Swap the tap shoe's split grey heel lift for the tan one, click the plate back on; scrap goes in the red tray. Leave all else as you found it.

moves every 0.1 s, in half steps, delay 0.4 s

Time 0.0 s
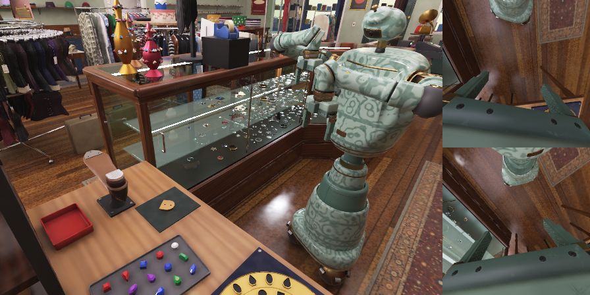C529 R596581535500600501539501408110e573542602 L586603459500600500539501408110e646557419

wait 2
B501500500
B502499501
R500500500 L500500500 B503498502
B504498502
B505498502
B506498502
B507497503
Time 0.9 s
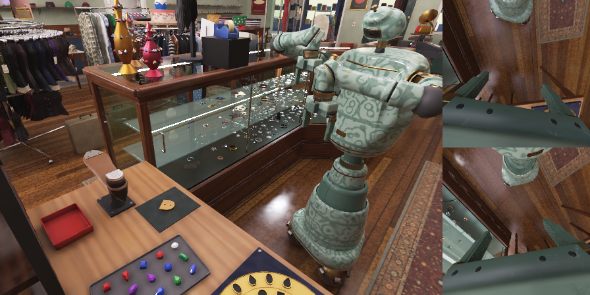C529 R596581535500600501539501408110e573542602 L586603459500600500539501408110e646557419

B508496504
B509496504
B510496504
B511496504
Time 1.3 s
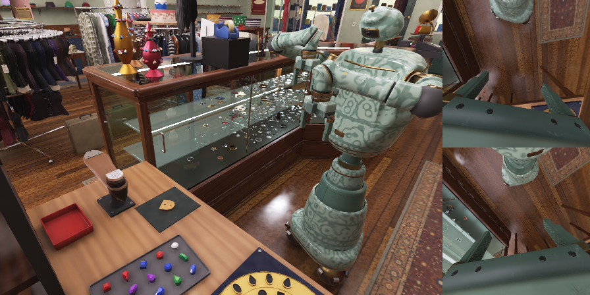C529 R593581534500600501540501408110e570542601 L583603458500600501540501408110e644557419

B512495505
B513495506
B514494506
B515494506
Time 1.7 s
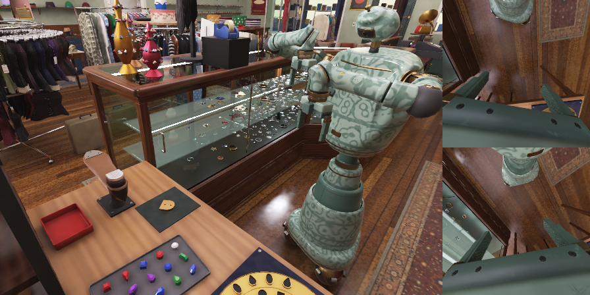C529 R589581533500600501541501409110e565542600 L580603457500600500541501409110e642557418

B515493507
B516493507
B517493507
B518493507
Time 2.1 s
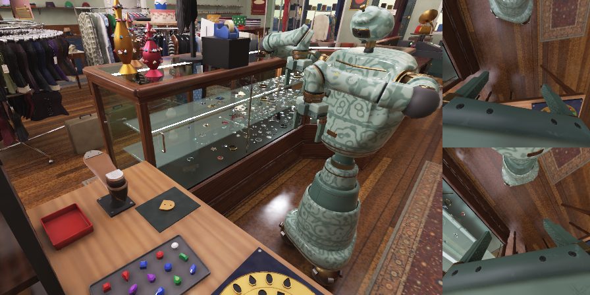C529 R583581532500600501542501409110e558542598 L576603456500600500543501410110e638557417

B519492508
B520492509
B520492509
B520491509
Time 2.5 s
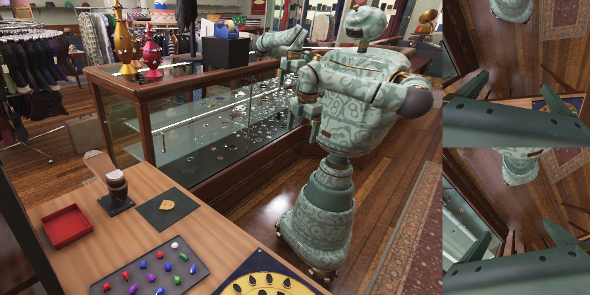C529 R575581529500600501544501410110e549542595 L569603453500600500545501411110e633557417

B521491509
B523491509
B523491510
B524490510
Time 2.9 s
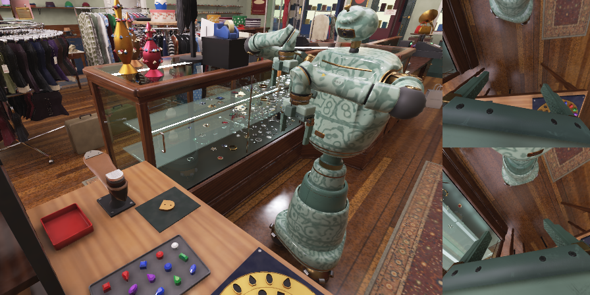C529 R566581526500600501547501412110e539542591 L562603450500600501547501412110e627557415

B524490510
B525490511
B525490511
B525489511
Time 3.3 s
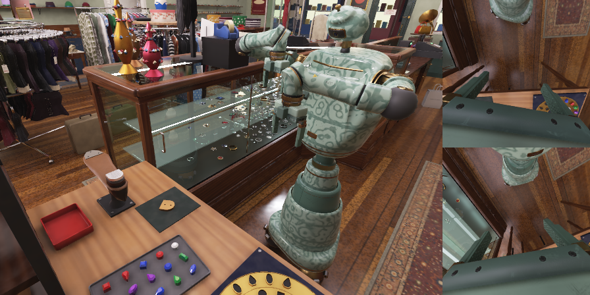C529 R555581523500600501549501413110e527542587 L554603446500600501550501413110e620557413

B526489511
B527489511
B527489511
B527489512
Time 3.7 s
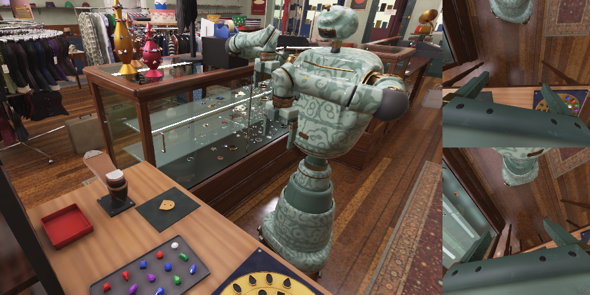C529 R544581518500600501552501415110e514542582 L545603442500600500552501415110e612557411

B527489512
B528488512
B528488512
B528488512
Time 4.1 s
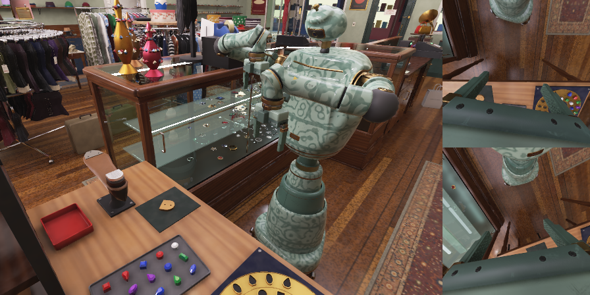C529 R532581513500600501555501417110e500542576 L536603437500600500555501417110e604557409

B529488512
B529488512
B529488512
B529488512
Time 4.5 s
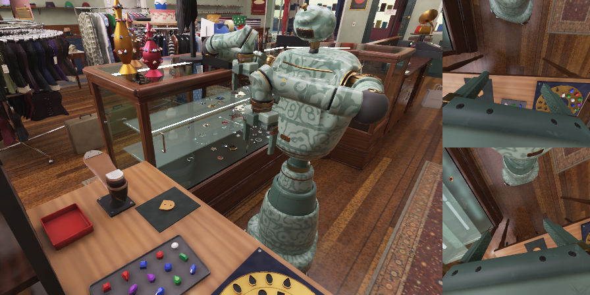C529 R522581509500600501558501418110e485542569 L528603432500600500558501419110e596557406

B529488513
B529488513
B529489512
B529489512
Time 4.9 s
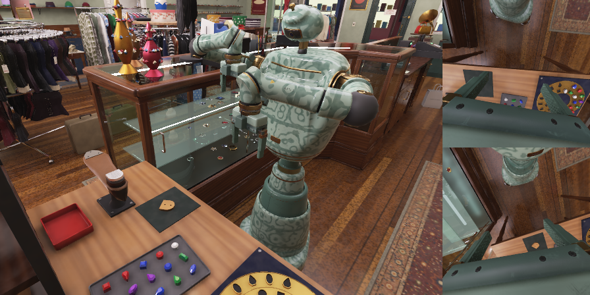C529 R509581502500600501561501421110e471542561 L518603426500600500561501421110e587557402

B529488512
B529488513
B528488513
B528488512
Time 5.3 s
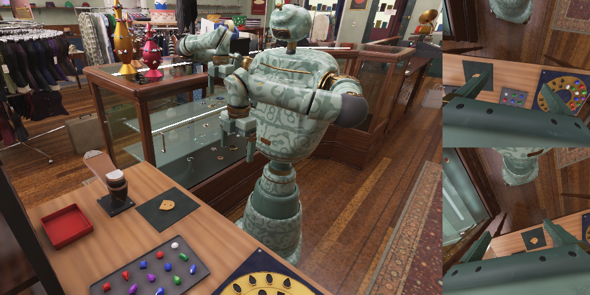C529 R496581495500600501564501423110e456542553 L508603419500600500564501423110e579557399

B528488512
B528489512
B528489512
B527489511
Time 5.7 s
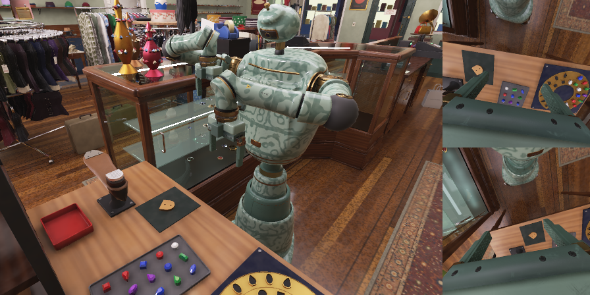C529 R485581488500600501567501425110e443542544 L500603413500600500567501426110e571557395

B526489511
B526489511
B526489511
B525490511
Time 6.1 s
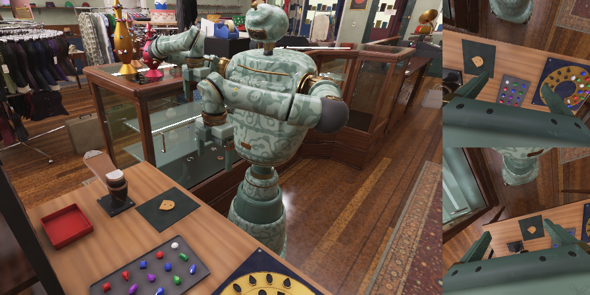C529 R474581481500600501569501428110e429542535 L492603406500600500570501428110e563557390

B524490511
B524490510
B524490510
B524490510
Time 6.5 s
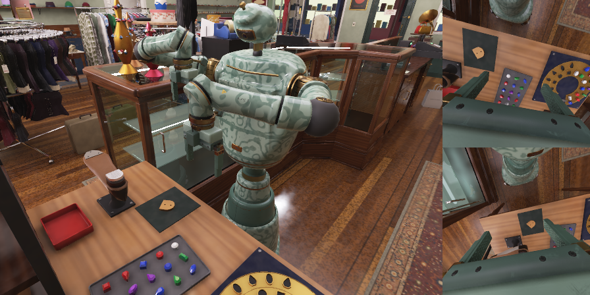C529 R464581474500600501572501430110e417542526 L484603400500600500572501431110e555557386

B523490510
B522491509
B521492509
B520492509
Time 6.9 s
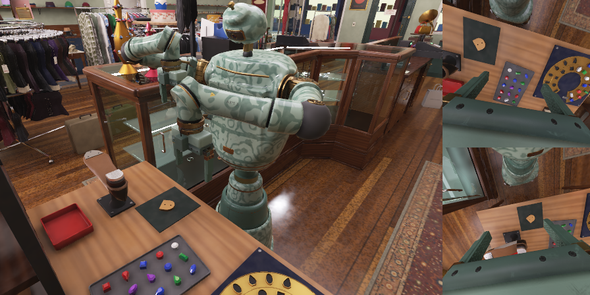C529 R454581466500600501574501433110e406542518 L476603393500600500574501433110e549557382

B519492508
B519492508
B519492508
B517493507
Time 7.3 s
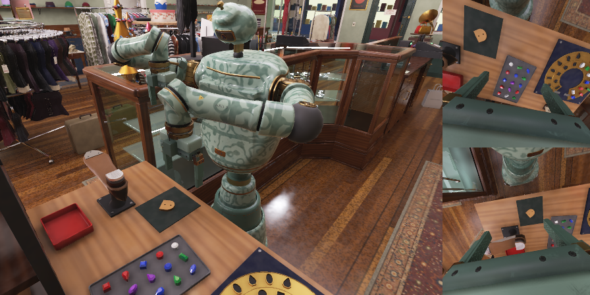C529 R446581460500600501576501435110e396542509 L471603387500600500576501435110e543557378

B516493507
B516493507
B515494506
B514494506
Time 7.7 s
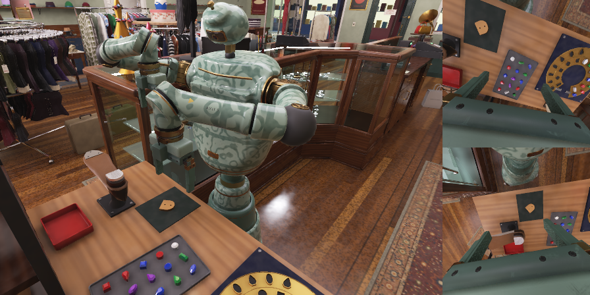C529 R439581454500600501577501437110e388542502 L466603382500600500578501437110e538557374

B513494506
B512495505
B511496504
B510496504
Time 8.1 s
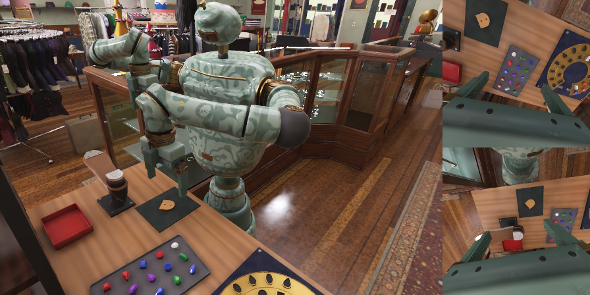C529 R433581448500600501579501438110e382542496 L461603377500600500579501439110e534557371

B509496505
B508496504
B508497503
B507497502
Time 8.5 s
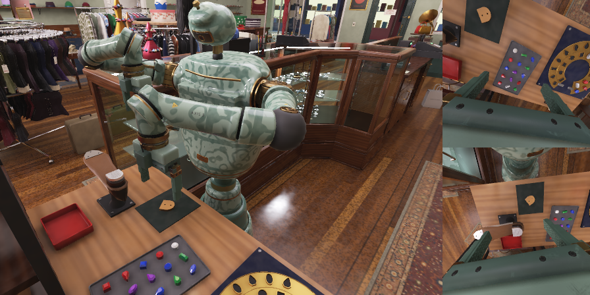C529 R429581444500600501580501440110e377542491 L458603374500600500580501440110e531557369

B505498502
B504498502
B503499502
B502499501
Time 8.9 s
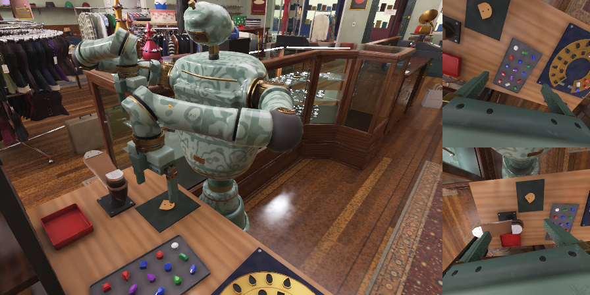C529 R426581442500600501580501441110e373542488 L456603371500600500581501441110e529557367

B502499500
hold
hold
hold
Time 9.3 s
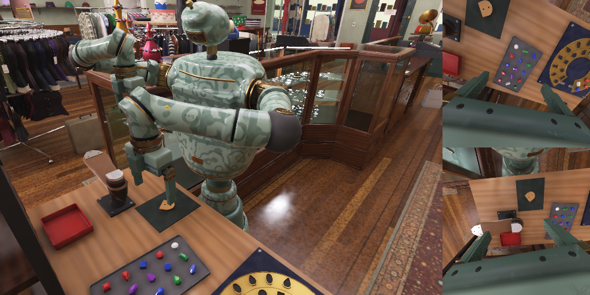C529 R425581440500600501581501441110e371542486 L455603370500600500581501441110e528557366

R492502499500500500462
R475508498500502500500 L498500502500500500462
R451518497500504500500 L492500510
R432524494500504500500 L484500521
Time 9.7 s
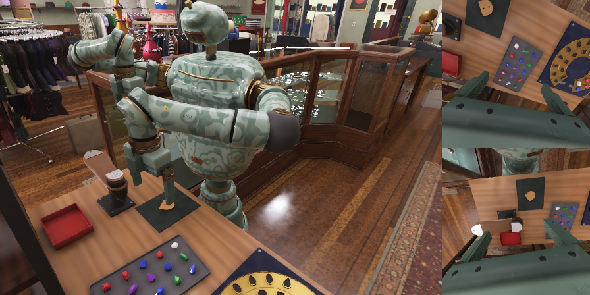C529 R424581440500600501581501441110e371542486 L454603370500600500581501441110e527557366

R413530491498506500500 L468502538500502500500
R403534489498506500500 L453504555500504500500
R397536490500506500500 L437506570500504500500
R397536490500506502500 L431506579500506500500
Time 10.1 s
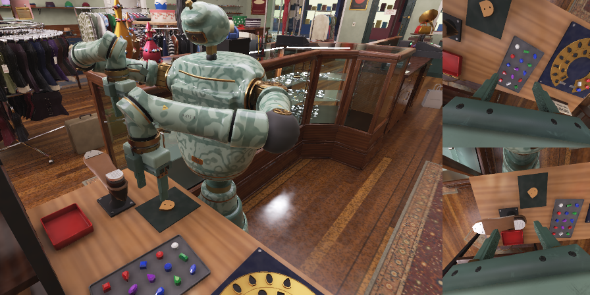C529 R419583439500600501580501440072e369543489 L454603371500600500581501441072e527557366

R394536489498508502500 L428506584500506500500e414502532
R396536488498508502500 L428508584498506500500
R401534489498506502500 L426512584500508502500
R411532490498506500500 L427514582500508502500
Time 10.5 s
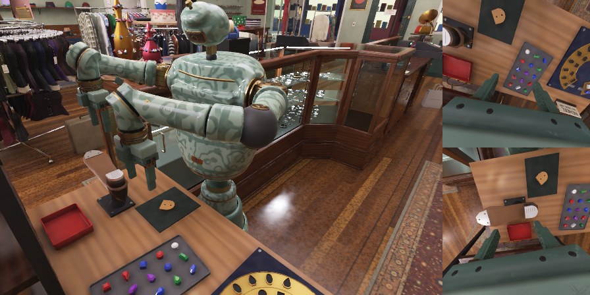C529 R396592437501600501577500436072e365548500 L442604384500600500579500439072e516556369

R425526491 L428518584500506502500
R442520494500504502500 L429524582500506500500e422520563
R463512497 L438530574500506500500
R479506498 L446536563500506502500
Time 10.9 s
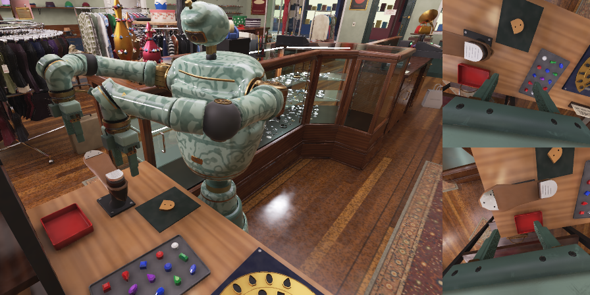C529 R374600434500600500574500432072e363552505 L426607402500600500576500435072e497556377

R489502498 L461542544
L478542524500502502500
L492536510
L498524502
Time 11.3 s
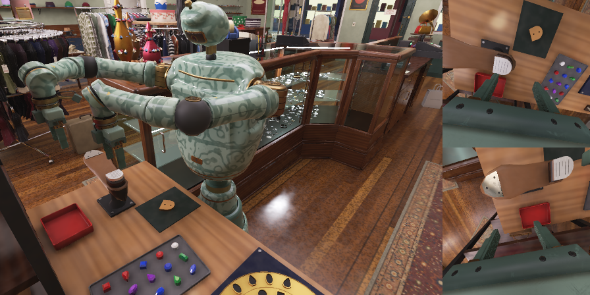C529 R363604433500600501572500431072e363554505 L413611418501600500573499432072e480559390

hold
R502498502 L502502500
hold
hold
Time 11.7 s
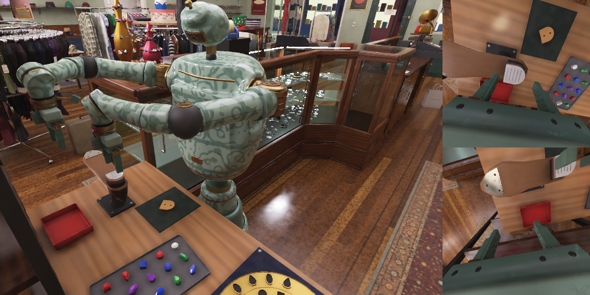C529 R361604433500600501572500431072e363554505 L407620424501600500572500430072e474565397

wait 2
L498510500
L498522502
L498532502500500502500
L498534502
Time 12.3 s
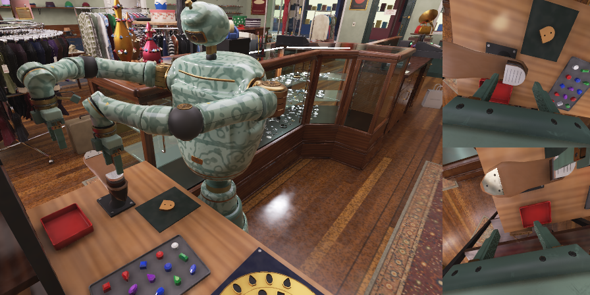C529 R362604433500600500572500431072e363554505 L407622424500600500572500430072e475566396

L500526502
L500514500
L500506500
hold
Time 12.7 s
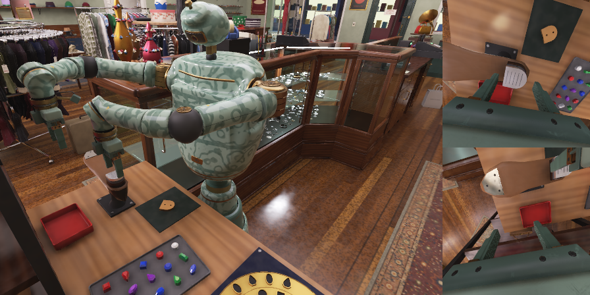C529 R362604433500600500572500431072e363554505 L406626425500600500572501430072e474569397

hold
L502498502500500500465
hold
hold
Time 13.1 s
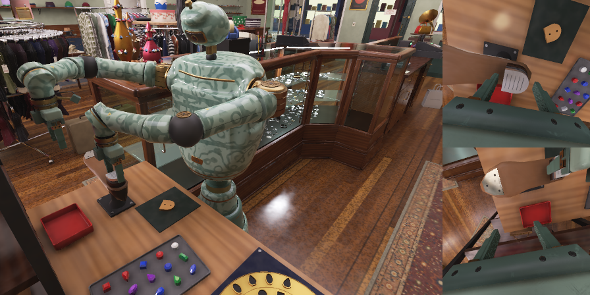C529 R362604433500600500572500431072e363554505 L406630425499600500572501431072e474572397

hold
hold
hold
L502492498
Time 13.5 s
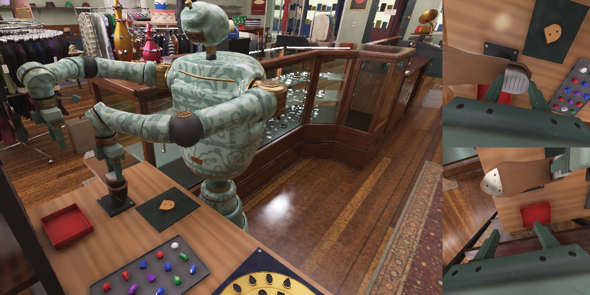C529 R362604433500600500572500431072e363554505 L406630425499600500572501431050e474572397

L502486498
L502482498
L502480498
L502476498
hold
L502488500
hold
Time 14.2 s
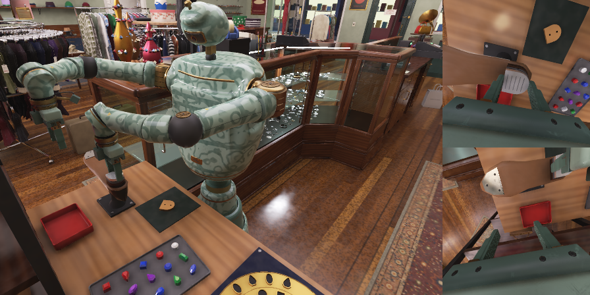C529 R361604433500600500572500431072e363554505 L406630425500600501572501431050e474571397

hold
hold
hold
hold
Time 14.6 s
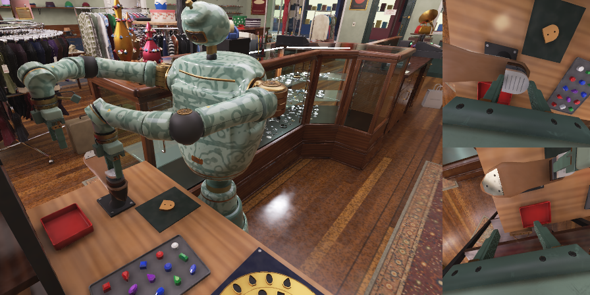C529 R362604433500600500572500431072e363554505 L406627425499600500572501431050e475570397

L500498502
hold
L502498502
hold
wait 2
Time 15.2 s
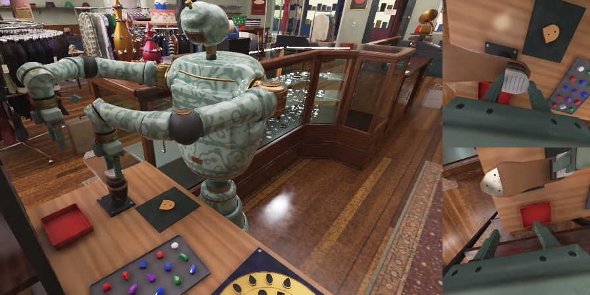C529 R362604433500600500572500431072e363554505 L406627425499600501572501431050e474570397

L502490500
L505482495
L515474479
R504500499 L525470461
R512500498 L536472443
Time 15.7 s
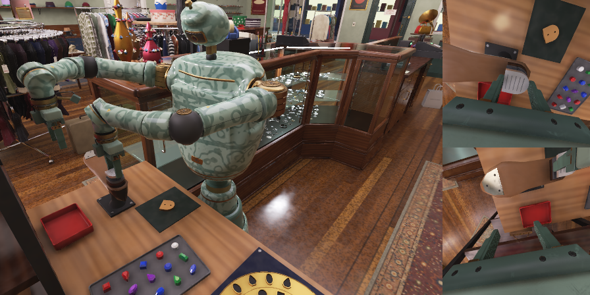C529 R362604433500600500572500431072e363554505 L406627425499600500572501430050e474570397

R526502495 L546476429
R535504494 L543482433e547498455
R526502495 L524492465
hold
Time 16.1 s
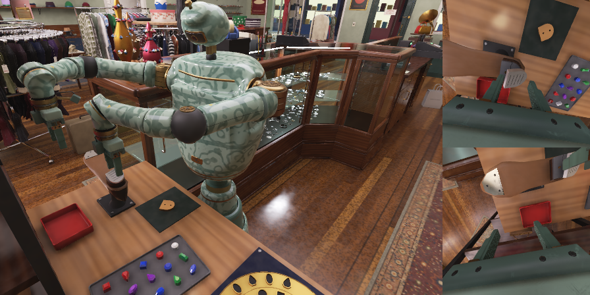C529 R362604433500600500572500431072e363554505 L409622420499600500572501431043e478566393

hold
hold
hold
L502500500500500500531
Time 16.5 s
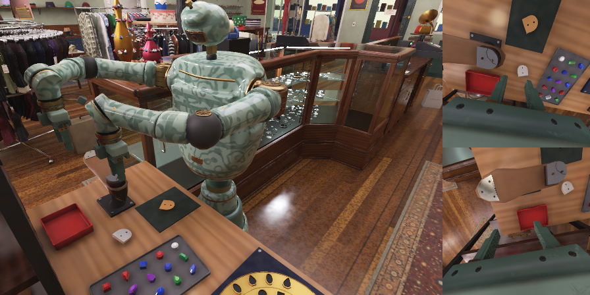C529 R367605431500600501572501431072e363554504 L417618408499600501572501431037e487565384

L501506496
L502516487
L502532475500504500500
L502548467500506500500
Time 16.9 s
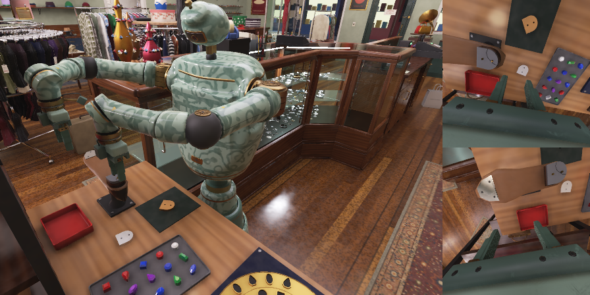C529 R367605432500600500572500431072e363554504 L417618408499600500572501431037e487565384

L503566461500508500500
L502580457500512500500
L503590463500512500500
L503592471498512502500
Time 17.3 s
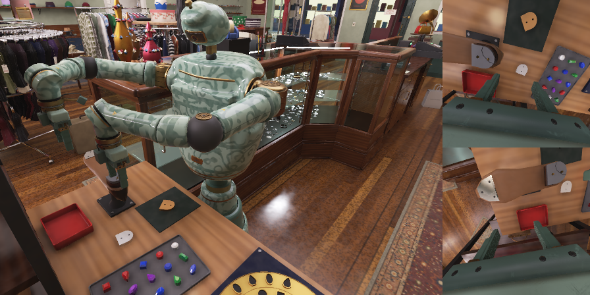C529 R367605432500600500572500431072e363554504 L417622405499600501571501430068e487568383

L503586481498512502500
L502576489500510500500
L499564496500506500500
L500550500
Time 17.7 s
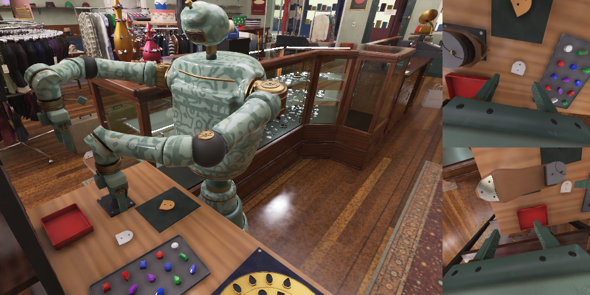C529 R367605432500600500572500431072e363554504 L418639396500600501565501424068e489580383

L500532502
L500518502
L500508500
hold
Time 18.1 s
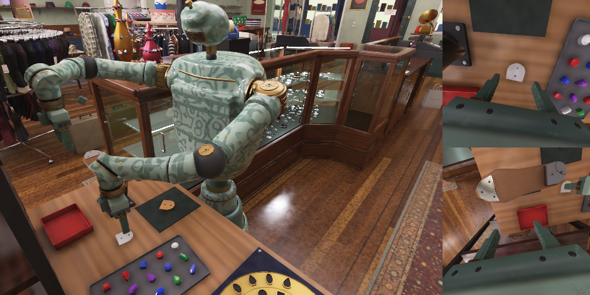C529 R367605432500600500572500431072e363554504 L418656393500600501560501420068e490590386

hold
hold
hold
L500506500
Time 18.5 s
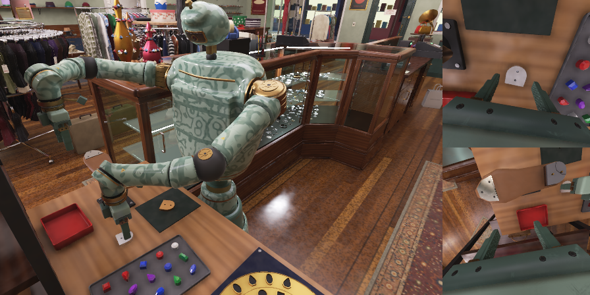C529 R367605432500600500572500431072e363554504 L418662393500600501560501420068e490593388

L500514500
L500524500
L500528498500502498500
L500528500
L500522502
L500514500
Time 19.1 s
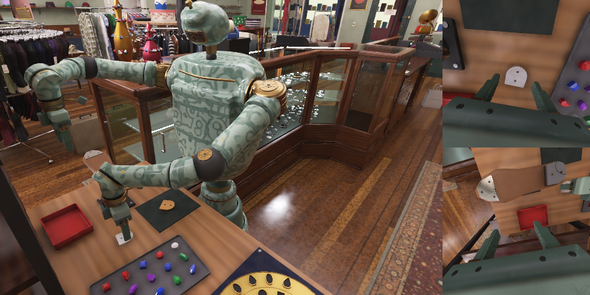C529 R367605432500600500572500431072e363554504 L418663393500600501560501420068e489594389

L500510500
hold
hold
hold
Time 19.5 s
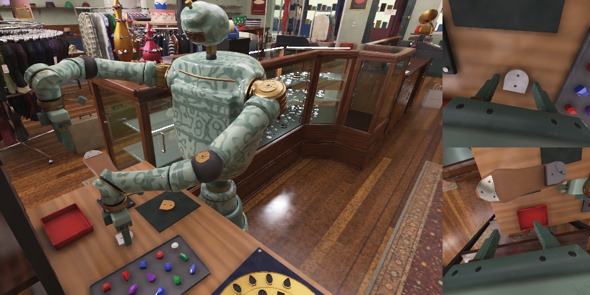C529 R367605432500600500572500431072e363554504 L417669393501600501559500419068e488597391

L502498500500500502469
hold
hold
hold
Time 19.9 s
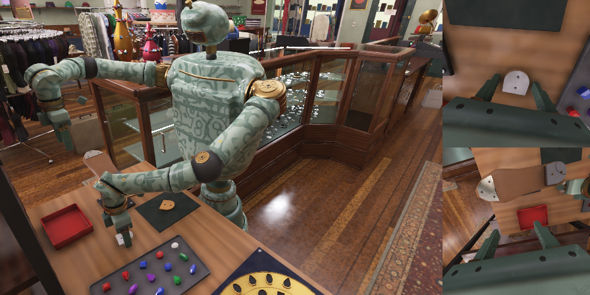C529 R367605432500600500572500431072e363554504 L417671393501600501559500419068e488597392

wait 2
L500490500
L500478500
L502460500
L502450500498500498500
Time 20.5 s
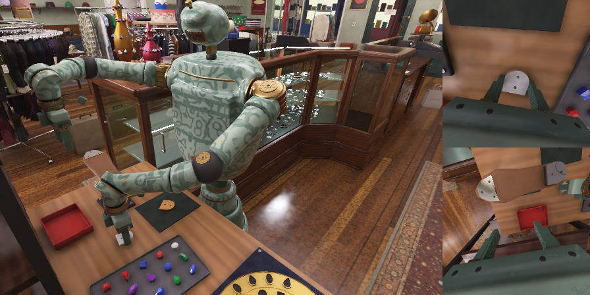C529 R367605432500600500572500431072e363554504 L417671393500600501559501419049e488597391

L504452487492500501500
L509458470486502502500
L516462442475504507500
L522462421463506509500
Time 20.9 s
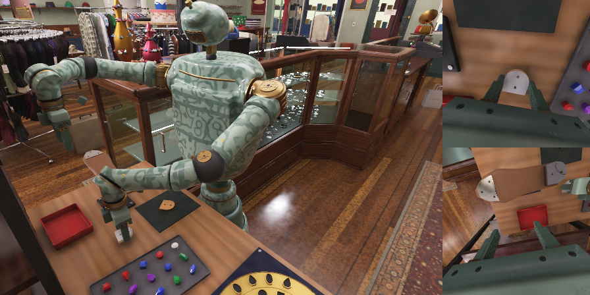C529 R367605432500600500572500431072e363554504 L418664393499600501559501419049e489595390

L524460410457506510500
R502500502 L526456406453506510500
R510502500 L524454408453508512500
R522504496 L525452412453508512500
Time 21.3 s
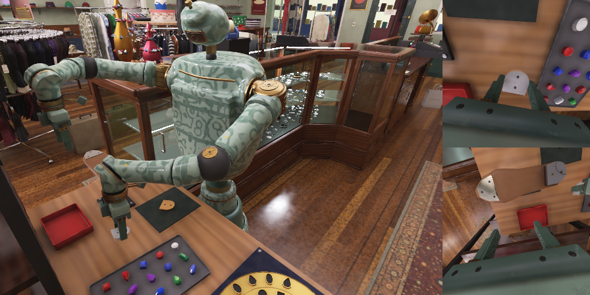C529 R367605432500600500572500431072e363554504 L420656384496599486558491419049e493590384

R541508493 L526450416453506510500
R559512489 L524446420453506510500
R577518486 L525440426452506513500
R591520484 L526434432452508513500e541478480
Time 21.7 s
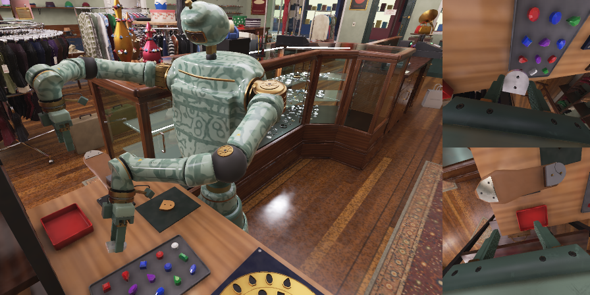C529 R369605431500600500572500431072e363554504 L425646363486587453555468423049e502585376

R596524483 L528430440453508512500
R593526483 L527426446453506512500
R581532485 L529422456453506510500
R567534488 L528418464453506510500e539482489
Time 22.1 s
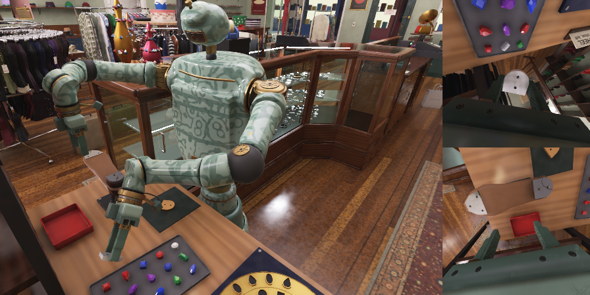C529 R383609429500600500572501431072e363556500 L431634346476564427555447436049e512581371

R545538492 L531416470453506512500e539478489
R526536495 L533418478455506512500
R510528498 L530422486457506510500
R502518502 L529430493461506509500
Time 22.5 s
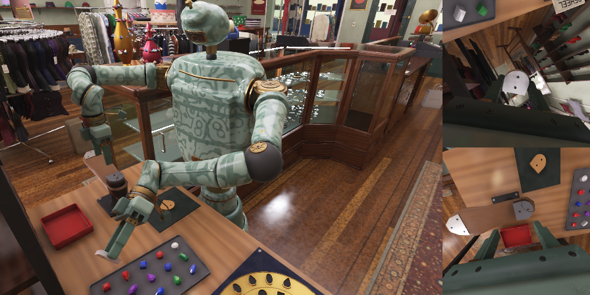C529 R402615425499600500572501431072e366560490 L437617335468533411557432454049e521578368

R500508502 L524442498469504508500e526488497
R500502502 L520456500477502506500e518488499
L513470502485502505500
L509484503491502504500
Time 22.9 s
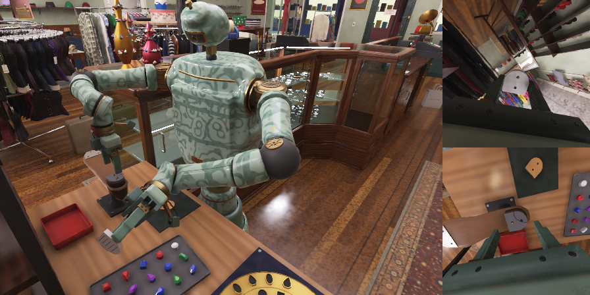C529 R407622424500600500572500431072e367564485 L443602331462503407561426473049e530574366

L504492501
hold
hold
hold
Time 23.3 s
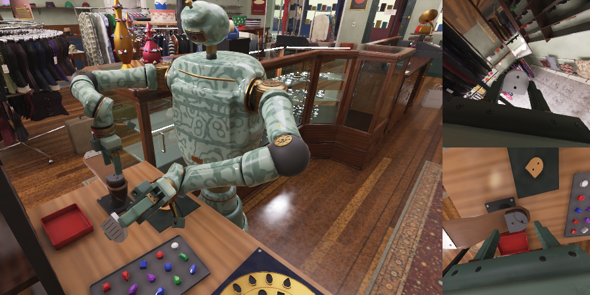C529 R407623424500600500572500431072e367565485 L447592331460484410564425485049e535572366

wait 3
R500506502
R502516502
R504526499
R506532497502502500500
R504532499
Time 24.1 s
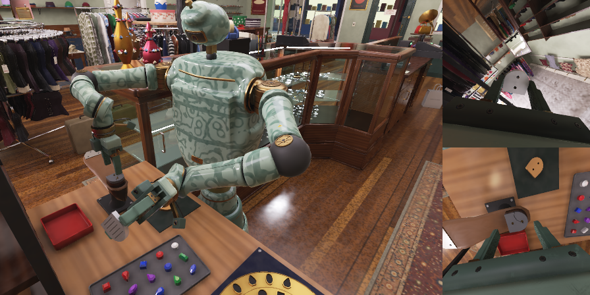C529 R407623424500600500572500431072e367565485 L447591331460483410565425486049e535572366

R502526500
R502518502
R500510502
hold
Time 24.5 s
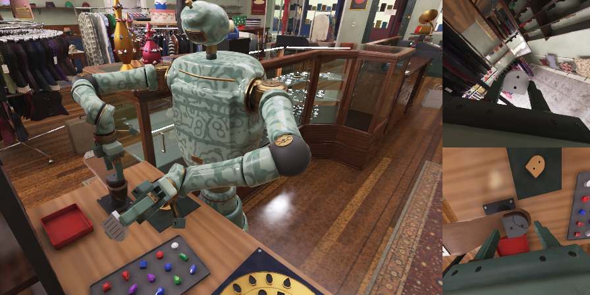C529 R407629424500600501571501430072e368568485 L447591331460483410564425486049e535572366

R500500500
R502498500500500500465
hold
hold
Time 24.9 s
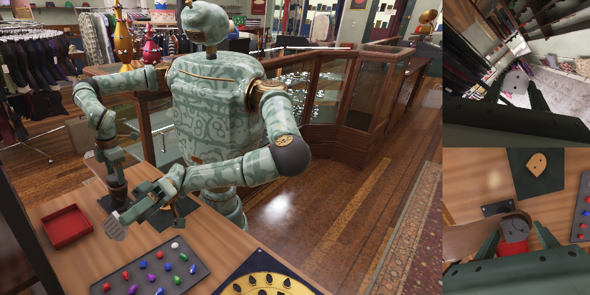C529 R407633424500600501571501430072e368570484 L447591331460483410564425486049e535572366

hold
hold
hold
R500492502
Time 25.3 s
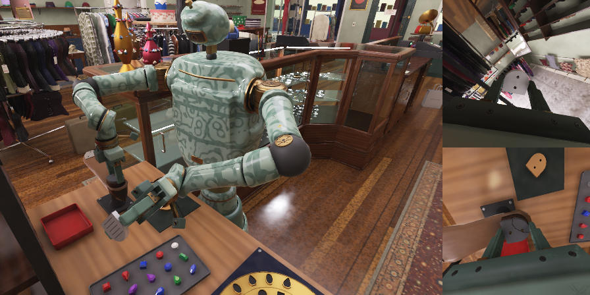C529 R408633424500600501571501430051e368570484 L447591331460483410564425486049e535572366

R500482502
R500470500e498494502
R498464500e498488502
R487468496
R471474487
R447482475
R425492467
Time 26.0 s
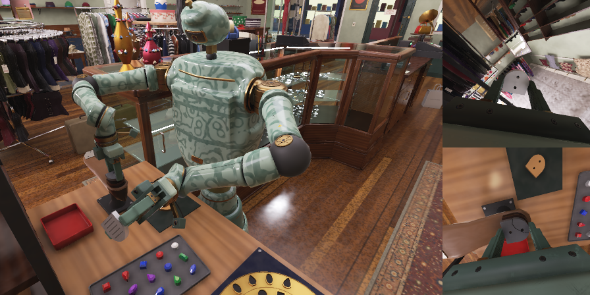C529 R407629424500600501571501430051e368569484 L447591331460483410564425486049e535572366

R412502461
R405512456498500502500
R405528456
R412546461
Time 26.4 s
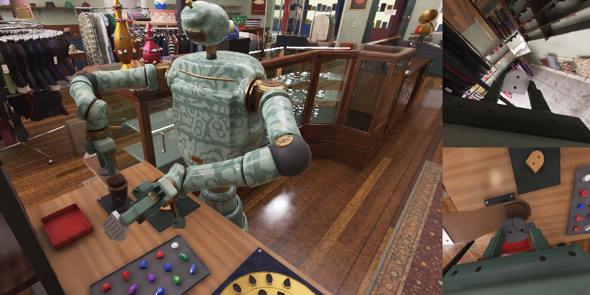C529 R401624421500600501571501430051e367565485 L447591331460483410565425486049e535572366

R425566467
R440582474
R460590483
R476590488
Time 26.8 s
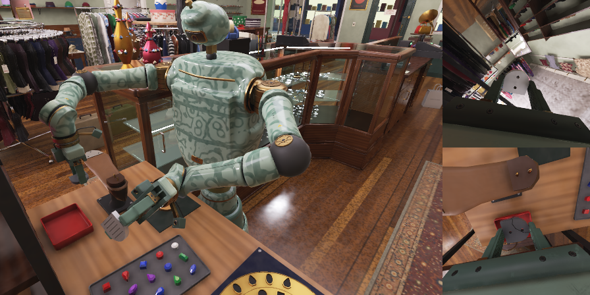C529 R381627412500600502571501430051e368565482 L447591331460483410564425486049e535572366

R489578494
R496562499
R500542500
R502524502
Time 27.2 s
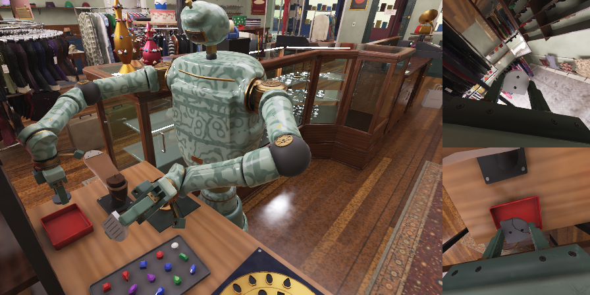C529 R368643406500600502571501430051e372574476 L447591331460483410564425486049e535572366

R502512502
hold
hold
hold
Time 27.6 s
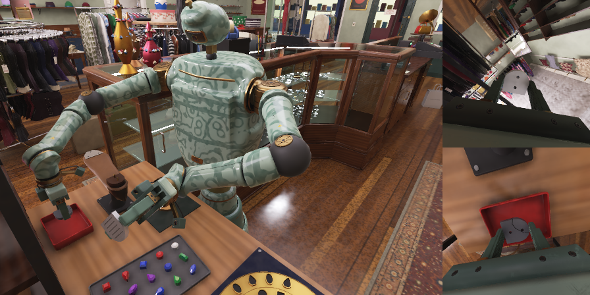C529 R366657405500600501572501430051e375581473 L447591331460483410564425486049e535572366

R500506500
R500516498
R499528496
R497538494
R495536497
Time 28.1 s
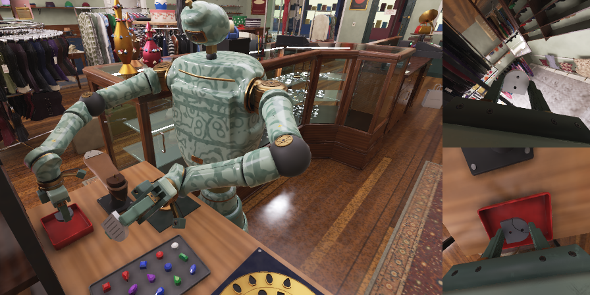C529 R366659405500600501572501430051e376582473 L447591331460483410564425486049e535572366

R500530500
R500520502
R500512502
hold
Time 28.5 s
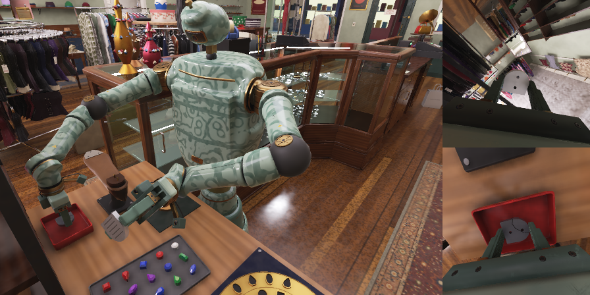C529 R366664404500600501572501430051e378586471 L447591331460483410564425486049e535572366

hold
R500498500
hold
R500500500500500500513
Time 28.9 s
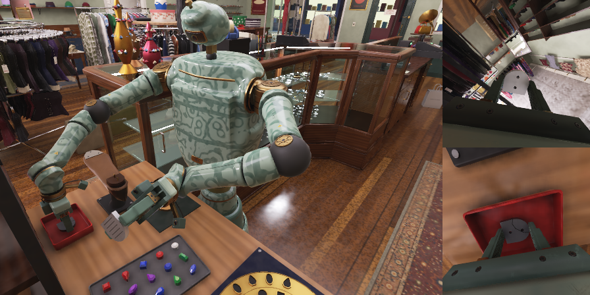C529 R365670404500600501572501430051e380589470 L447591331460483410564425486049e535572366

hold
hold
R502498502
R502496502
R500488502
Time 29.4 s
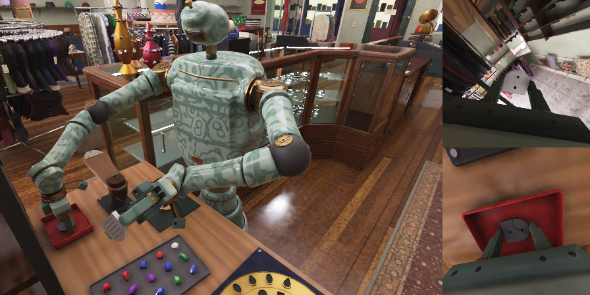C529 R365670404500600501572501430064e381589469 L447591331460483410564425486049e535572366

R500476500
R500454500e484482513
R502430502
R509410504500496500500
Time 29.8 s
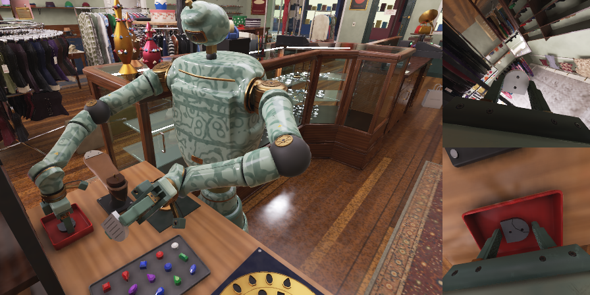C529 R366669404500600501572501430064e380589470 L447591331460483410564425486049e535572366

R518400507500490500508
R530398509500488500500
R543402513502486498500
R556412518502484498500
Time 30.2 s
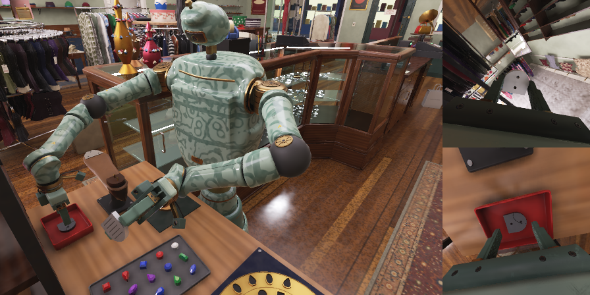C529 R365660404500600501572501430064e377584472 L447592331460483410564425486049e535572366

R571424524500484500500
R584438527500484500500
R593450530502484498500
R597462531502482498500
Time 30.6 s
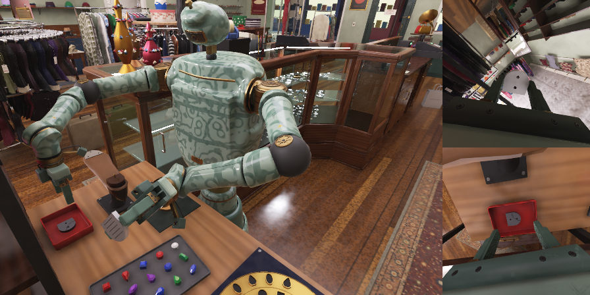C529 R373636406500600501578501438072e371571477 L447591331460483410565425486049e535572366

R601474533502484500500e502494498
R606484534502484500500
R603492532502484498500
R603502532502484498500
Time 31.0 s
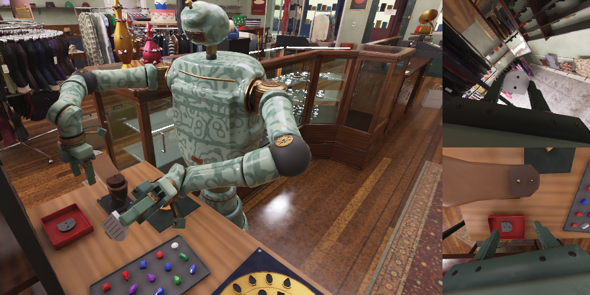C529 R391624412499600500585501447072e369563481 L447591331460483410565425486049e535572366

R605510532502484498500
R601522531502484498500
R597536531500482498500
R590552528500484500500
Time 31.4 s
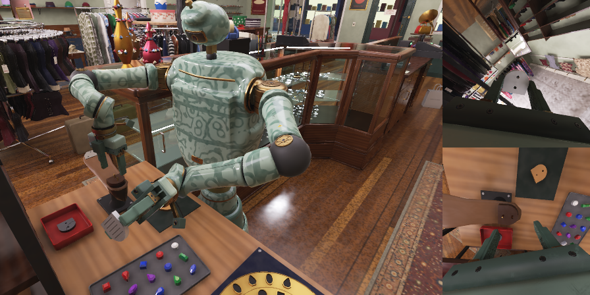C529 R413621419499600500591501458072e370562479 L447591331460483410565425486049e535572366

R580566524500484500500e531552460
R562582519500484498500e529564470
R546592516500484498500e527564481
R528592511500488500500
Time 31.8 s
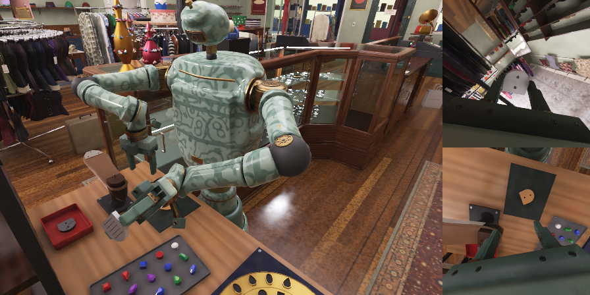C529 R431625425499600501595501468072e375566470 L447591331460483410565425486049e535572366

R517584505500492500500
R509572503500494498500
R502556502
R500538502
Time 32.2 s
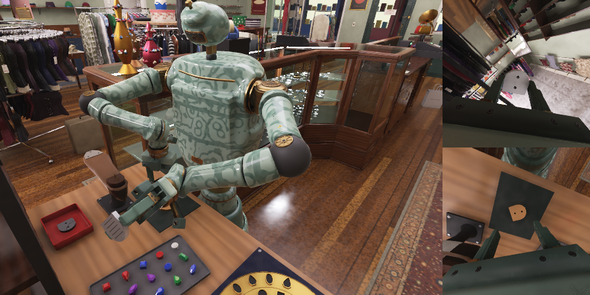C529 R446645430500600501598501481072e382578463 L447591331460483410564425486049e535572366

R500522500
hold
hold
hold
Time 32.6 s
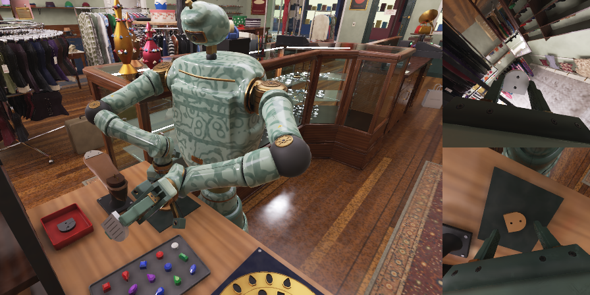C529 R448660431500600501599500484072e385587463 L447591331460483410564425486049e535572366

hold
R500500502
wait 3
R500510500
R500522502
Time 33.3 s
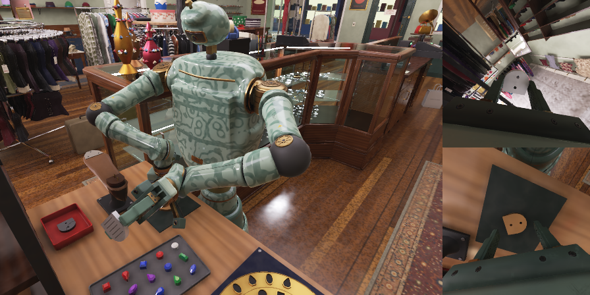C529 R448662431500600501599500484072e386589463 L447591331460483410564425486049e535572366

R500530502
R500532502e507524505
R500524502e505522505
R500514502
R500506500
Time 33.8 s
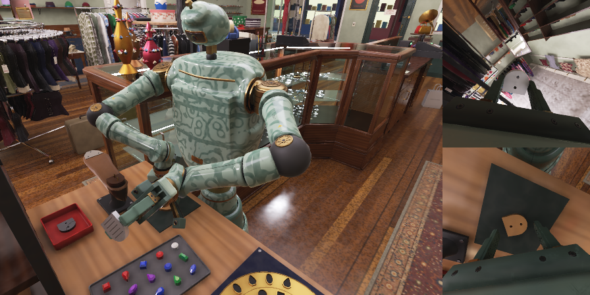C529 R448664431500600501599500484072e386590464 L447591331460483410564425486049e535572366

hold
hold
hold
R500500502500500502465
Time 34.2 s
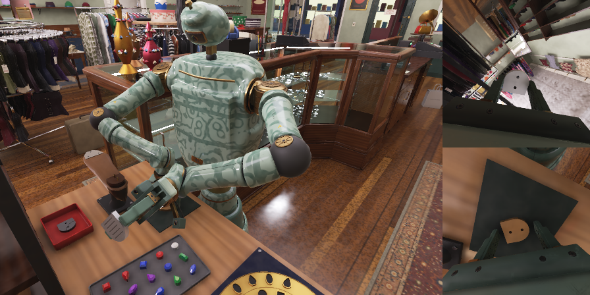C529 R448670431500600501599500484072e387594465 L447591331460483410564425486049e535572366

hold
R500498500500500500500
hold
hold
hold
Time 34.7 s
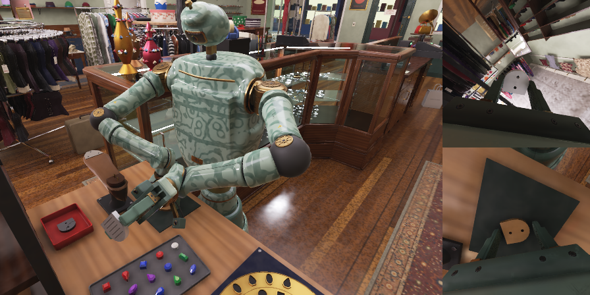C529 R448670431500600501599501484053e387594464 L447591331460483410564425486049e535572366

R500490502
R500476502
R500456500
R500438500500504500500
R498418500500512500500
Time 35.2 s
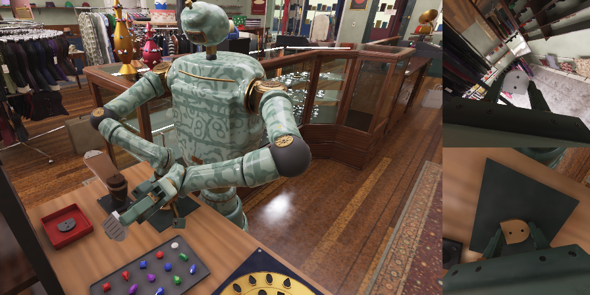C529 R448670431500600501599500484051e387594464 L447591331460483410564425486049e535572366

R492404499500520500500e482452501
R482400499502526500500e479452508
R473402499502528500500e478448512
R460406495500530500500e475444519
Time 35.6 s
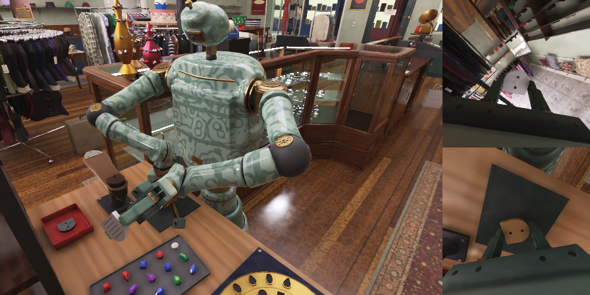C529 R448661431500600501599500483051e385589463 L447591331460483410565425486049e535572366

R448414493500530502500e470448528
R431428490502530502500e466458539
R419444488500528500500
R410464488500528500500
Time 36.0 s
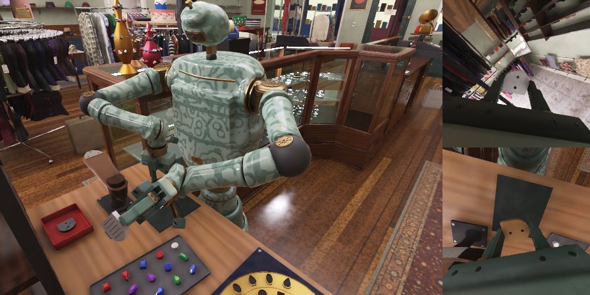C529 R444640430500600501594500466051e381577465 L447591331460483410565425486049e535572366

R408478486500528502500
R417492489500524502500
R431504490500518502500
R450516493500510502500
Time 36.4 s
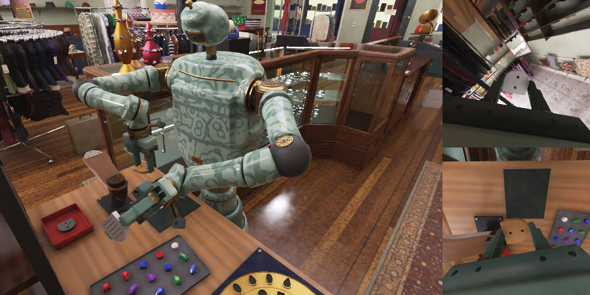C529 R430624428500600501584501446051e373568473 L447591331460483410564425486049e535572366

R471522497500504500500
R487520498498502500500
R496516501
R500510502
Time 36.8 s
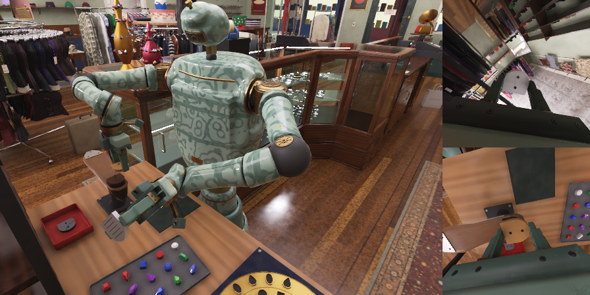C529 R412622425500600502573501432051e368565482 L447591331460483410564425486049e535572366

hold
hold
hold
hold
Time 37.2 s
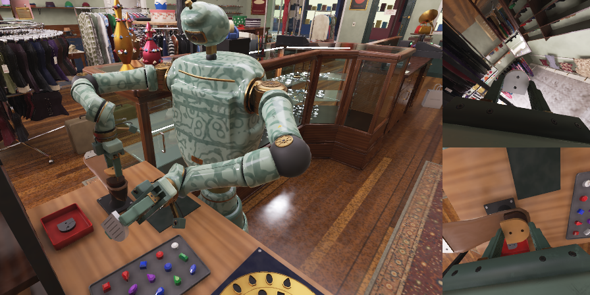C529 R407626424499600501572501430051e368568484 L447591331460483410564425486049e535572366

R502500500
R502506500
R500510500
R500510500
R500508502
R500508502
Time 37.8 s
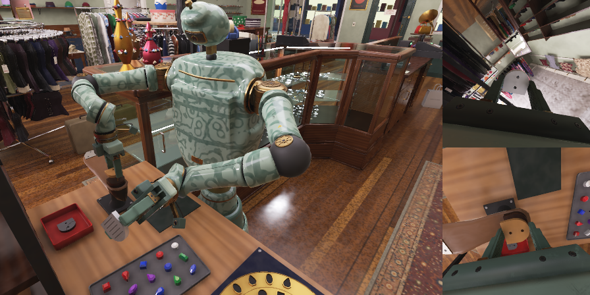C529 R408627424499600501572501430051e368568484 L447591331460483410564425486049e535572366

R500508500
R502508500
R502508502
R500508502
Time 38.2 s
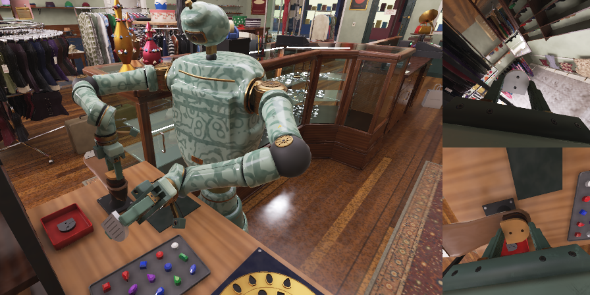C529 R408629424499600501572501430051e368569484 L447591331460483410564425486049e535572366

R500508500
R500510500
hold
R500502502
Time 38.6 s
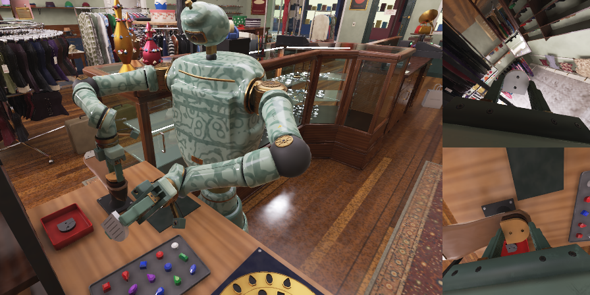C529 R408632424499600501572501430051e368570484 L447591331460483410564425486049e535572366

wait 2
R500500502500500500517
R500498502
R500488500 L499492504496500499500
R502476500 L499484506490500500500
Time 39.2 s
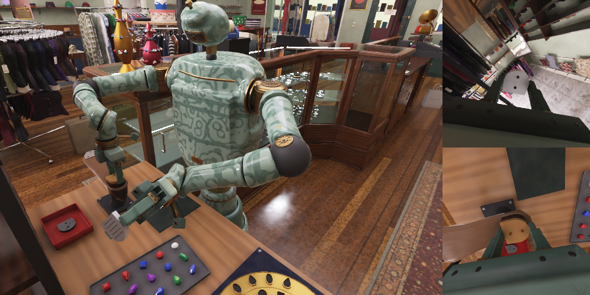C529 R408633424499600501572501430051e368571484 L447591331460483410565425486049e535572366

R502456502 L496472513480500502500
R502438502500500500504e498472502 L496464521472500501500
R502426500 L495456527466502502500
R504418499500500498500 L492452534464502502500e484496501
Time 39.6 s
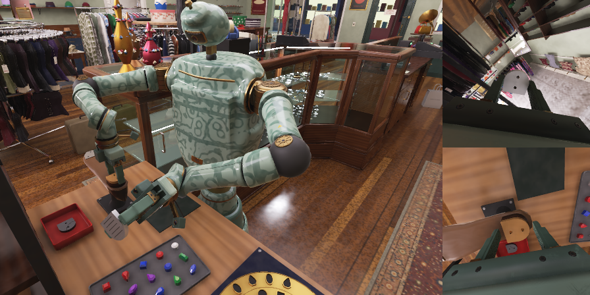C529 R407632424499600501572501430068e368571484 L447590331460481410564424487049e535572366

R506416499495500493500 L493456540462500501500e480494500
R508416497490500490500 L494456544462500501500e482498501
R511416494487500486500 L492458546462502501500
R517414493485500482500 L493460550462502503500
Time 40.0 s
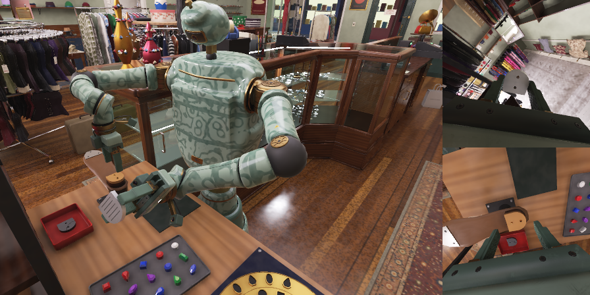C529 R408618424500600501572501430072e368565484 L446582336460462417565424504049e533573366

R523418490484500480500 L493466554462502501500
R524418488484500480500 L494470558462500501500
R528420485484500480500 L494474558464500502500
R533422482484500480500 L495476562462502503500e476490502
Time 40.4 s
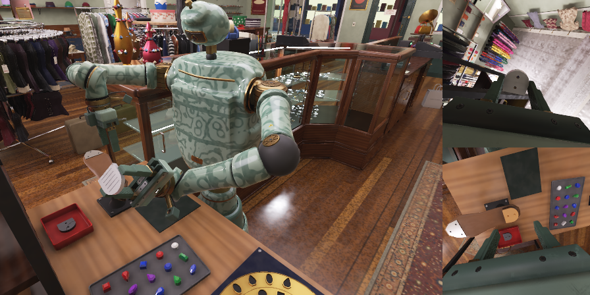C529 R410599423508599493571489430072e367557487 L444573345459439432565428524049e529572366

R541426478484500480500 L494478566462502501500e478486502
R548432475485500482500 L494484566464502500500e482498503
R558442471485500484500 L496488568462502501500e483506505
R562454471487500486500 L496494570462500501500e487506504
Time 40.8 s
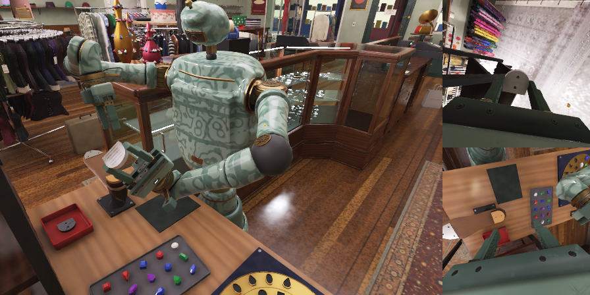C529 R416582420523596481568471433072e367554489 L443567358460422451566439543049e525572366

R556470474492500489500 L495498572462500501500e483508505
R545482478495500493500 L495502572464502500500e484500503
R530490484 L495508574462502501500e482498503
R519496491 L495510574462502501500e483500505
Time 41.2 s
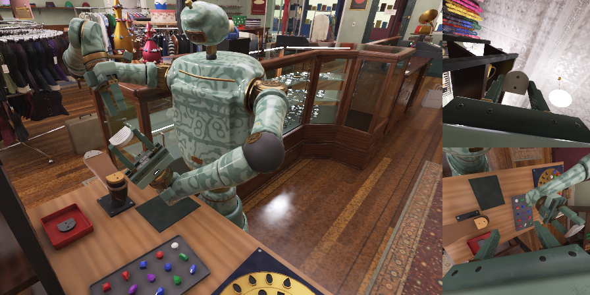C529 R427568414534589471563455437072e369551483 L441564373460412476567454558049e521571367

R509498496 L495514572464502500500e485502505
L497520572464502500500e483502505
L497522562468502502500e481496506
L496518547474502501500e483494505
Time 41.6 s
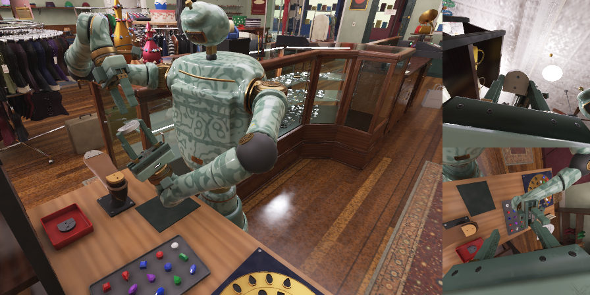C529 R435564409538587468561451438072e373551476 L440566389460408502568472568049e518572368

L498512533482500499500e489500504
L500508520488500500500e496500501
L500504510
hold
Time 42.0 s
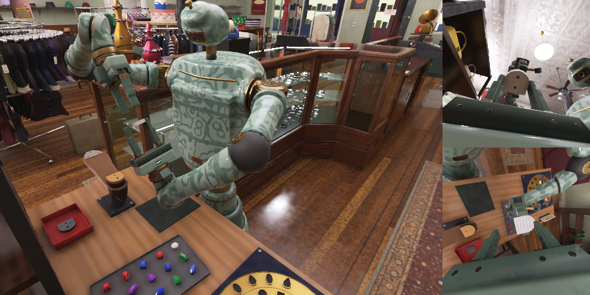C529 R436564409538587468561450438072e374551475 L439570403462411526569491572049e514572369

hold
L502498502
hold
hold
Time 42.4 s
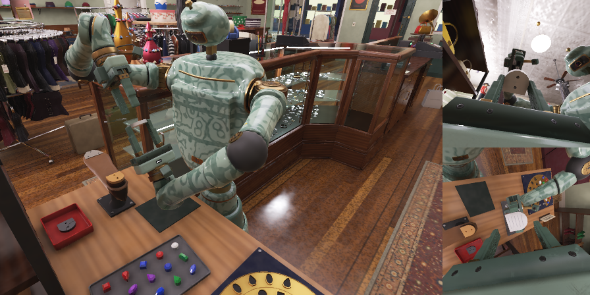C529 R436564409538587468561450438072e373551475 L439572407462414532569496572049e512572370

hold
R504506499
R509514494
R516524489500498500500
R520530486
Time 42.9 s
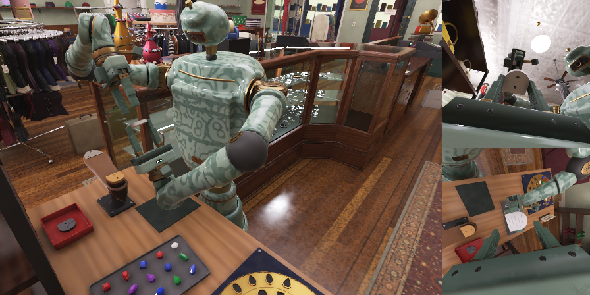C529 R436564409538587468561450438072e374551475 L439572407462413532569496572049e512572370

R518528489
R513522492498500500500
R509516496
R506510499
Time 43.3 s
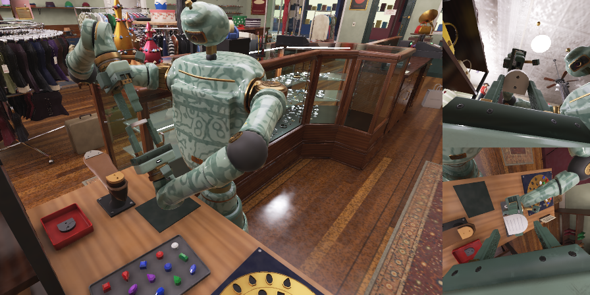C529 R438568407539587469562450439072e374552474 L439572407462413532569496572049e512572370

R502504500
hold
R500500500500500500465
hold
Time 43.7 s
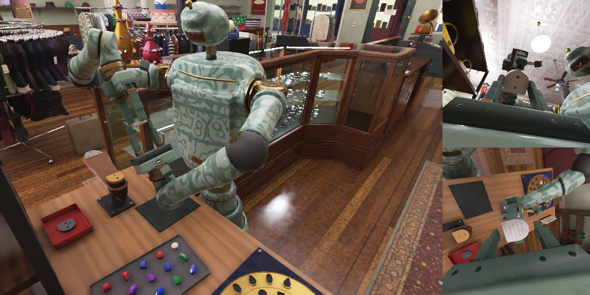C529 R441573406538587468562450439072e375555472 L439572407462413532569496572049e512572370

hold
R500498502
hold
hold
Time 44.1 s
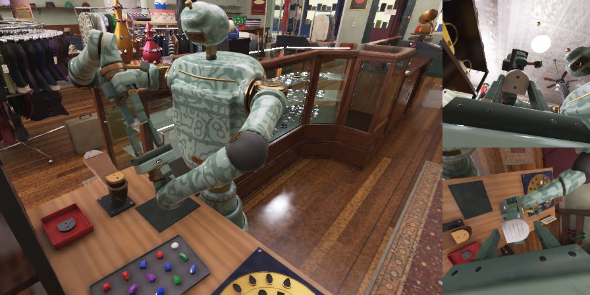C529 R441573405539587468562450439057e375556472 L439572407462413532569496572049e512572370

L500500500500500500521
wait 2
L502498502
L504502499
L506510497
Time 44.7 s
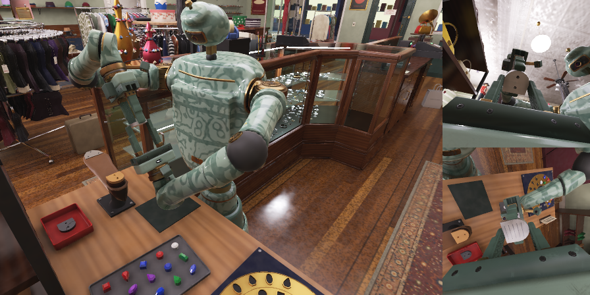C529 R441573405538587468562450439050e375556472 L439572407462414532569496572049e512572370

L513520492
L521530484e526534497
R498504502 L532532472e540536495
R493512505e496516503 L542526462
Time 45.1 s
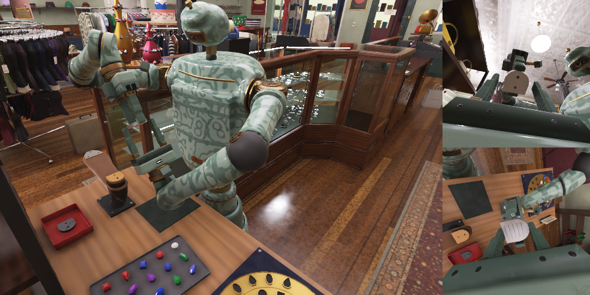C529 R441573406539587468562450439050e375556472 L439572406461414532569496572070e513572369

R482528511503500504500e492518510 L544516460
R469546518508500509500 L536508465
R456562526513500514500 L526502475e536510496
R447576532518500519500 L518500485e528512499
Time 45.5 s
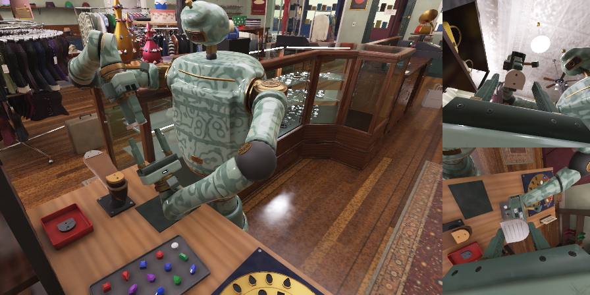C529 R440574406538587468562450439050e375556472 L445578402462413532569496572070e518578369

R439584535518500523500 L511500492e520510500
R437584536518500523500 Le506504501
R437586536521502525500
R439586535521502525500 L500498502
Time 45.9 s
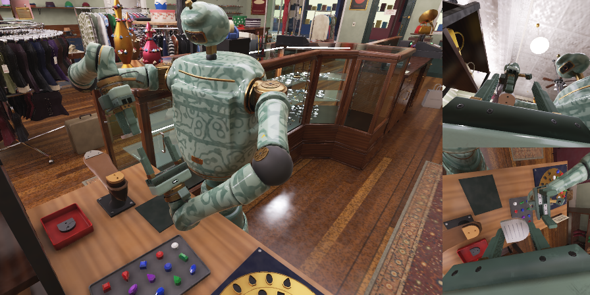C529 R433585410532591474565459436050e372559476 L452580394461414532569496572070e527580367

R445582532518500523500
R450576529516500520500
R460566524513500516500
R471554517508500511500
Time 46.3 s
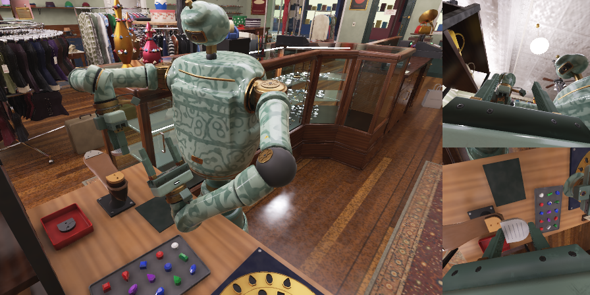C529 R420602417517598486570478432050e369561482 L452580394461414532569496572070e529581367

R484540511505500505500
R495526505
R500514500
R502504500
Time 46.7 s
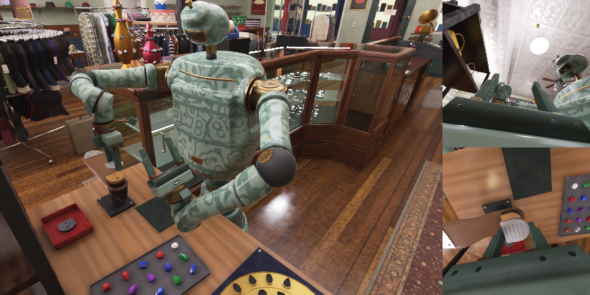C529 R409621423501600499572498431050e368564484 L453580394461414532569496572070e529581367

hold
hold
hold
hold
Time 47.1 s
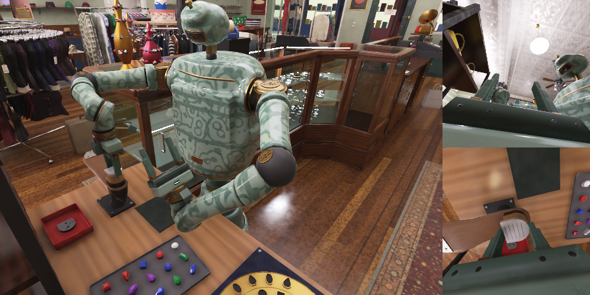C529 R407626424500600501572500431050e367566485 L453580394461414532569496572070e529581367

R500502500
R500506500
R500508500500502502500
R500508500
R500508500
R500508502
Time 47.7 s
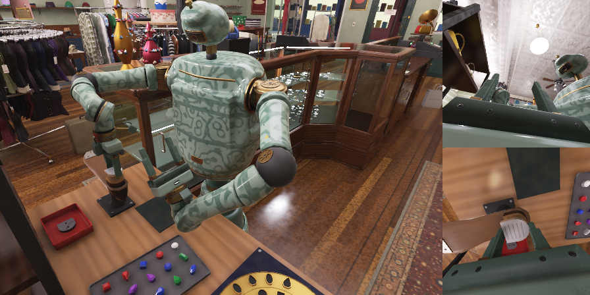C529 R407627424500600501572500431050e367566485 L453580394461414532569496572070e529581367

R500508502
R500508502
R502508500
R502508500
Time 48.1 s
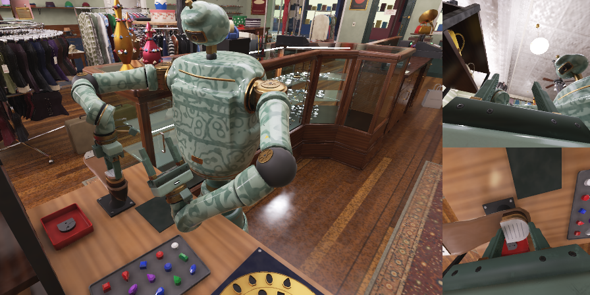C529 R407629424499600501571501430050e368567484 L453580394461414532569496572070e529581367

R500506500
hold
hold
R500510502
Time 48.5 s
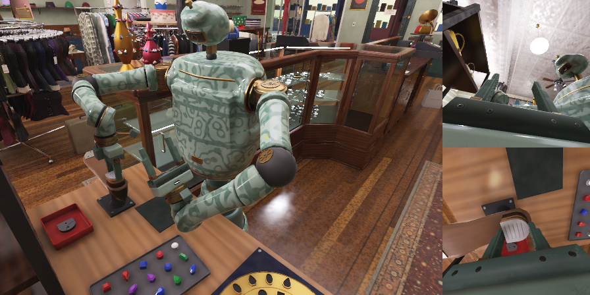C529 R407631424499600501571501430050e368568484 L453580394461414532569496572070e529581367

R500514502
R500520502e500516500
R500524502e500522502
R500526502e500520502
R500528502e500516502
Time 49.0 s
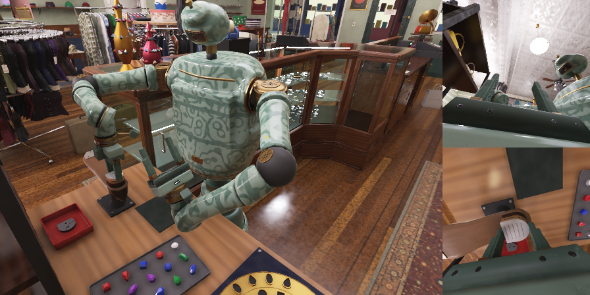C529 R407631424499600500571500430050e368569484 L453580394461414532569496572070e529581367

hold
R500526500
hold
hold
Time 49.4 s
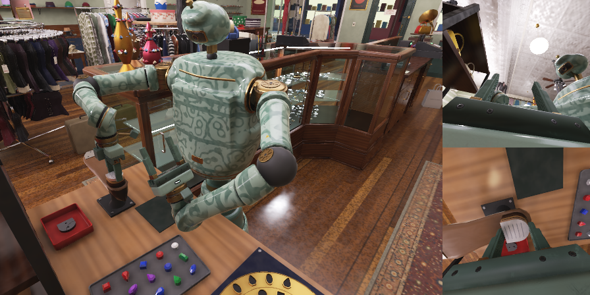C529 R407631424499600500571501430050e368570484 L453580394462414532569496572070e529581367

R500516500
R500506500
R500500500
R500496500
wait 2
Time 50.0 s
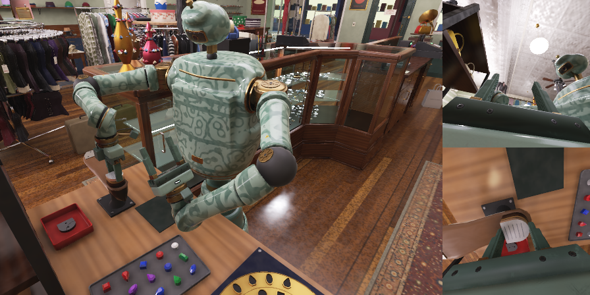C529 R407631424499600500571501430050e368570484 L453580394461414532569496572070e529581367

hold
R500498500500500498518
hold
hold
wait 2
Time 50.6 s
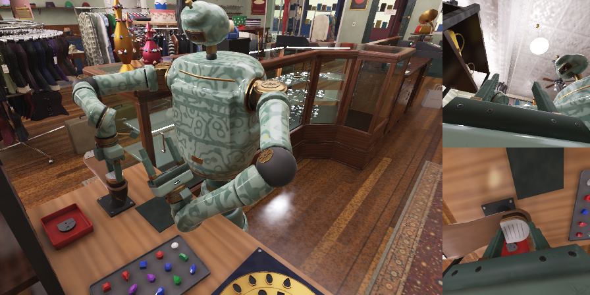C529 R407631424499600501571501430050e368570484 L453580394461414532569496572070e529581367

R502492502
R500480502
R500462502
R499446504
R494432513
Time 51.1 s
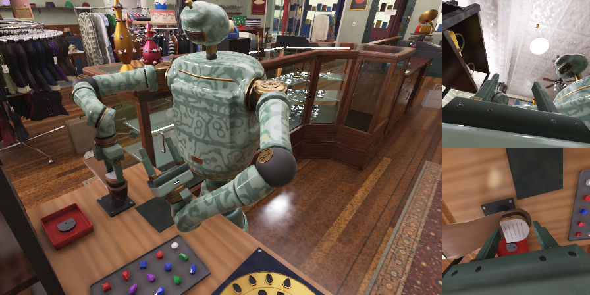C529 R407631424500600500571500430068e368570485 L453580394461414532569496572070e529581367

R488422523
R481428532
R478444538
R480458536
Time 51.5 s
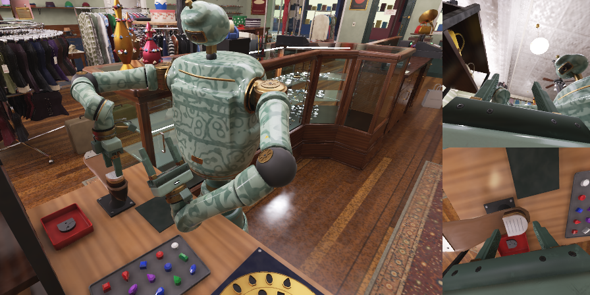C529 R407623424500600500571500430068e367565485 L453580394461414532569496572070e529581367

R483470529
R489482520
R492490514
R497494507
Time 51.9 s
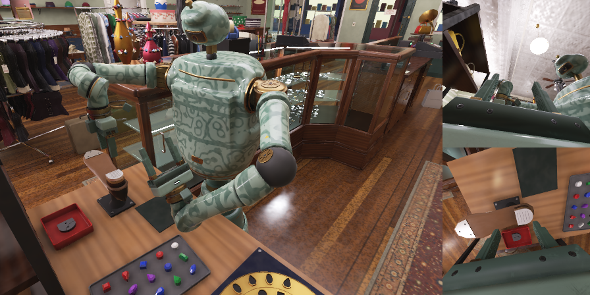C529 R403608431500600500571500430068e365557492 L453580394461414532569496572070e529581367

hold
hold
R500500500
hold
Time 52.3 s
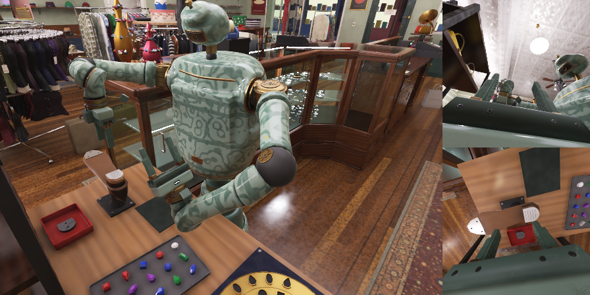C529 R400604435500600500571500430068e364554498 L453580394461414532569496572070e529581367

hold
hold
hold
hold
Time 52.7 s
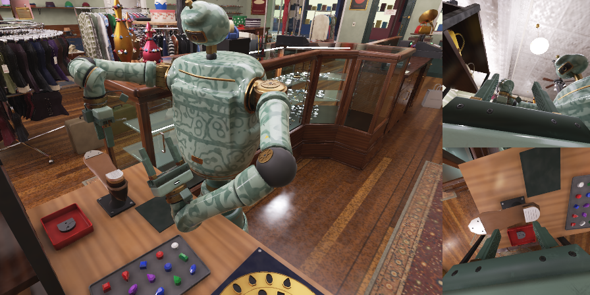C529 R400603435500600501571500430068e364554498 L453580394461414532569496572070e529581367

hold
hold
hold
hold
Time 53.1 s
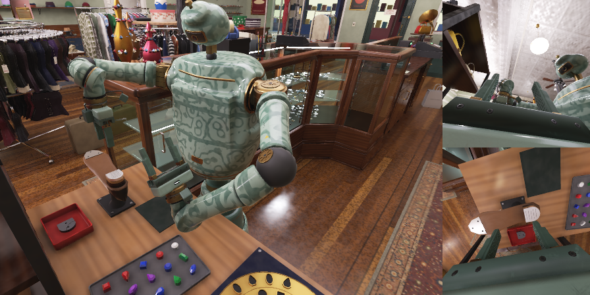C529 R400604435500600501571500430068e364554498 L453580394461414532569496572070e529581367

done
